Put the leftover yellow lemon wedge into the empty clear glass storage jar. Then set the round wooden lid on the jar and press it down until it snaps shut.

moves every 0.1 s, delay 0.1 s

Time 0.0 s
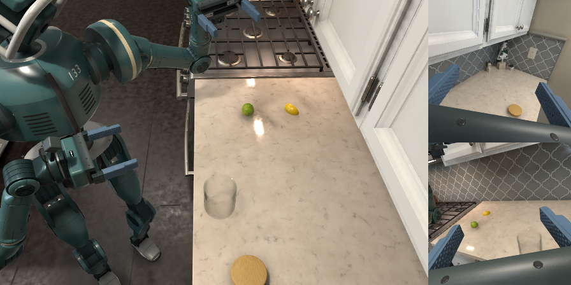C549 R456642369587507549549498413110e371702332 L519602429549507413413507451110e489670496

hold
L503505503502499501500
L508514509504498502500
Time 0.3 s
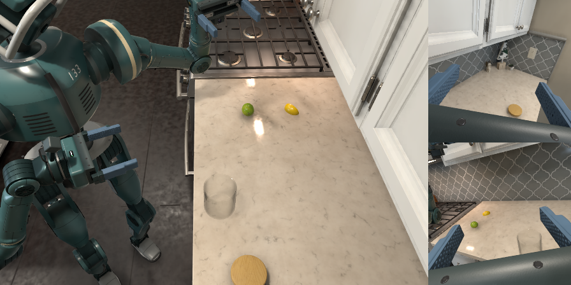C549 R456642369587507549549498413110e371702332 L519602429550507413413507451110e489670496

L515524517507497505500
L521534523510496507500
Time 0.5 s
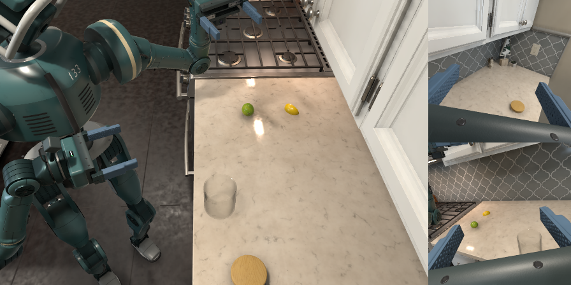C549 R456642369587507549549498413110e371702332 L521606431551511415414507450110e488672496

L524540527512495507500
L525543529513495508500
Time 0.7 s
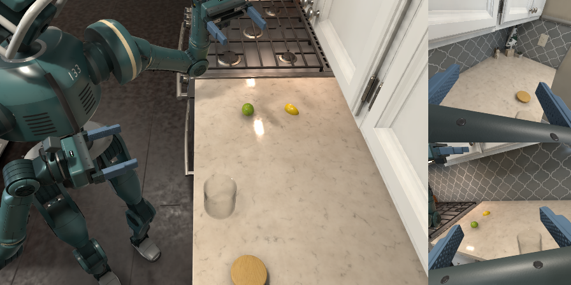C549 R456642369587507549549498413110e371702332 L526614436553521417415506447110e486674496

L525543530514494508500
L525543530514494508460
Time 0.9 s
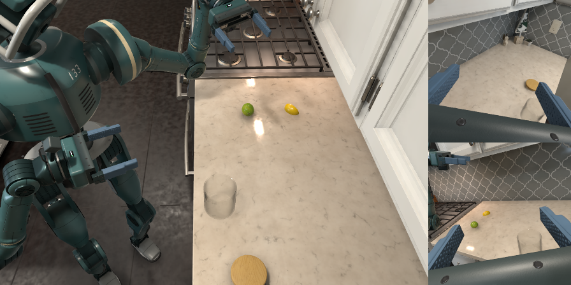C549 R456642369587507549549498413110e371702332 L531623443554531422417506445110e484677496

L525543530513494508460
L525543530513494508460
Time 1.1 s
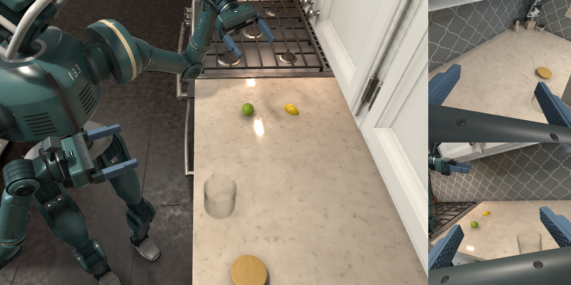C549 R456642369587507549549498413110e371702332 L536632449555542428419507442102e481678498

L525542531514494508460e489498512
L525542531514495508460e486492520
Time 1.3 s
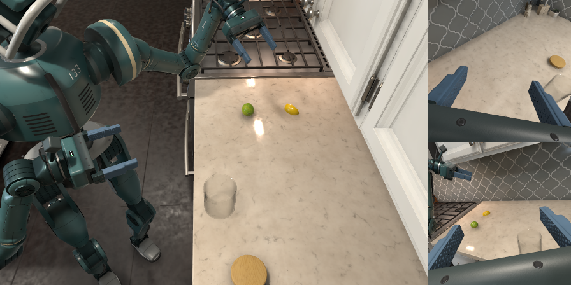C549 R456642369587507549549498413110e371702332 L541641456555552435421508439084e479679499

L525542531513494508464e487491519
L525542531513494508500
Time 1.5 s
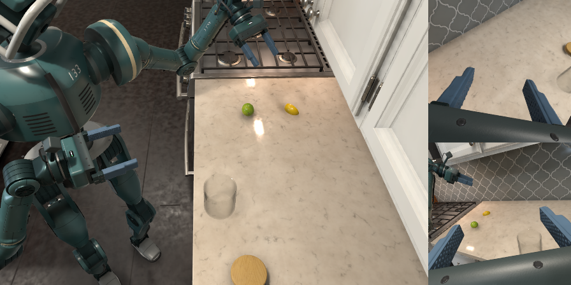C549 R456642369587507549549498413110e371702332 L546650463554561442422509438066e476678503

L525542530514494508500
L524542529514494508500
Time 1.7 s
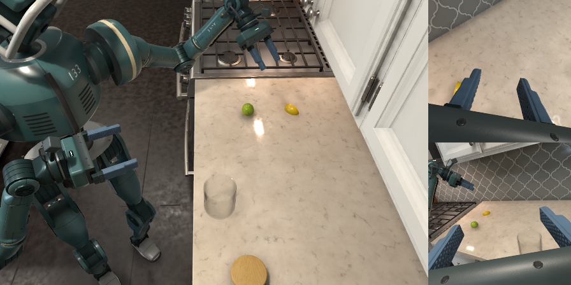C549 R456642369587507549549498413110e371702332 L551659469552570451424510435048e474677506

L523543528514494508500
L523545526514494508500
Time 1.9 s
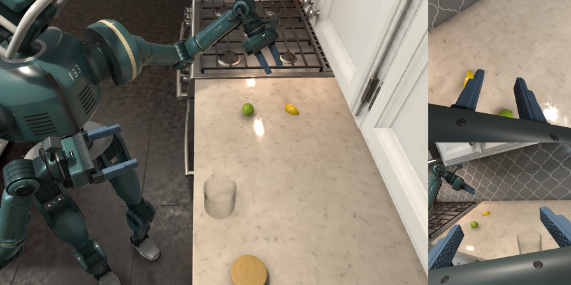C549 R456642369587507549549498413110e371702332 L556668476549577460427512433044e474675507

L523547522514494508500
L523548518514494508500
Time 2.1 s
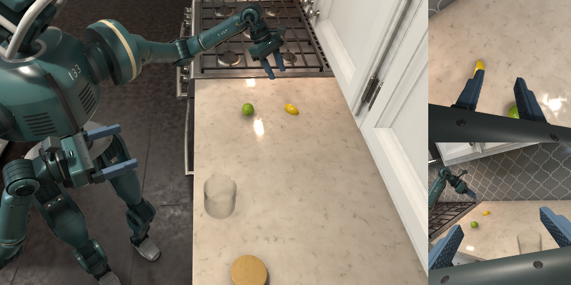C549 R456642369587507549549498413110e371702332 L561678481546584470428515432044e474673509

L521547514513494508500
L519545510512494507500
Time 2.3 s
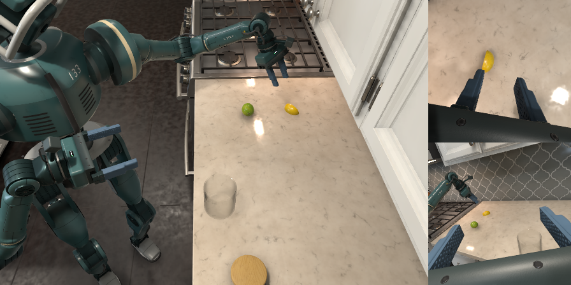C549 R456642369587507549549498413110e371702332 L566688485541589481430517431044e475670509

L514537506510495505500
L510526503507497503500
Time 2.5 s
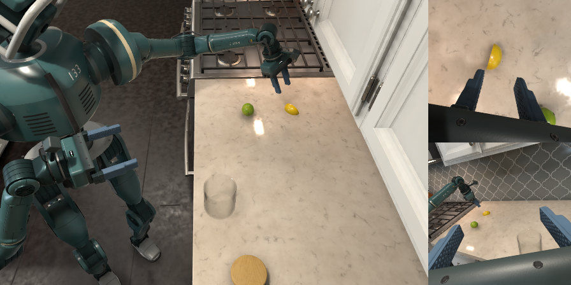C549 R456642369587507549549498413110e371702332 L569698487537593490432519429044e478667509

L505514500504498502500
L502505499
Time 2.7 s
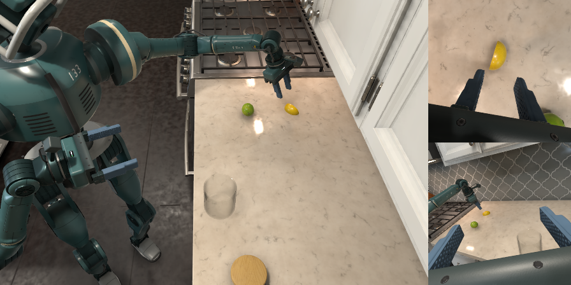C549 R456642369587507549549498413110e371702332 L571703488535594495433521429044e480665509

Le501503498
L500500500
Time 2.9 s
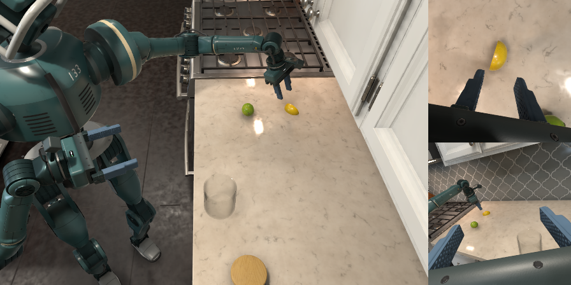C549 R456642369587507549549498413110e371702332 L571703487534594496433521429044e481664508

hold
hold
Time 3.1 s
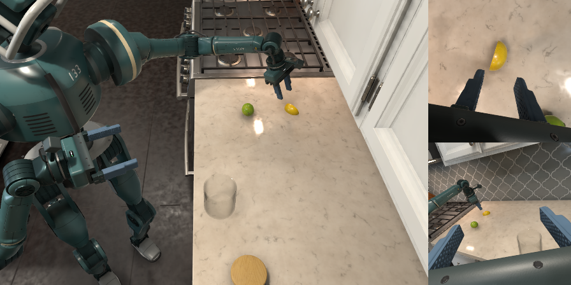C549 R456642369587507549549498413110e371702332 L571703487534594496433521429044e481665508

L503505499
L508512498
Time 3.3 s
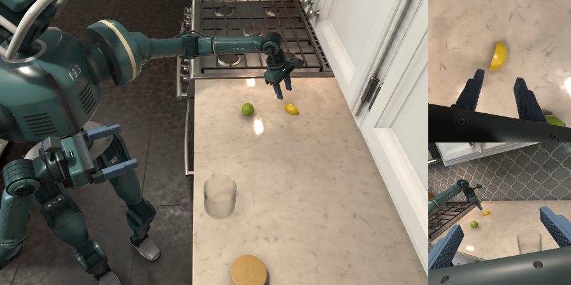C549 R456642369587507549549498413110e371702332 L571704487534594496433521429044e481665508

L513520497
L515526496500500500497
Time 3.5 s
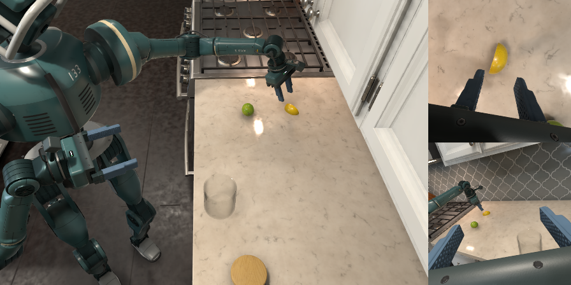C549 R456642369587507549549498413110e371702332 L573707487534594496433521429044e482665507

L513527497500500500496
L511524498500500500497
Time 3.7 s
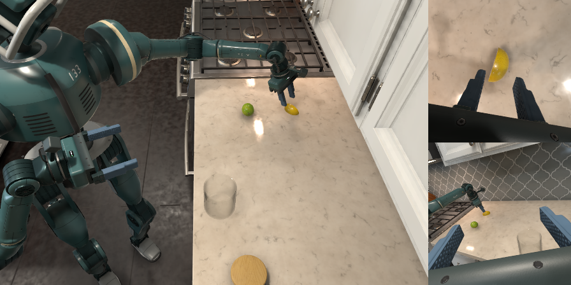C549 R456642369587507549549498413110e371702332 L576713486534594496433521429040e484665505

L508520499
L505515499500500499497
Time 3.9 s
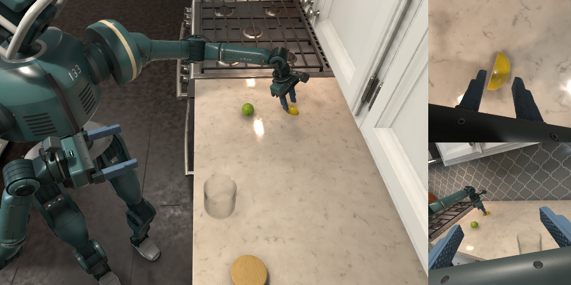C549 R456642369587507549549498413110e371702332 L578718486534594496433521429038e486665503

L503509499
L501504500500500500497
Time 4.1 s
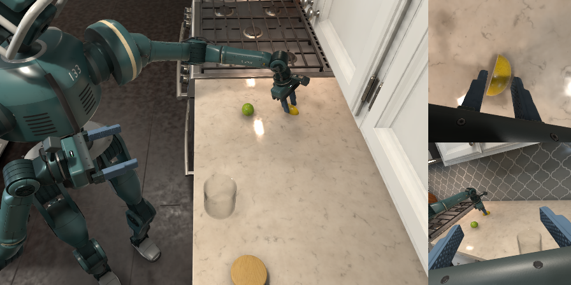C549 R456642369587507549549498413110e371702332 L579720485534594496433521429035e487666502

hold
L500500500500500500497
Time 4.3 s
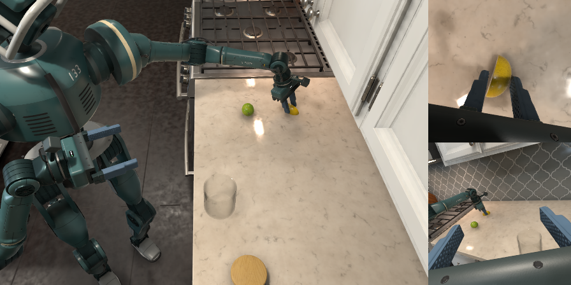C549 R456642369587507549549498413110e371702332 L580721485534594496433521429032e487667501

hold
L500499500500500500497
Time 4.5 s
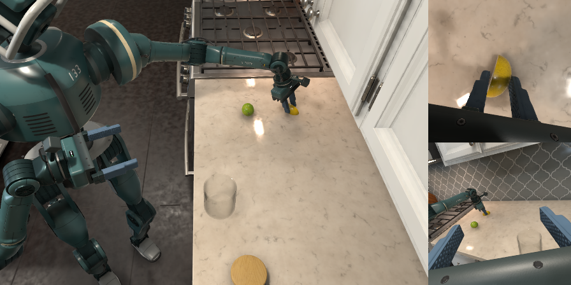C549 R456642369587507549549498413110e371702332 L580721485534594496433521429029e487667501

hold
L500500500500500500497
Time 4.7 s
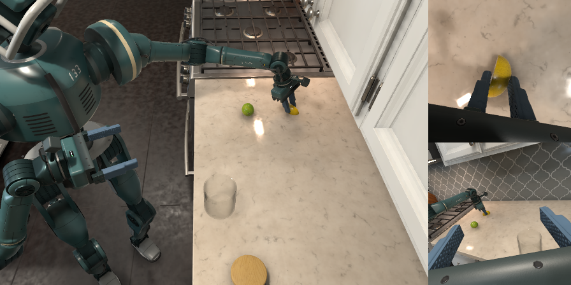C549 R456642369587507549549498413110e371702332 L580721485534594496433521429026e487667501

hold
L500501500500500500497
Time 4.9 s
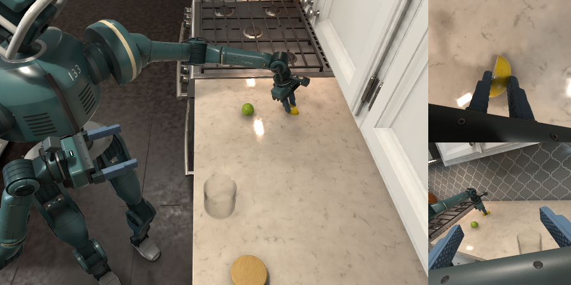C549 R456642369587507549549498413110e371702332 L580721485534594496433521429023e487667501

hold
L498496497e499503499
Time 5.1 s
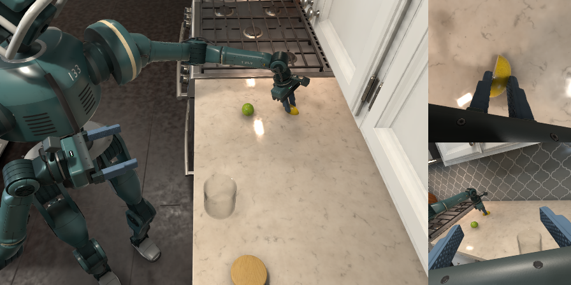C549 R456642369587507549549498413110e371702332 L579721485534594496433521429022e487667501

L494487491500500501500e499499502
L489475483501500502497e499493505
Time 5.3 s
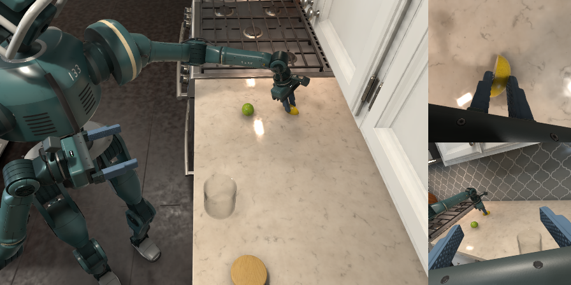C549 R456642369587507549549498413110e371702332 L579719484534594495433521429022e487667501

L484464477501501503500
L480462470500501504497
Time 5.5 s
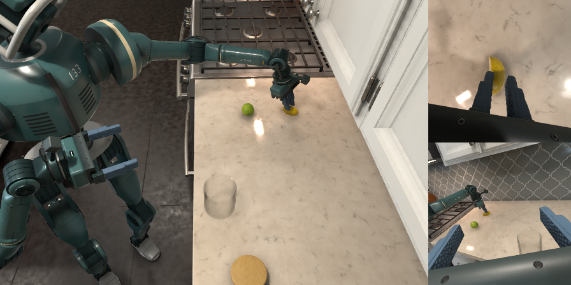C549 R456642369587507549549498413110e371702332 L576713480533594496432521429019e486666502

L477463466500500505500
L475466463501500505497
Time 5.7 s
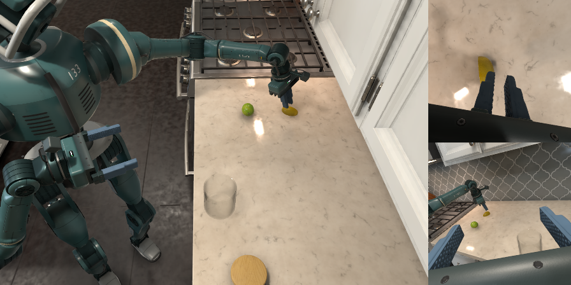C549 R456642369587507549549498413110e371702332 L572705474530595496431518430016e487663503

L473469461501500505500e508491496
L472475458501500505497e509494493
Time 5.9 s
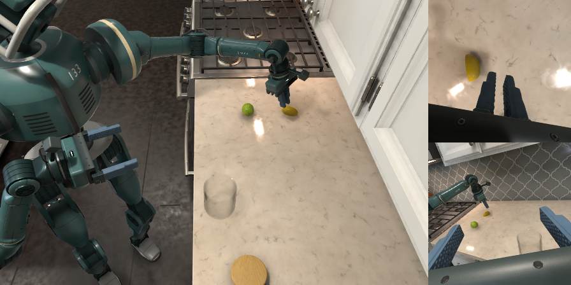C549 R456642369587507549549498413110e371702332 L567698466527596497431517430013e488660504

L471479456500500505500e511495490
L470484455500500505497e512496488
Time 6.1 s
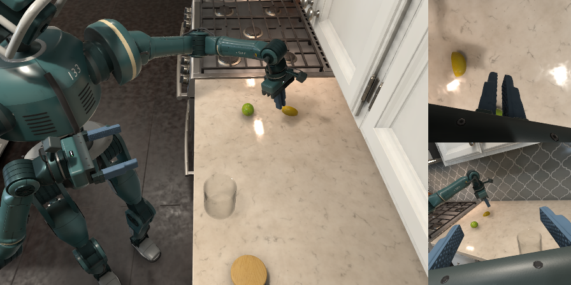C549 R456642369587507549549498413110e371702332 L561693457523597498430515430009e490659502

L470488454500501504500e514491487
L470492453500501504497e515490485
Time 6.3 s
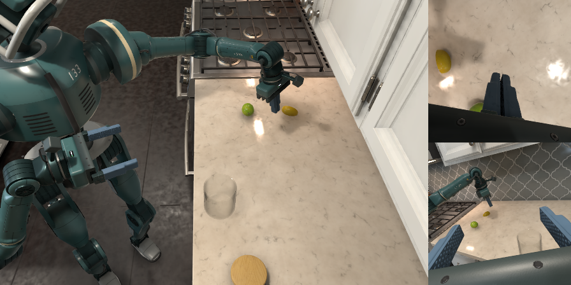C549 R456642369587507549549498413110e371702332 L555690447520598498430513430002e492658500

L469495453500500505500e515495481
L469498453500500505500e515501476
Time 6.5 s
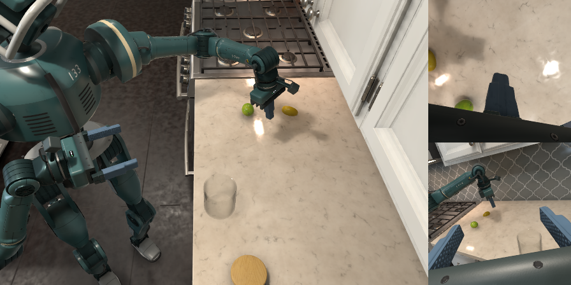C549 R456642369587507549549498413110e371702332 L548688437518598498429511430000e495656497

L469499453500500504500e516501471
L469499452500500504500e516499470
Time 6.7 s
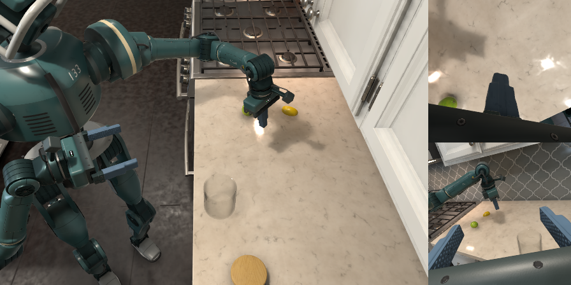C549 R456642369587507549549498413110e371702332 L542688427514599498429509430000e499656492

L469499452500500504500e516497467
L469499452500500504500e515496465
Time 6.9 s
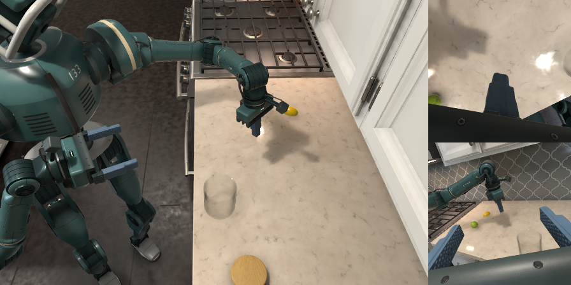C549 R456642369587507549549498413110e371702332 L535688417512599499429507430000e502656486

L469498452500501504500e514493463
L470498453500501504500e513490462
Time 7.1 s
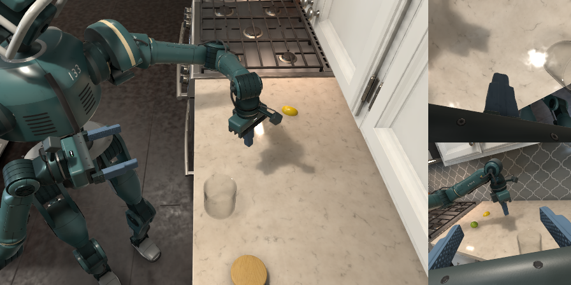C549 R456642369587507549549498413110e371702332 L529687406509600499428506430000e506655479

L470498453500500504500e511489460
L470499453500500504500e510484460
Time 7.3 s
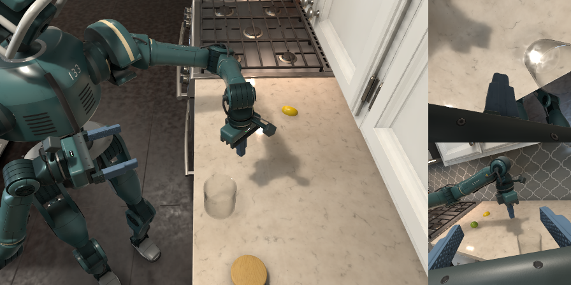C549 R456642369587507549549498413110e371702332 L523687396506600499428504431000e509653471

L471499455500500504500e507484461
L476499464500500504500e504487467
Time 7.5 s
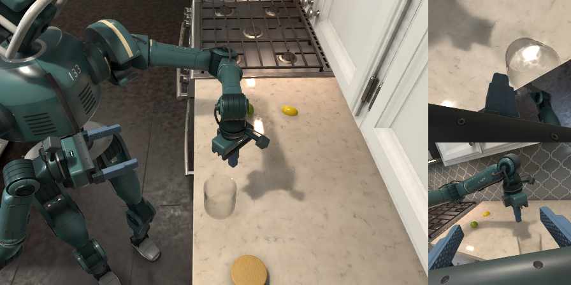C549 R456642369587507549549498413110e371702332 L516687386503600500428502431000e511650462

L483499475e502489477
L491499486e501492487
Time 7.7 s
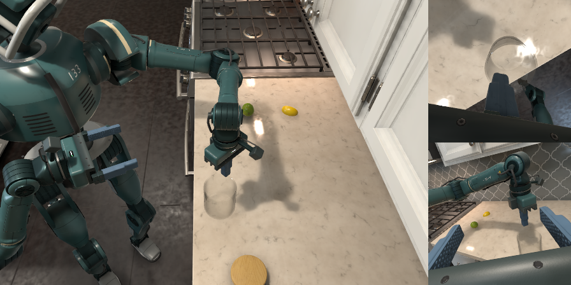C549 R456642369587507549549498413110e371702332 L512686379501600500428501431000e512647454

hold
hold
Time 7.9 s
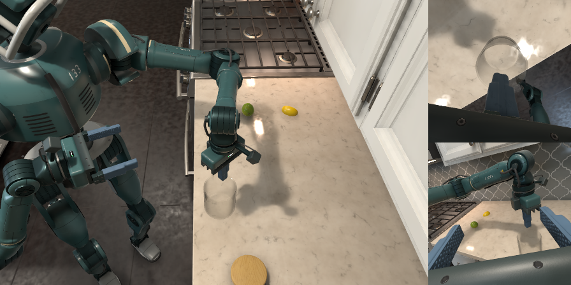C549 R456642369587507549549498413110e371702332 L510686377501600500428500431000e512645451

hold
hold
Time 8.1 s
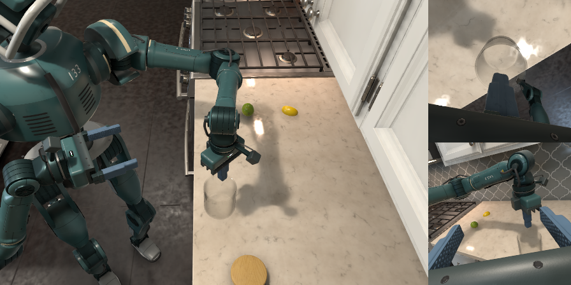C549 R456642369587507549549498413110e371702332 L510686377500600500428500431000e512645451

hold
L505502510500499500540
L511504521499498499540
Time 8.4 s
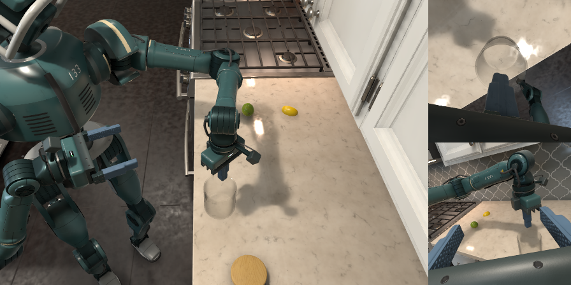C549 R456642369587507549549498413110e371702332 L510686377500600500428500431000e512645451

L519507533498497497540
L524508540498496496535
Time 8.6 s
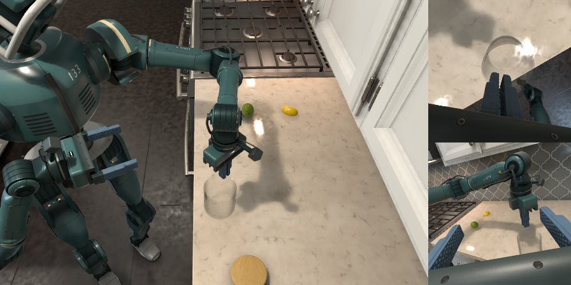C549 R456642369587507549549498413110e371702332 L512687381501600499429500430009e512645456

L526509546498495496500
L526508548497495496500
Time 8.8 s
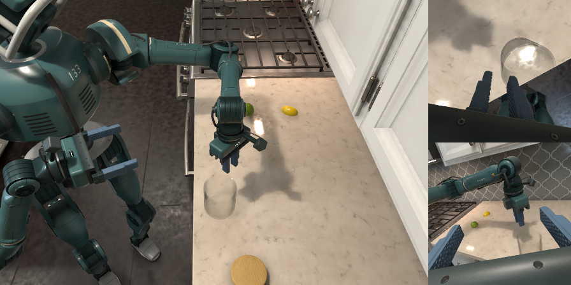C549 R456642369587507549549498413110e371702332 L517689389504600498431501428027e511645465

L527509548497495496500
L528509548498495496500
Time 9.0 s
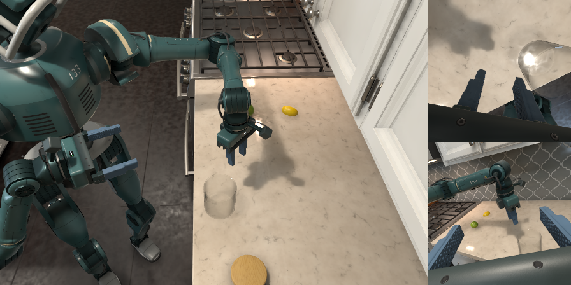C549 R456642369587507549549498413110e371702332 L522690399507600496434502425044e509645476

L527509548498495496500
L527509548498495496500
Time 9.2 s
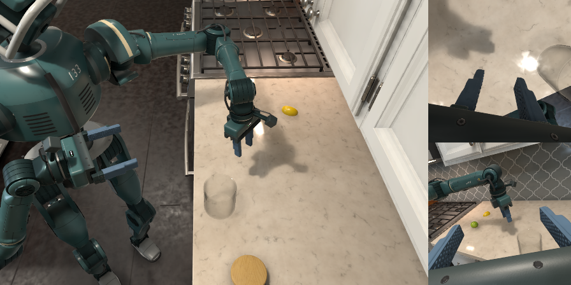C549 R456642369587507549549498413110e371702332 L528692410510599494436502423044e505643486

L527509548497495496500
L527509548497495496500
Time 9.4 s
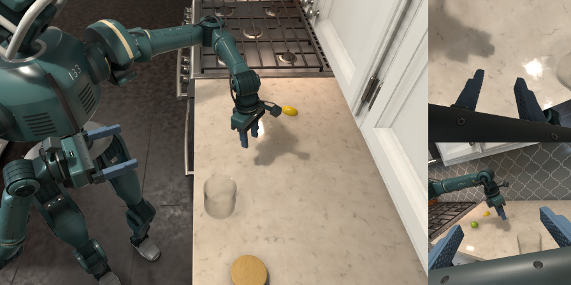C549 R456642369587507549549498413110e371702332 L534694420513599493439503421044e501641495

L527508548498495495500
L527508548498495495500
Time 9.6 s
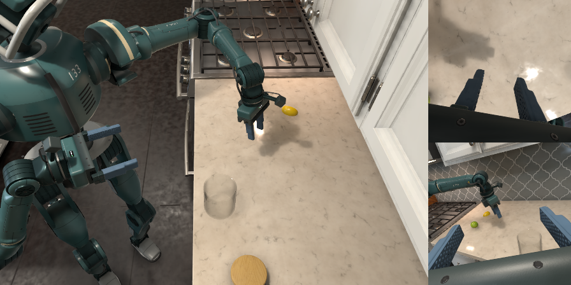C549 R456642369587507549549498413110e371702332 L539696430516598491442502418044e496638502

L527509549497495496500
L527509549497495496500
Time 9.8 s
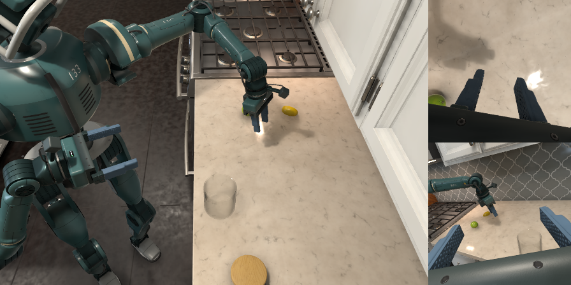C549 R456642369587507549549498413110e371702332 L545698440520597491445503416044e491635507

L527509548498495496500
L527509548498495496500
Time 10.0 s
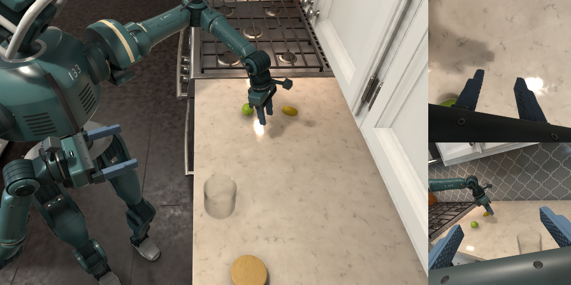C549 R456642369587507549549498413110e371702332 L551700451523597489449503414044e487632511

L527509548498495495500e491496508
L527508548497496495500e492500507
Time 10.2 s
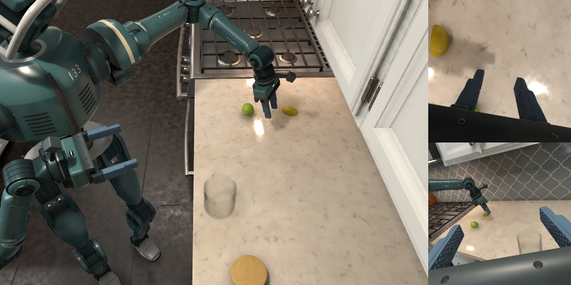C549 R456642369587507549549498413110e371702332 L556702461526596489452503412044e485630513

L526507546497496496500e495500504
L523507542498496496500
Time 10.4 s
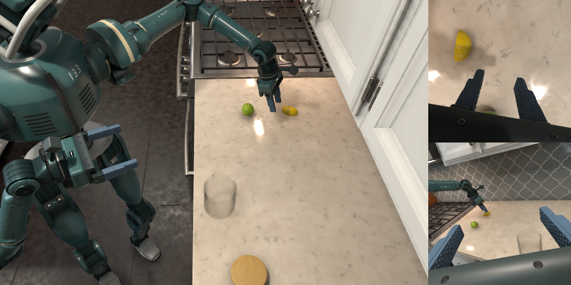C549 R456642369587507549549498413110e371702332 L562704471530595488455503411044e483630514

L518506532499496497500
L512504521499497498500
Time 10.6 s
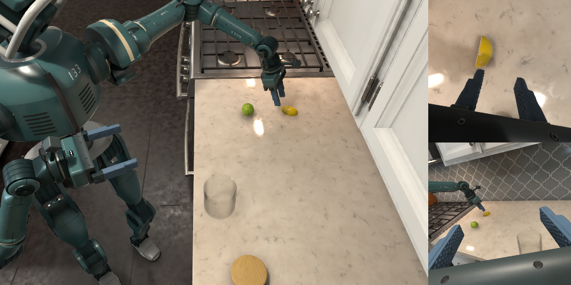C549 R456642369587507549549498413110e371702332 L567705480533594487458502410044e482630514

L506502510
hold
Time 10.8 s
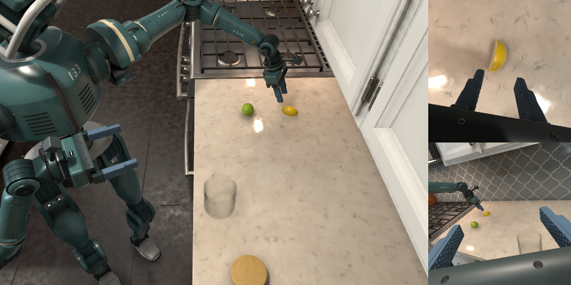C549 R456642369587507549549498413110e371702332 L570706485535593487460502409044e483630514

hold
hold
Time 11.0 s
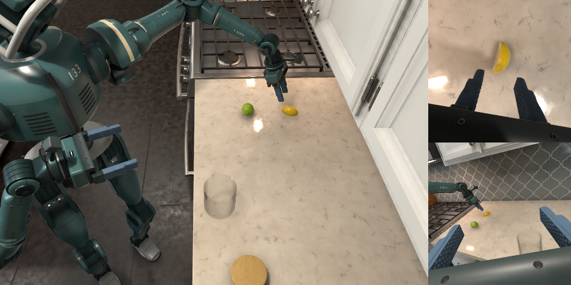C549 R456642369587507549549498413110e371702332 L570706486535593487460502408044e483630514

hold
L505507497
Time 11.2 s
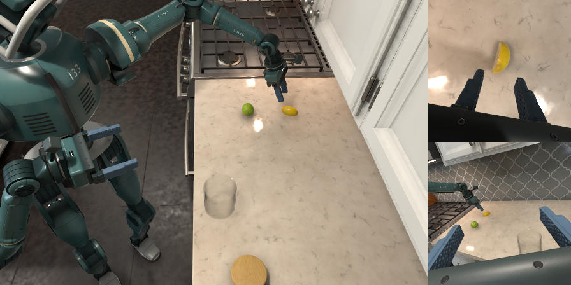C549 R456642369587507549549498413110e371702332 L570706486535593487460502408044e483630514

L510514493500501500500
L513522491
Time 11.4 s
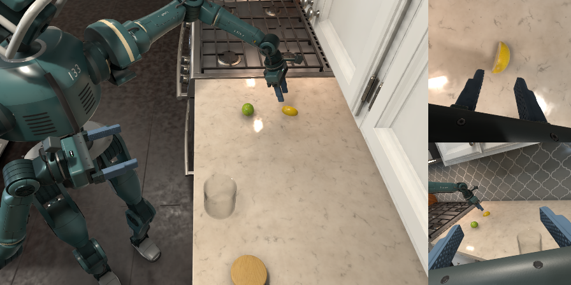C549 R456642369587507549549498413110e371702332 L571707486535593487460502408044e484631514

L513525492500500500497
L511524494500500500496
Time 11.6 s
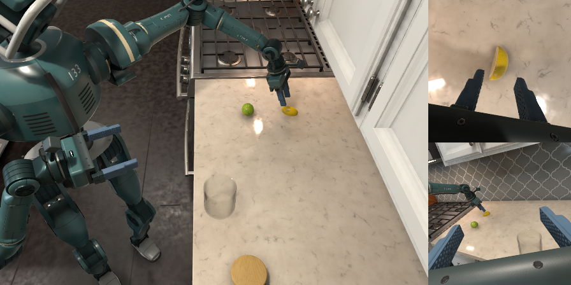C549 R456642369587507549549498413110e371702332 L574712484535593487459502409044e487633511

L509520496
L506516498500500499497
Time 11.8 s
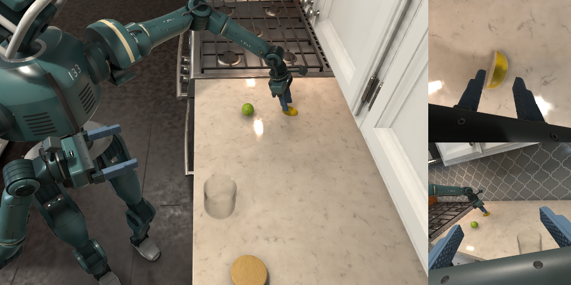C549 R456642369587507549549498413110e371702332 L576717483535593487459502409040e490636508

L504512498
L502506499501500500497
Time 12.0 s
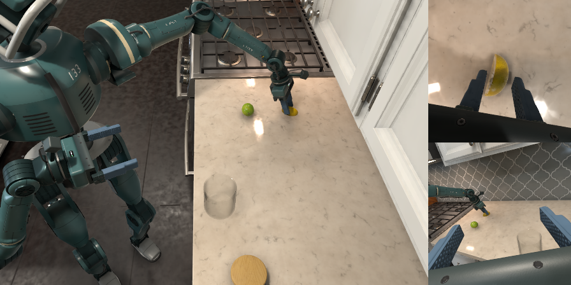C549 R456642369587507549549498413110e371702332 L577721482535593486459502409037e492637506

hold
L501500500500500500497
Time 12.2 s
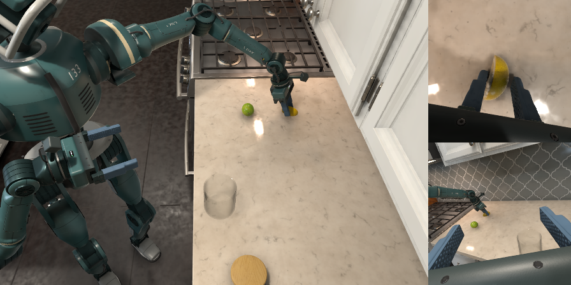C549 R456642369587507549549498413110e371702332 L578722482535593487459503409034e493638505

hold
L500500500500500500497
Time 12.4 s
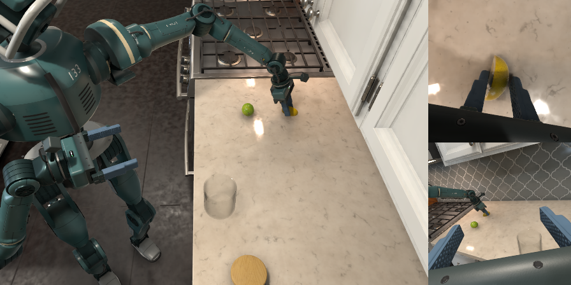C549 R456642369587507549549498413110e371702332 L578722482535593487459503409031e493638505

hold
L500499500500500500497
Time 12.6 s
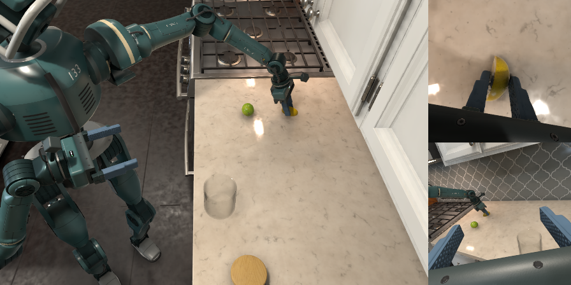C549 R456642369587507549549498413110e371702332 L578722482535593487459503409028e493638505

L500498500
L499489499500500500497
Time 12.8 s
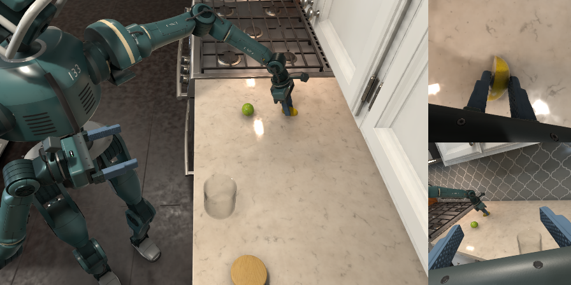C549 R456642369587507549549498413110e371702332 L578722482535593487459503409026e493638505

L499479498
L498476498
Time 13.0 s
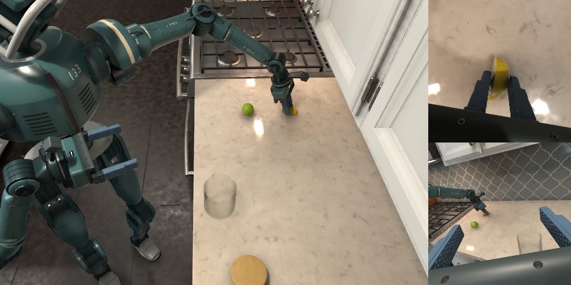C549 R456642369587507549549498413110e371702332 L578721482535593487459503409026e492638506

L498479499
L499488499
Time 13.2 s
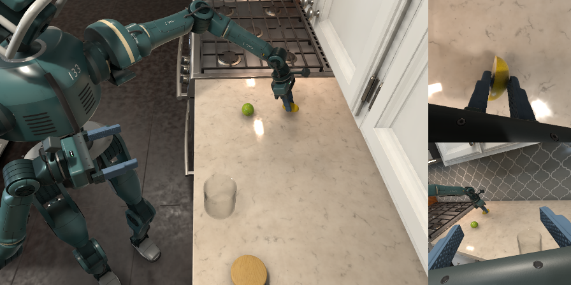C549 R456642369587507549549498413110e371702332 L578715481535593487459503409025e491636507

hold
hold
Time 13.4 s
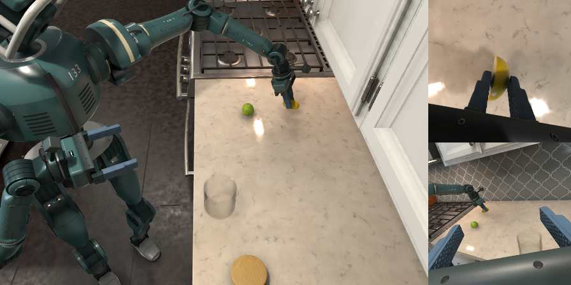C549 R456642369587507549549498413110e371702332 L577712481535593487459503409025e490635508

hold
L496492494
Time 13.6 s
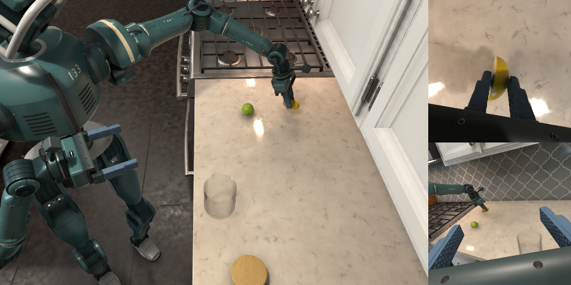C549 R456642369587507549549498413110e371702332 L577712481535593487459503409025e490635508

L490483486501501502500
L483474476501501503500
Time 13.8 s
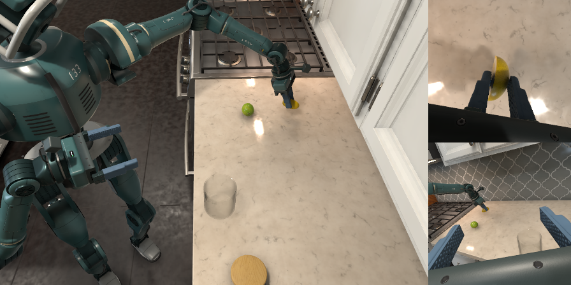C549 R456642369587507549549498413110e371702332 L576710479535593487459503409025e490635508

L478469468502502504500
L474470462502502505500
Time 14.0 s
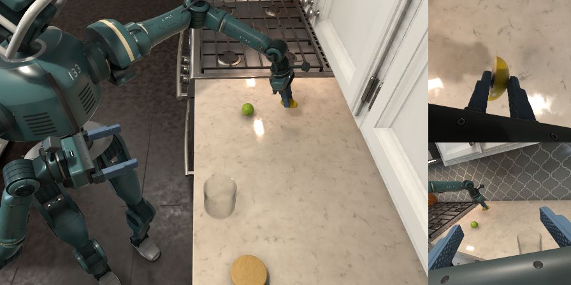C549 R456642369587507549549498413110e371702332 L572704474532594488458503409025e488634510

L472473458502502505500
L471478456502502505500
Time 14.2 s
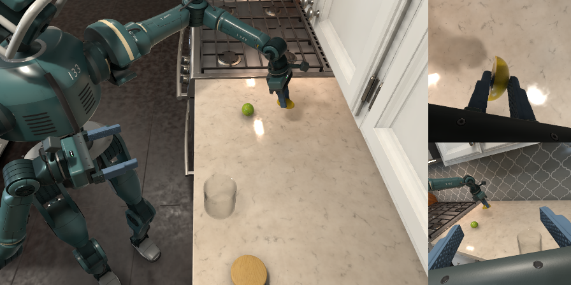C549 R456642369587507549549498413110e371702332 L567698465529595489456503410025e488633510

L470482455502502505500
L469486453502502505500
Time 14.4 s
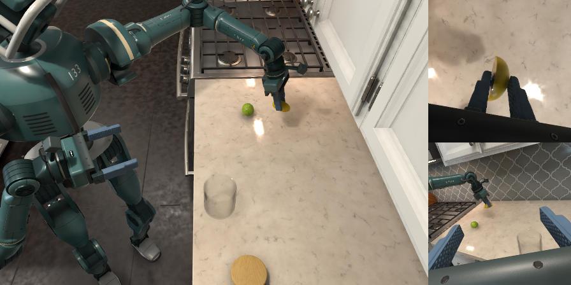C549 R456642369587507549549498413110e371702332 L561693456525596490455503411025e488633510

L469489453502502505500
L468493452502502505500
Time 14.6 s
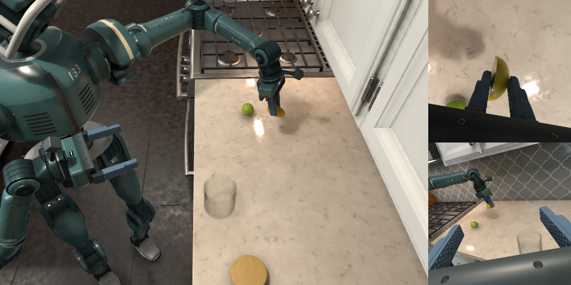C549 R456642369587507549549498413110e371702332 L554690446522597491454502411025e491634507

L468496452502502505500
L468498452502502504500e520509474
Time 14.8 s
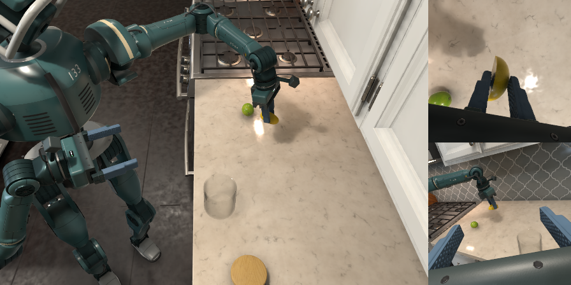C549 R456642369587507549549498413110e371702332 L548689436518598492452502412025e494636504

L468499452502502504500e520508470
L468499451502502505500e520507467
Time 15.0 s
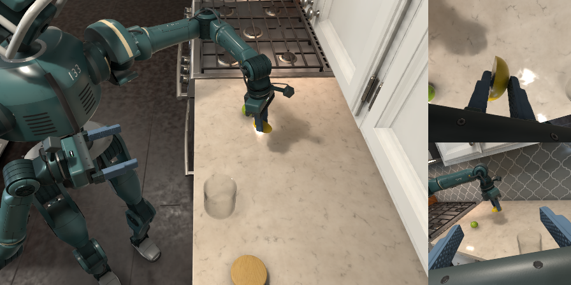C549 R456642369587507549549498413110e371702332 L541689426516599494451502413025e498638498

L468499452502502505500e519510463
L468499452502502505500e518510459
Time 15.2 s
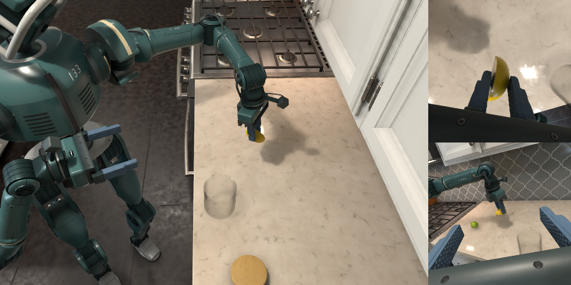C549 R456642369587507549549498413110e371702332 L534688415512599495450502413025e503640491

L468500452502502505500e516509457
L469499452502502504500e514506454
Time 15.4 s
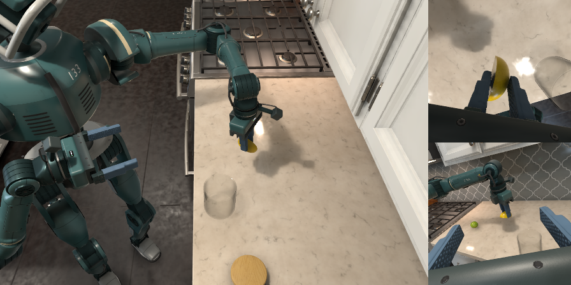C549 R456642369587507549549498413110e371702332 L528688405509600496449501414025e507642483

L468498452501502504500
L469498454501502504500
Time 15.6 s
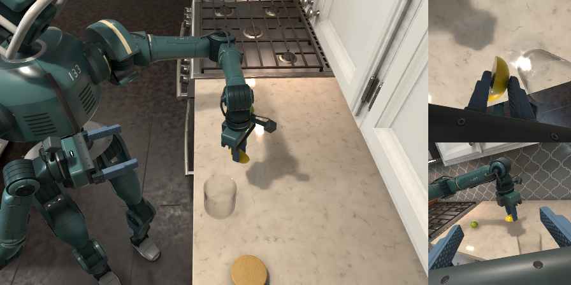C549 R456642369587507549549498413110e371702332 L521688395506600498447501415025e510643473

L472499458501502504500
L479499468501501503500
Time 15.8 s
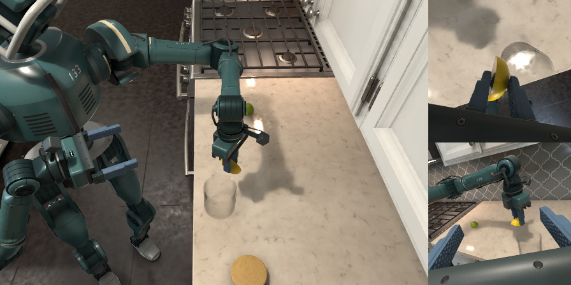C549 R456642369587507549549498413110e371702332 L515688385503600499446500416025e512644463

L486499478501501502500
L493500489
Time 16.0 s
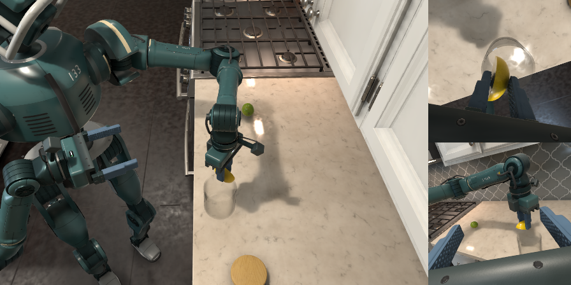C549 R456642369587507549549498413110e371702332 L511687379501600499446500416025e512645455

hold
hold
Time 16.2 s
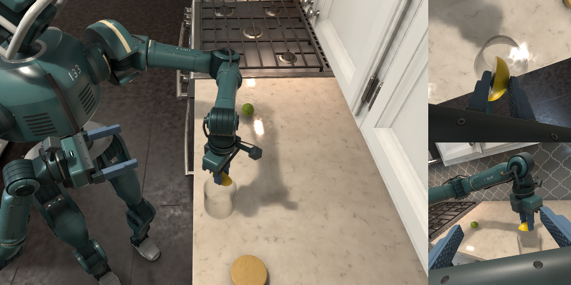C549 R456642369587507549549498413110e371702332 L509687377500600500445500416025e512645452

L500500501
L499501500
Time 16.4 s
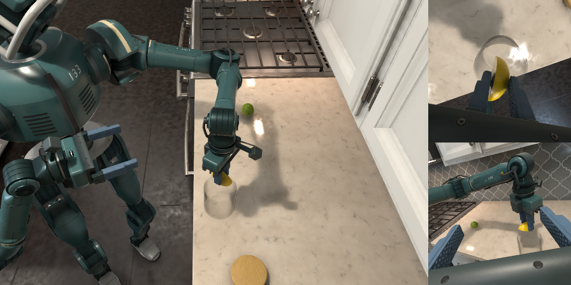C549 R456642369587507549549498413110e371702332 L510688377500600500445500416025e512645452

L499509500
L498519499
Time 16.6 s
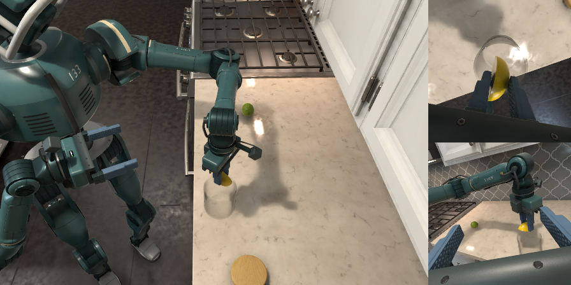C549 R456642369587507549549498413110e371702332 L509688377500600500445500416025e512645452

L499530499
L500537499
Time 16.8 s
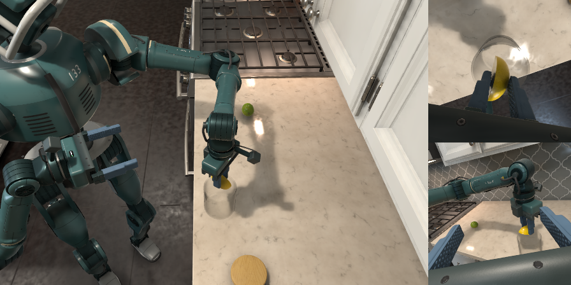C549 R456642369587507549549498413110e371702332 L509693377500600500445500416025e512647452

L500541500500499500500
L500540500
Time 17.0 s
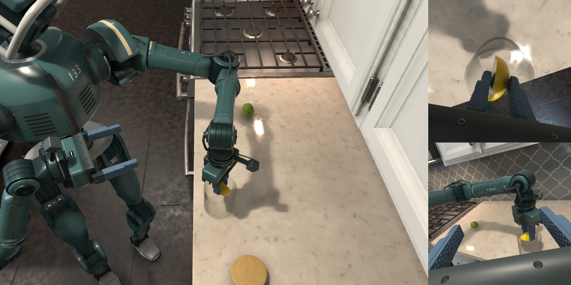C549 R456642369587507549549498413110e371702332 L509701377500600500445500416025e511650452

L500534500500500500500
L501527500
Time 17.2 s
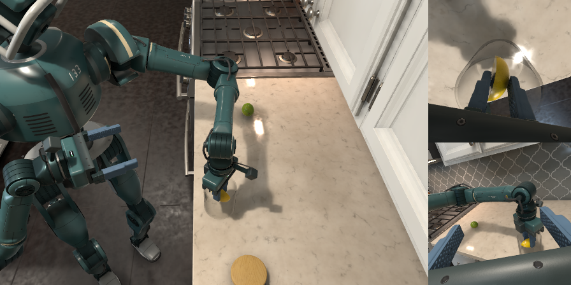C549 R456642369587507549549498413110e371702332 L509709377500600500446500416025e511654452

L500520500
L500514500
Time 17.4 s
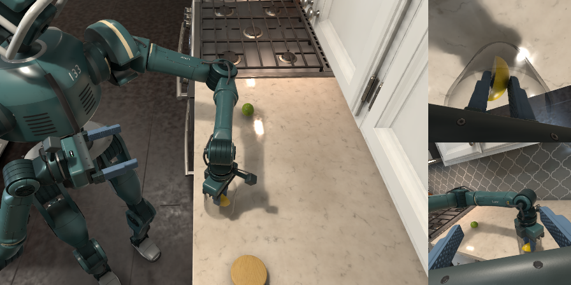C549 R456642369587507549549498413110e371702332 L509715377500600500445500416025e510656452

L500507500
L500502500500500500512
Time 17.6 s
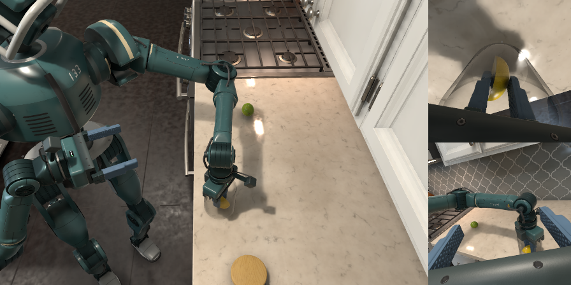C549 R456642369587507549549498413110e371702332 L509717377500600500445500416025e510657452

hold
hold
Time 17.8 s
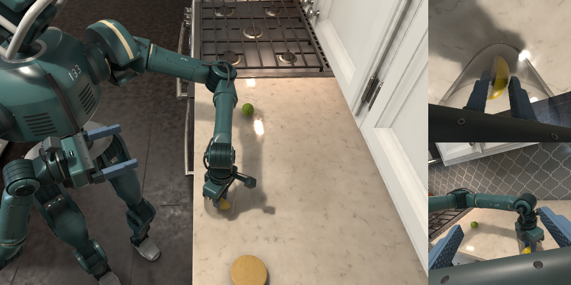C549 R456642369587507549549498413110e371702332 L509717377500600500445500416032e510657452

hold
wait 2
L500490500
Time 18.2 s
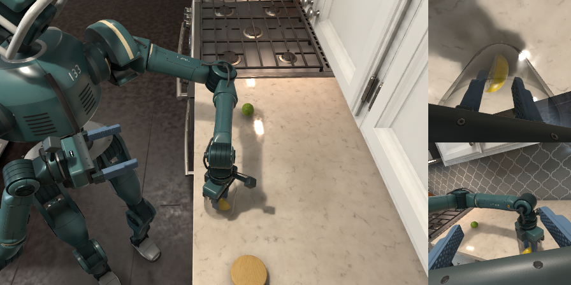C549 R456642369587507549549498413110e371702332 L509717377500600500445500416037e510657452

L500478500
L500464500
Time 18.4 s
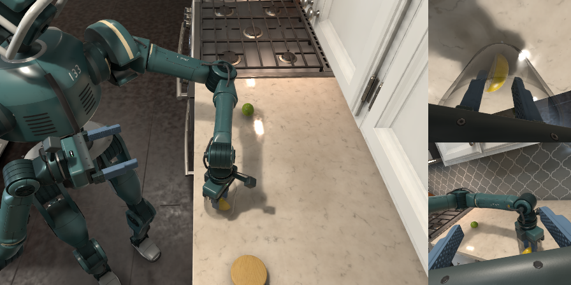C549 R456642369587507549549498413110e371702332 L509716377500600500445500416037e510657452

L500455499
L502451494499501499500
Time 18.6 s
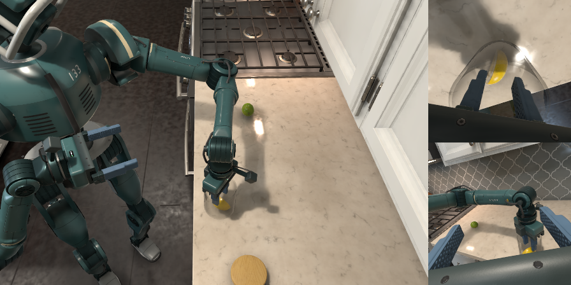C549 R456642369587507549549498413110e371702332 L509709377500600500446500416037e510654453

L505454486498503498540
L509470470496506495540
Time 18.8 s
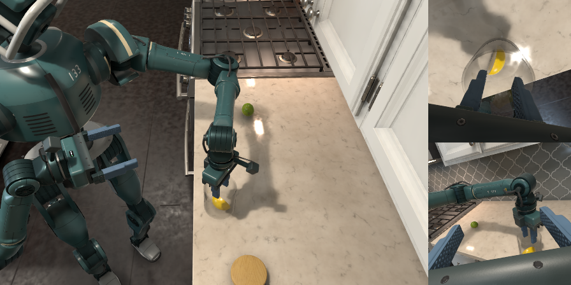C549 R456642369587507549549498413110e371702332 L509699376501600499445500416037e511650452

L514488456493509493540
L517503448492511492540
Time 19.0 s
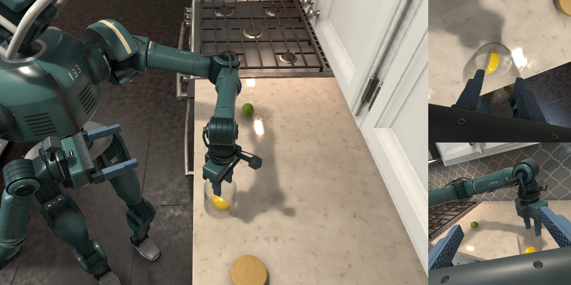C549 R456642369587507549549498413110e371702332 L511691370504600496442499419048e512647447

L518509448492511491540
L517515448491511491540
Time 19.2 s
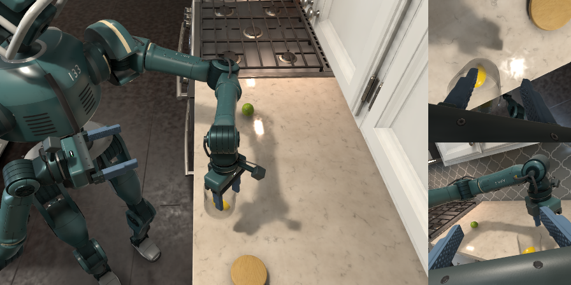C549 R456642369587507549549498413110e371702332 L515691360509599490436498424066e511647440

L517518449491511491535
L516520453492511491500
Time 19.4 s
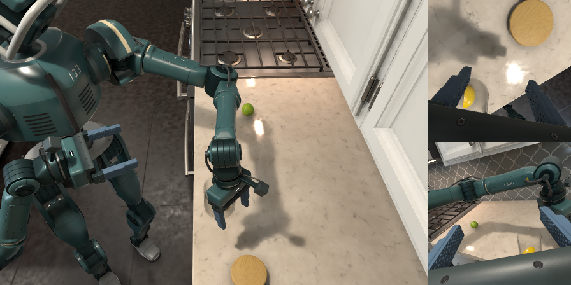C549 R456642369587507549549498413110e371702332 L518694349514598484430498429084e509648433

L514520458492510492500
L510517469494507494500
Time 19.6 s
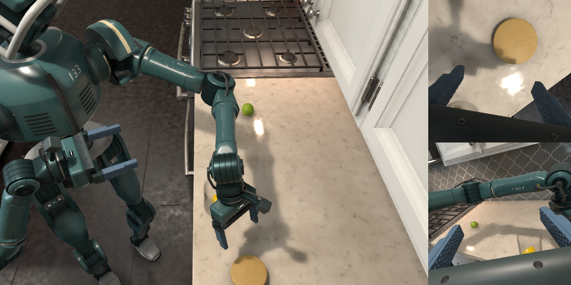C549 R456642369587507549549498413110e371702332 L522698339518596477424499435102e507650427

L507512480495505495500
L504506490
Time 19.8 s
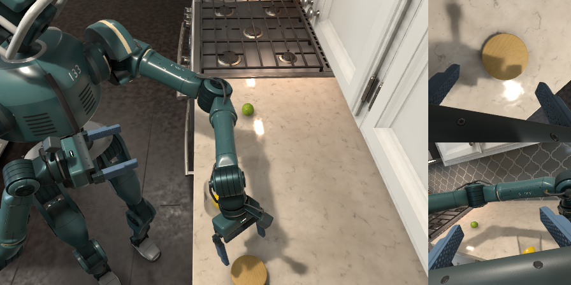C549 R456642369587507549549498413110e371702332 L524701332521594472421500439110e505651422

hold
hold
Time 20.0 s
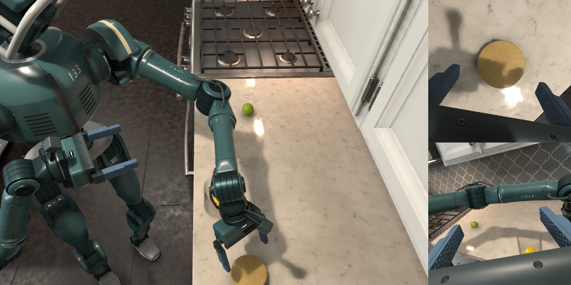C549 R456642369587507549549498413110e371702332 L525703329522592469419500441110e504652421

hold
L501508498
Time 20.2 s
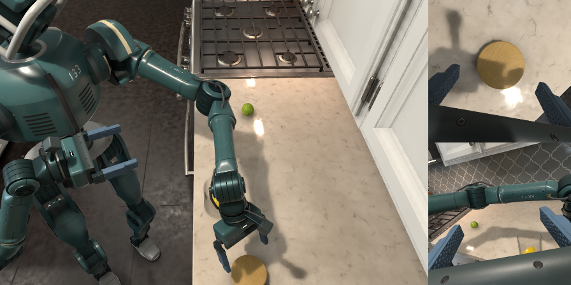C549 R456642369587507549549498413110e371702332 L525703329523592469419500441110e504652421

L502515495
L503522492
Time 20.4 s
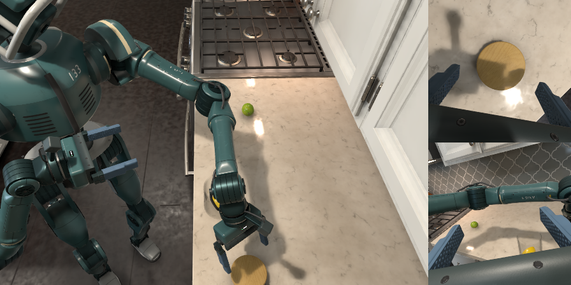C549 R456642369587507549549498413110e371702332 L525705329523592469419500441110e504652421

L503525490
L503526491
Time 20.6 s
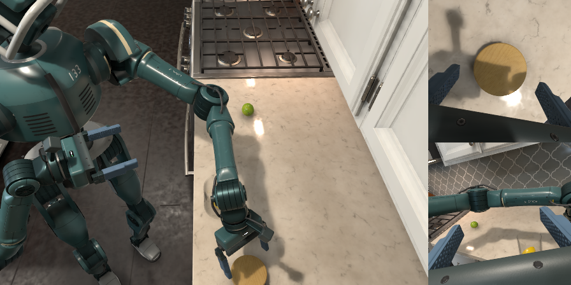C549 R456642369587507549549498413110e371702332 L526710327522592469419500441110e503654419

L504522492
L504516494
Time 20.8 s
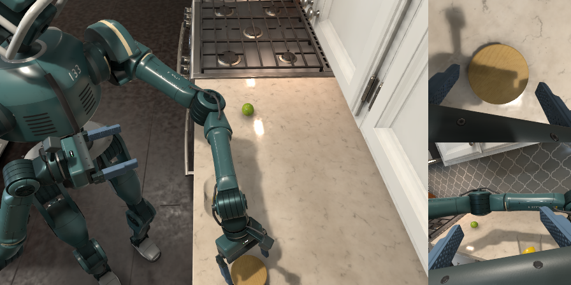C549 R456642369587507549549498413110e371702332 L527715325522592469419500441110e500656416

L503512496500500500460
L502506498500500500460
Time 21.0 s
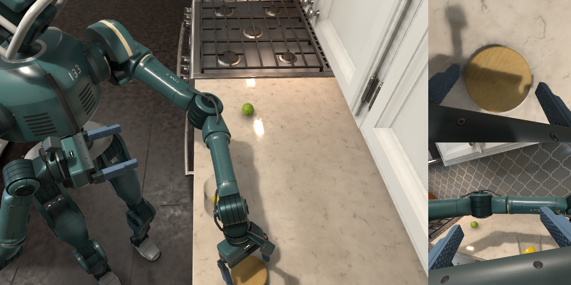C549 R456642369587507549549498413110e371702332 L527718324522592469419500441110e499658414

L501503500500500500460
L500500500500500500460
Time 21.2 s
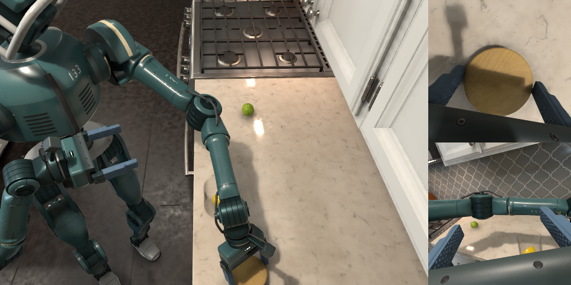C549 R456642369587507549549498413110e371702332 L528719323522592469419500441094e498658413

L500500500500500500490
L500500500500500500490
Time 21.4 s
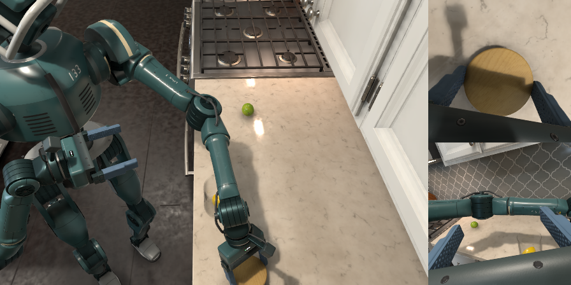C549 R456642369587507549549498413110e371702332 L528719323522592469419500441092e498658413

L500500500500500500490
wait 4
L498490502
L496479506500499500500
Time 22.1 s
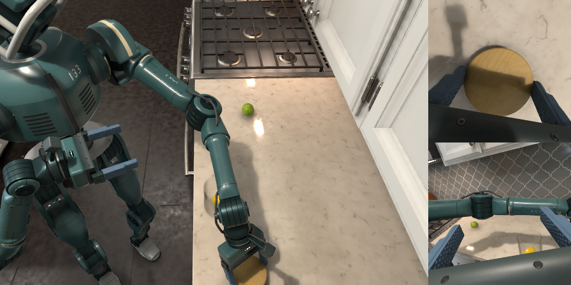C549 R456642369587507549549498413110e371702332 L528719324522592469419500441092e498658413

L492466513500498500500
L488460519500498500500
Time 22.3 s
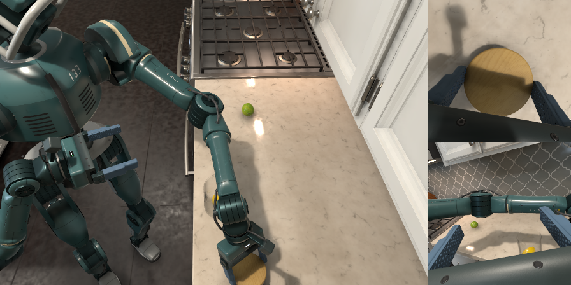C549 R456642369587507549549498413110e371702332 L527715325523592469419500441092e500657415

L484459525500498500500
L479463531500498500500
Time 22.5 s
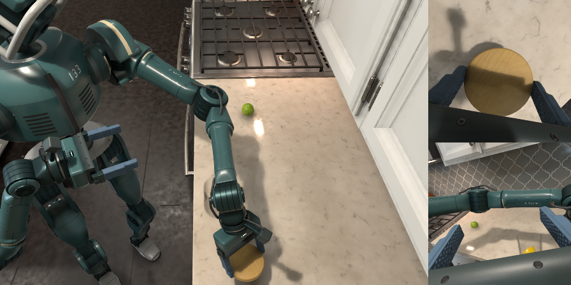C549 R456642369587507549549498413110e371702332 L525707328523592469420500440092e503654420

L476468536500497500500
L474473539501497501500e513487534
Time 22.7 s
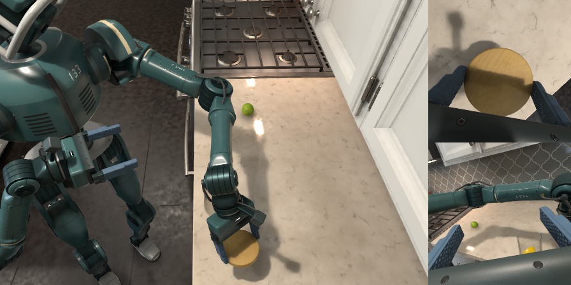C549 R456642369587507549549498413110e371702332 L520699334524592469421500438092e507651427

L473479542501498501500e510491532
L471484543501498500500e508494533
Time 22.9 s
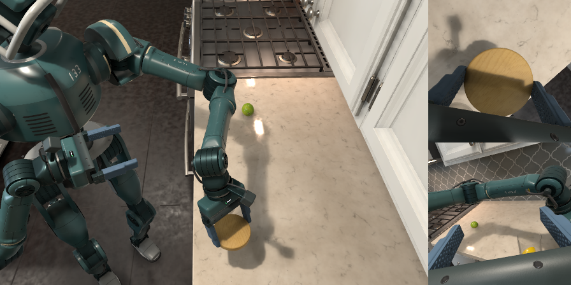C549 R456642369587507549549498413110e371702332 L515693343525592470423500437092e509649434

L472490542501498500500
L474493538500498501500
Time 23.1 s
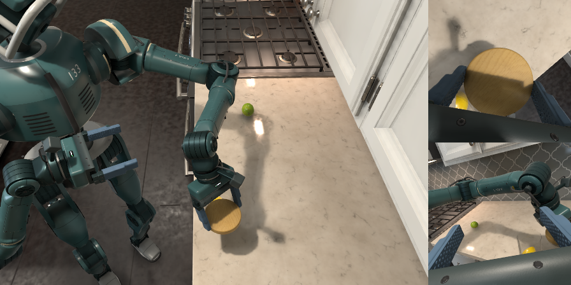C549 R456642369587507549549498413110e371702332 L509689352525592470424500436092e511648441

L480496529500498501500
L487498520
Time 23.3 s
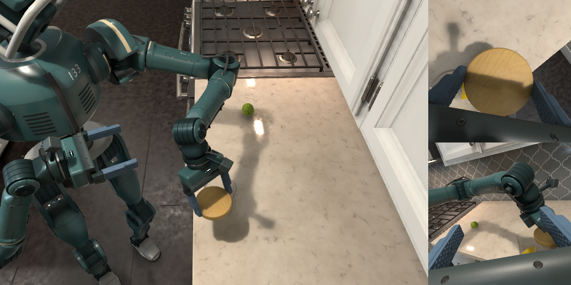C549 R456642369587507549549498413110e371702332 L503687360525592471424500434092e512647447

L493499510
hold
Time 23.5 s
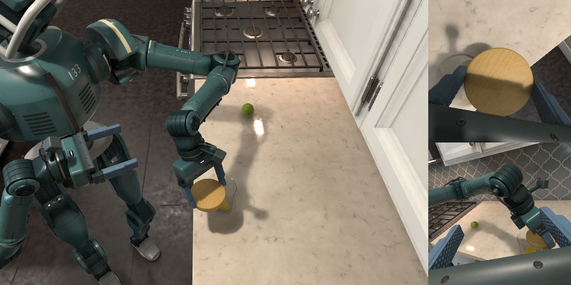C549 R456642369587507549549498413110e371702332 L500687364526592471425500434092e512647450

hold
hold
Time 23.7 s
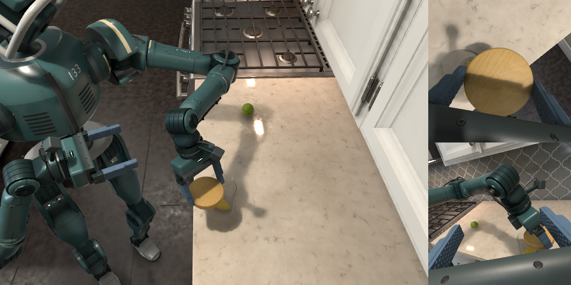C549 R456642369587507549549498413110e371702332 L500687365525592471425500434092e512647451

L507501508
L515501517
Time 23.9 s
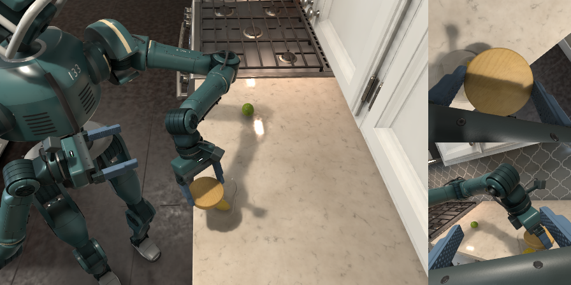C549 R456642369587507549549498413110e371702332 L500687365525592471425500434092e512647451

L520502524
L521503524
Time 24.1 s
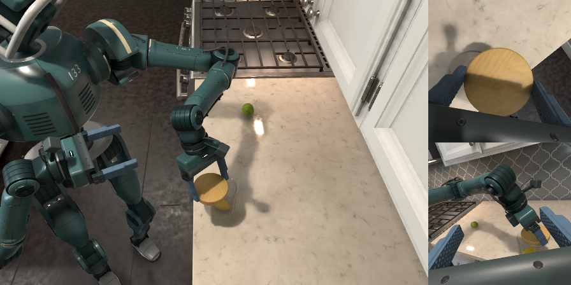C549 R456642369587507549549498413110e371702332 L504687370525592471425500434092e512647455

L516506518501500500500
L509509510
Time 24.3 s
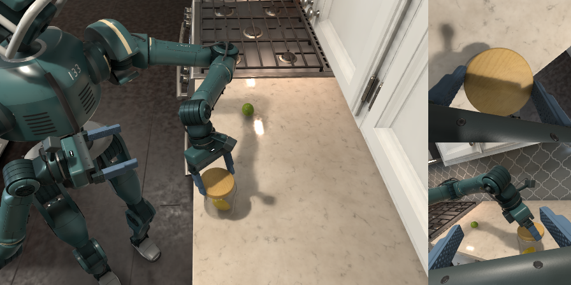C549 R456642369587507549549498413110e371702332 L508688375525592471425500434092e511646462

L504512504
L501513501
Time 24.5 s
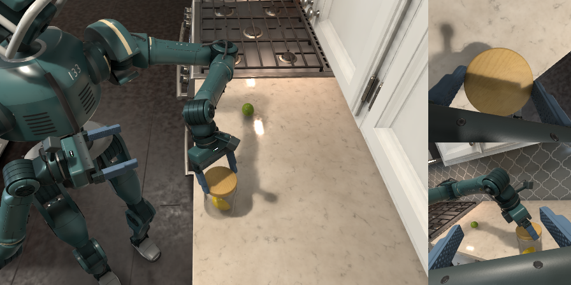C549 R456642369587507549549498413110e371702332 L509690376525593472425500434092e511647465

L500513500
L500513500
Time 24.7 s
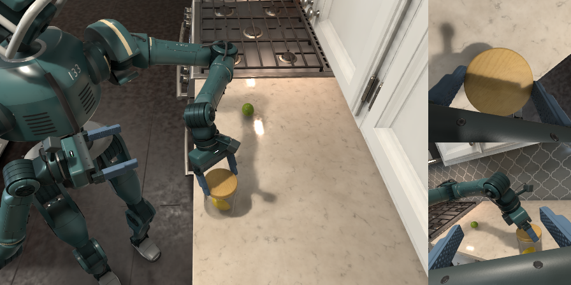C549 R456642369587507549549498413110e371702332 L509693376525593472425500434092e511648465

L500512500
L500511500
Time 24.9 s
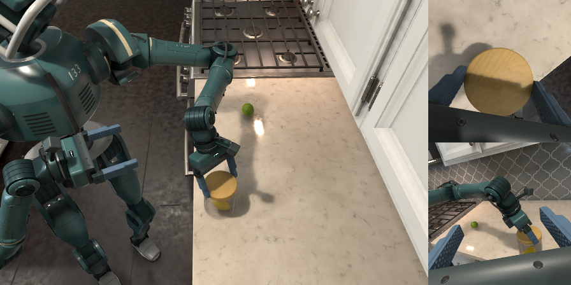C549 R456642369587507549549498413110e371702332 L509695376525593472425500434092e511649466

L501514500
L501517500
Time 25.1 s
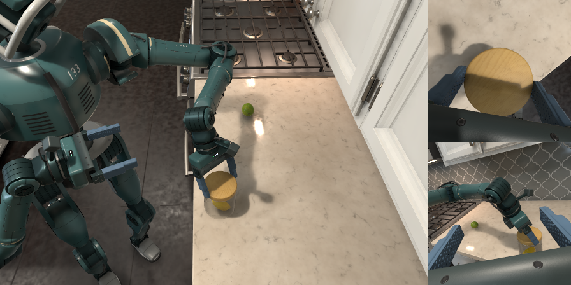C549 R456642369587507549549498413110e371702332 L509695376526592471425500434092e510649466

L501518500
L501517500
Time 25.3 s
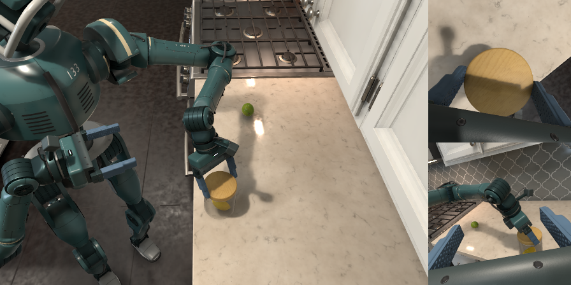C549 R456642370587507549549498413110e370702332 L509696376527592470425500434092e510649466

L500512500
L500506500
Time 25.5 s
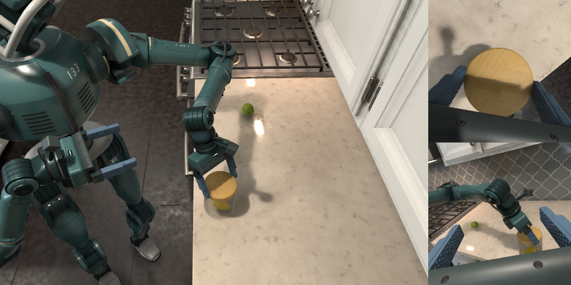C549 R456642370587507549549498413110e370702332 L509696376527592470425500434092e510650466

L500501500
L500496500
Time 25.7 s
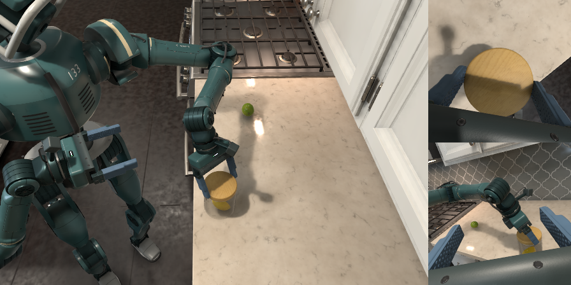C549 R456642369587507549549498413110e370702332 L509696376526592471425500434092e510650466

L500494500
hold
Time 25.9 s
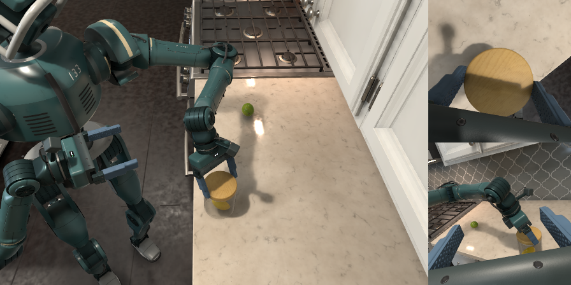C549 R456642369587507549549498413110e371702332 L509695376525593472425500434092e510649466

hold
hold
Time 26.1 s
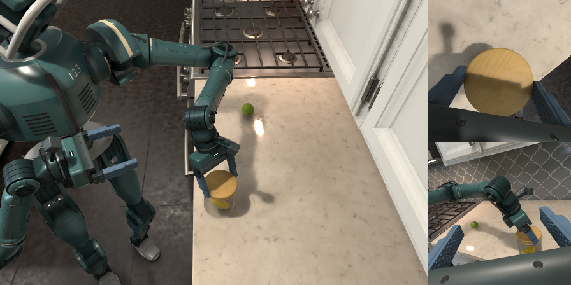C549 R456642369587507549549498413110e371702332 L509695376525593472425500434092e511649465

L500502500
L500505500
L500505501
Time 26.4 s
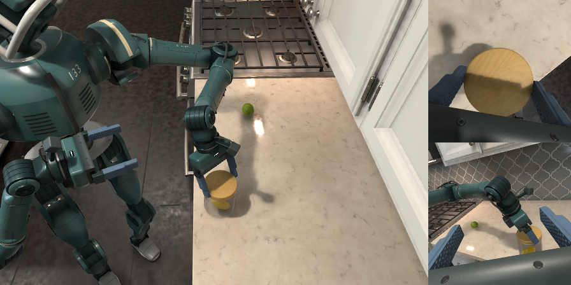C549 R456642369587507549549498413110e371702332 L509695376525593472425500434092e510649465

L500502501500500500518
hold
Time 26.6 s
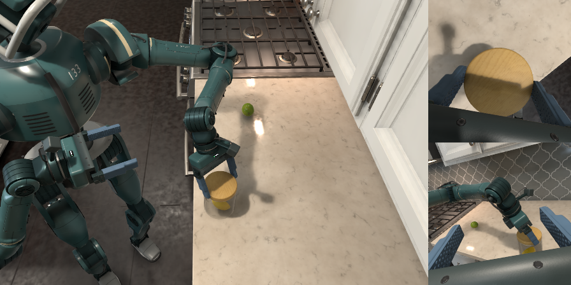C549 R456642369587507549549498413110e371702332 L509696376525592471425500434092e510649466

hold
hold
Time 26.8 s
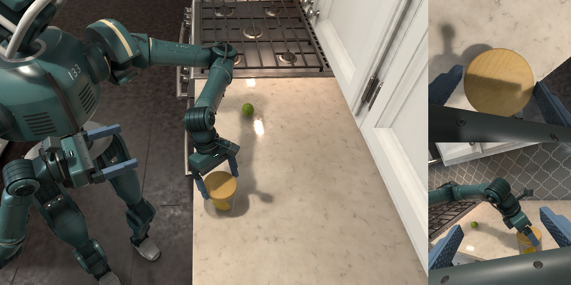C549 R456642369587507549549498413110e371702332 L509696376525592471425500434106e510650466

L500499500e501496499
L500491500
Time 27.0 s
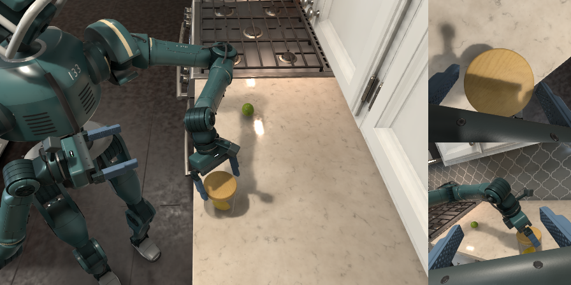C549 R456642369587507549549498413110e371702332 L509696376525592472425500434110e510650466

L500480500499500499500
L500466499498500498500
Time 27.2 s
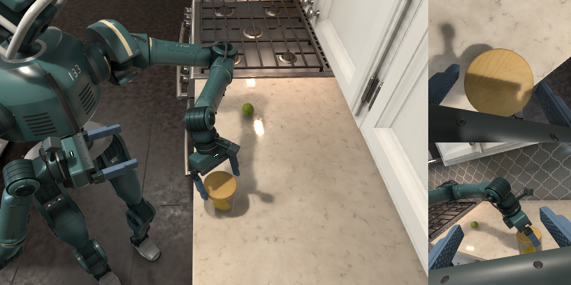C549 R456642369587507549549498413110e371702332 L509695376525593472425500434110e511648466

L500457499497500497500
L500455499496500497500
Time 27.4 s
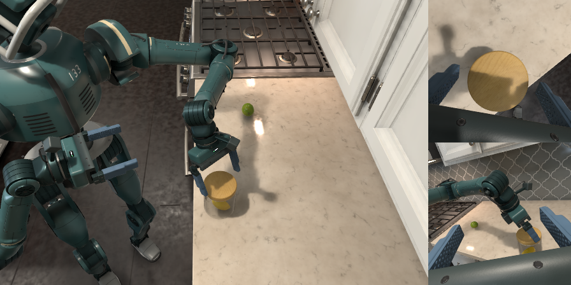C549 R456642369587507549549498413110e371702332 L509688376527592470425500434110e511646466

L501458499495500496500
L501467499495500496500
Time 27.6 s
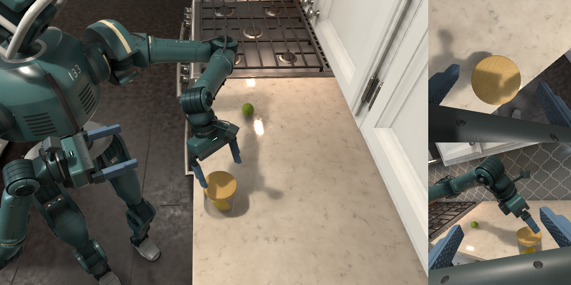C549 R456642369587507549549498413110e371702332 L510678376529590468425500434110e511643466

L500478499
L500490500499500499500
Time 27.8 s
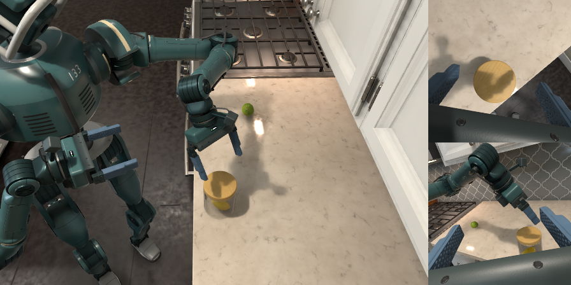C549 R456642369587507549549498413110e371702332 L510671376532588464425500434110e512641466

hold
L500500500
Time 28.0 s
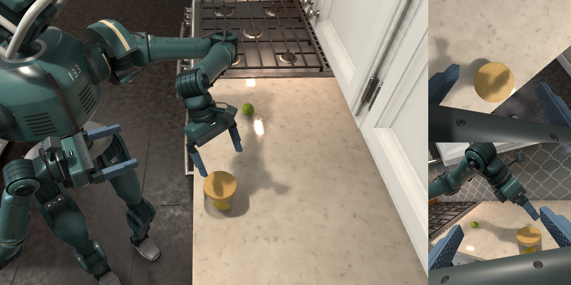C549 R456642369587507549549498413110e371702332 L510668376532587464425500434110e512640466

hold
hold
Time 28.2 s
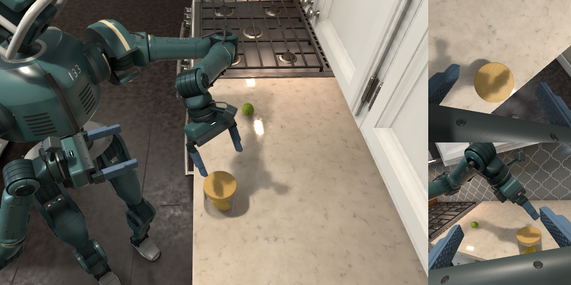C549 R456642369587507549549498413110e371702332 L510668376532587464425500434110e512640466

hold
hold
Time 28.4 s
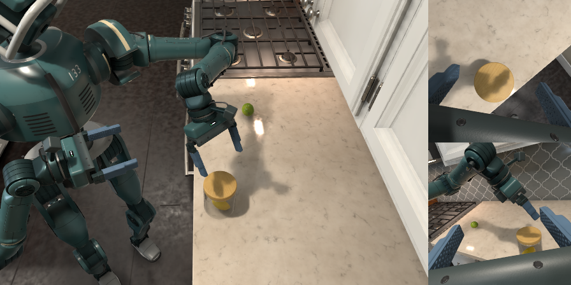C549 R456642369587507549549498413110e371702332 L510668376532587464425500434110e512640466

hold
hold
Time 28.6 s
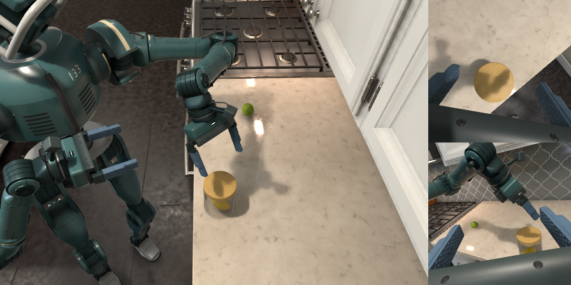C549 R456642369587507549549498413110e371702332 L510668376532587464425500434110e512640466

hold
hold
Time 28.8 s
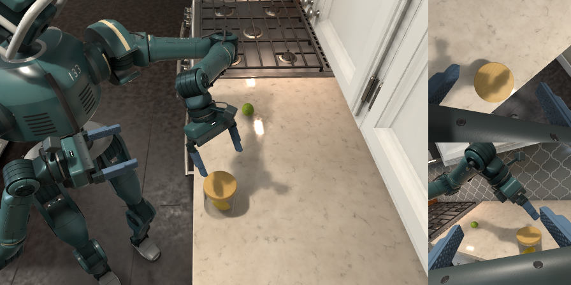C549 R456642369587507549549498413110e371702332 L510668376532587464425500434110e512640466

done
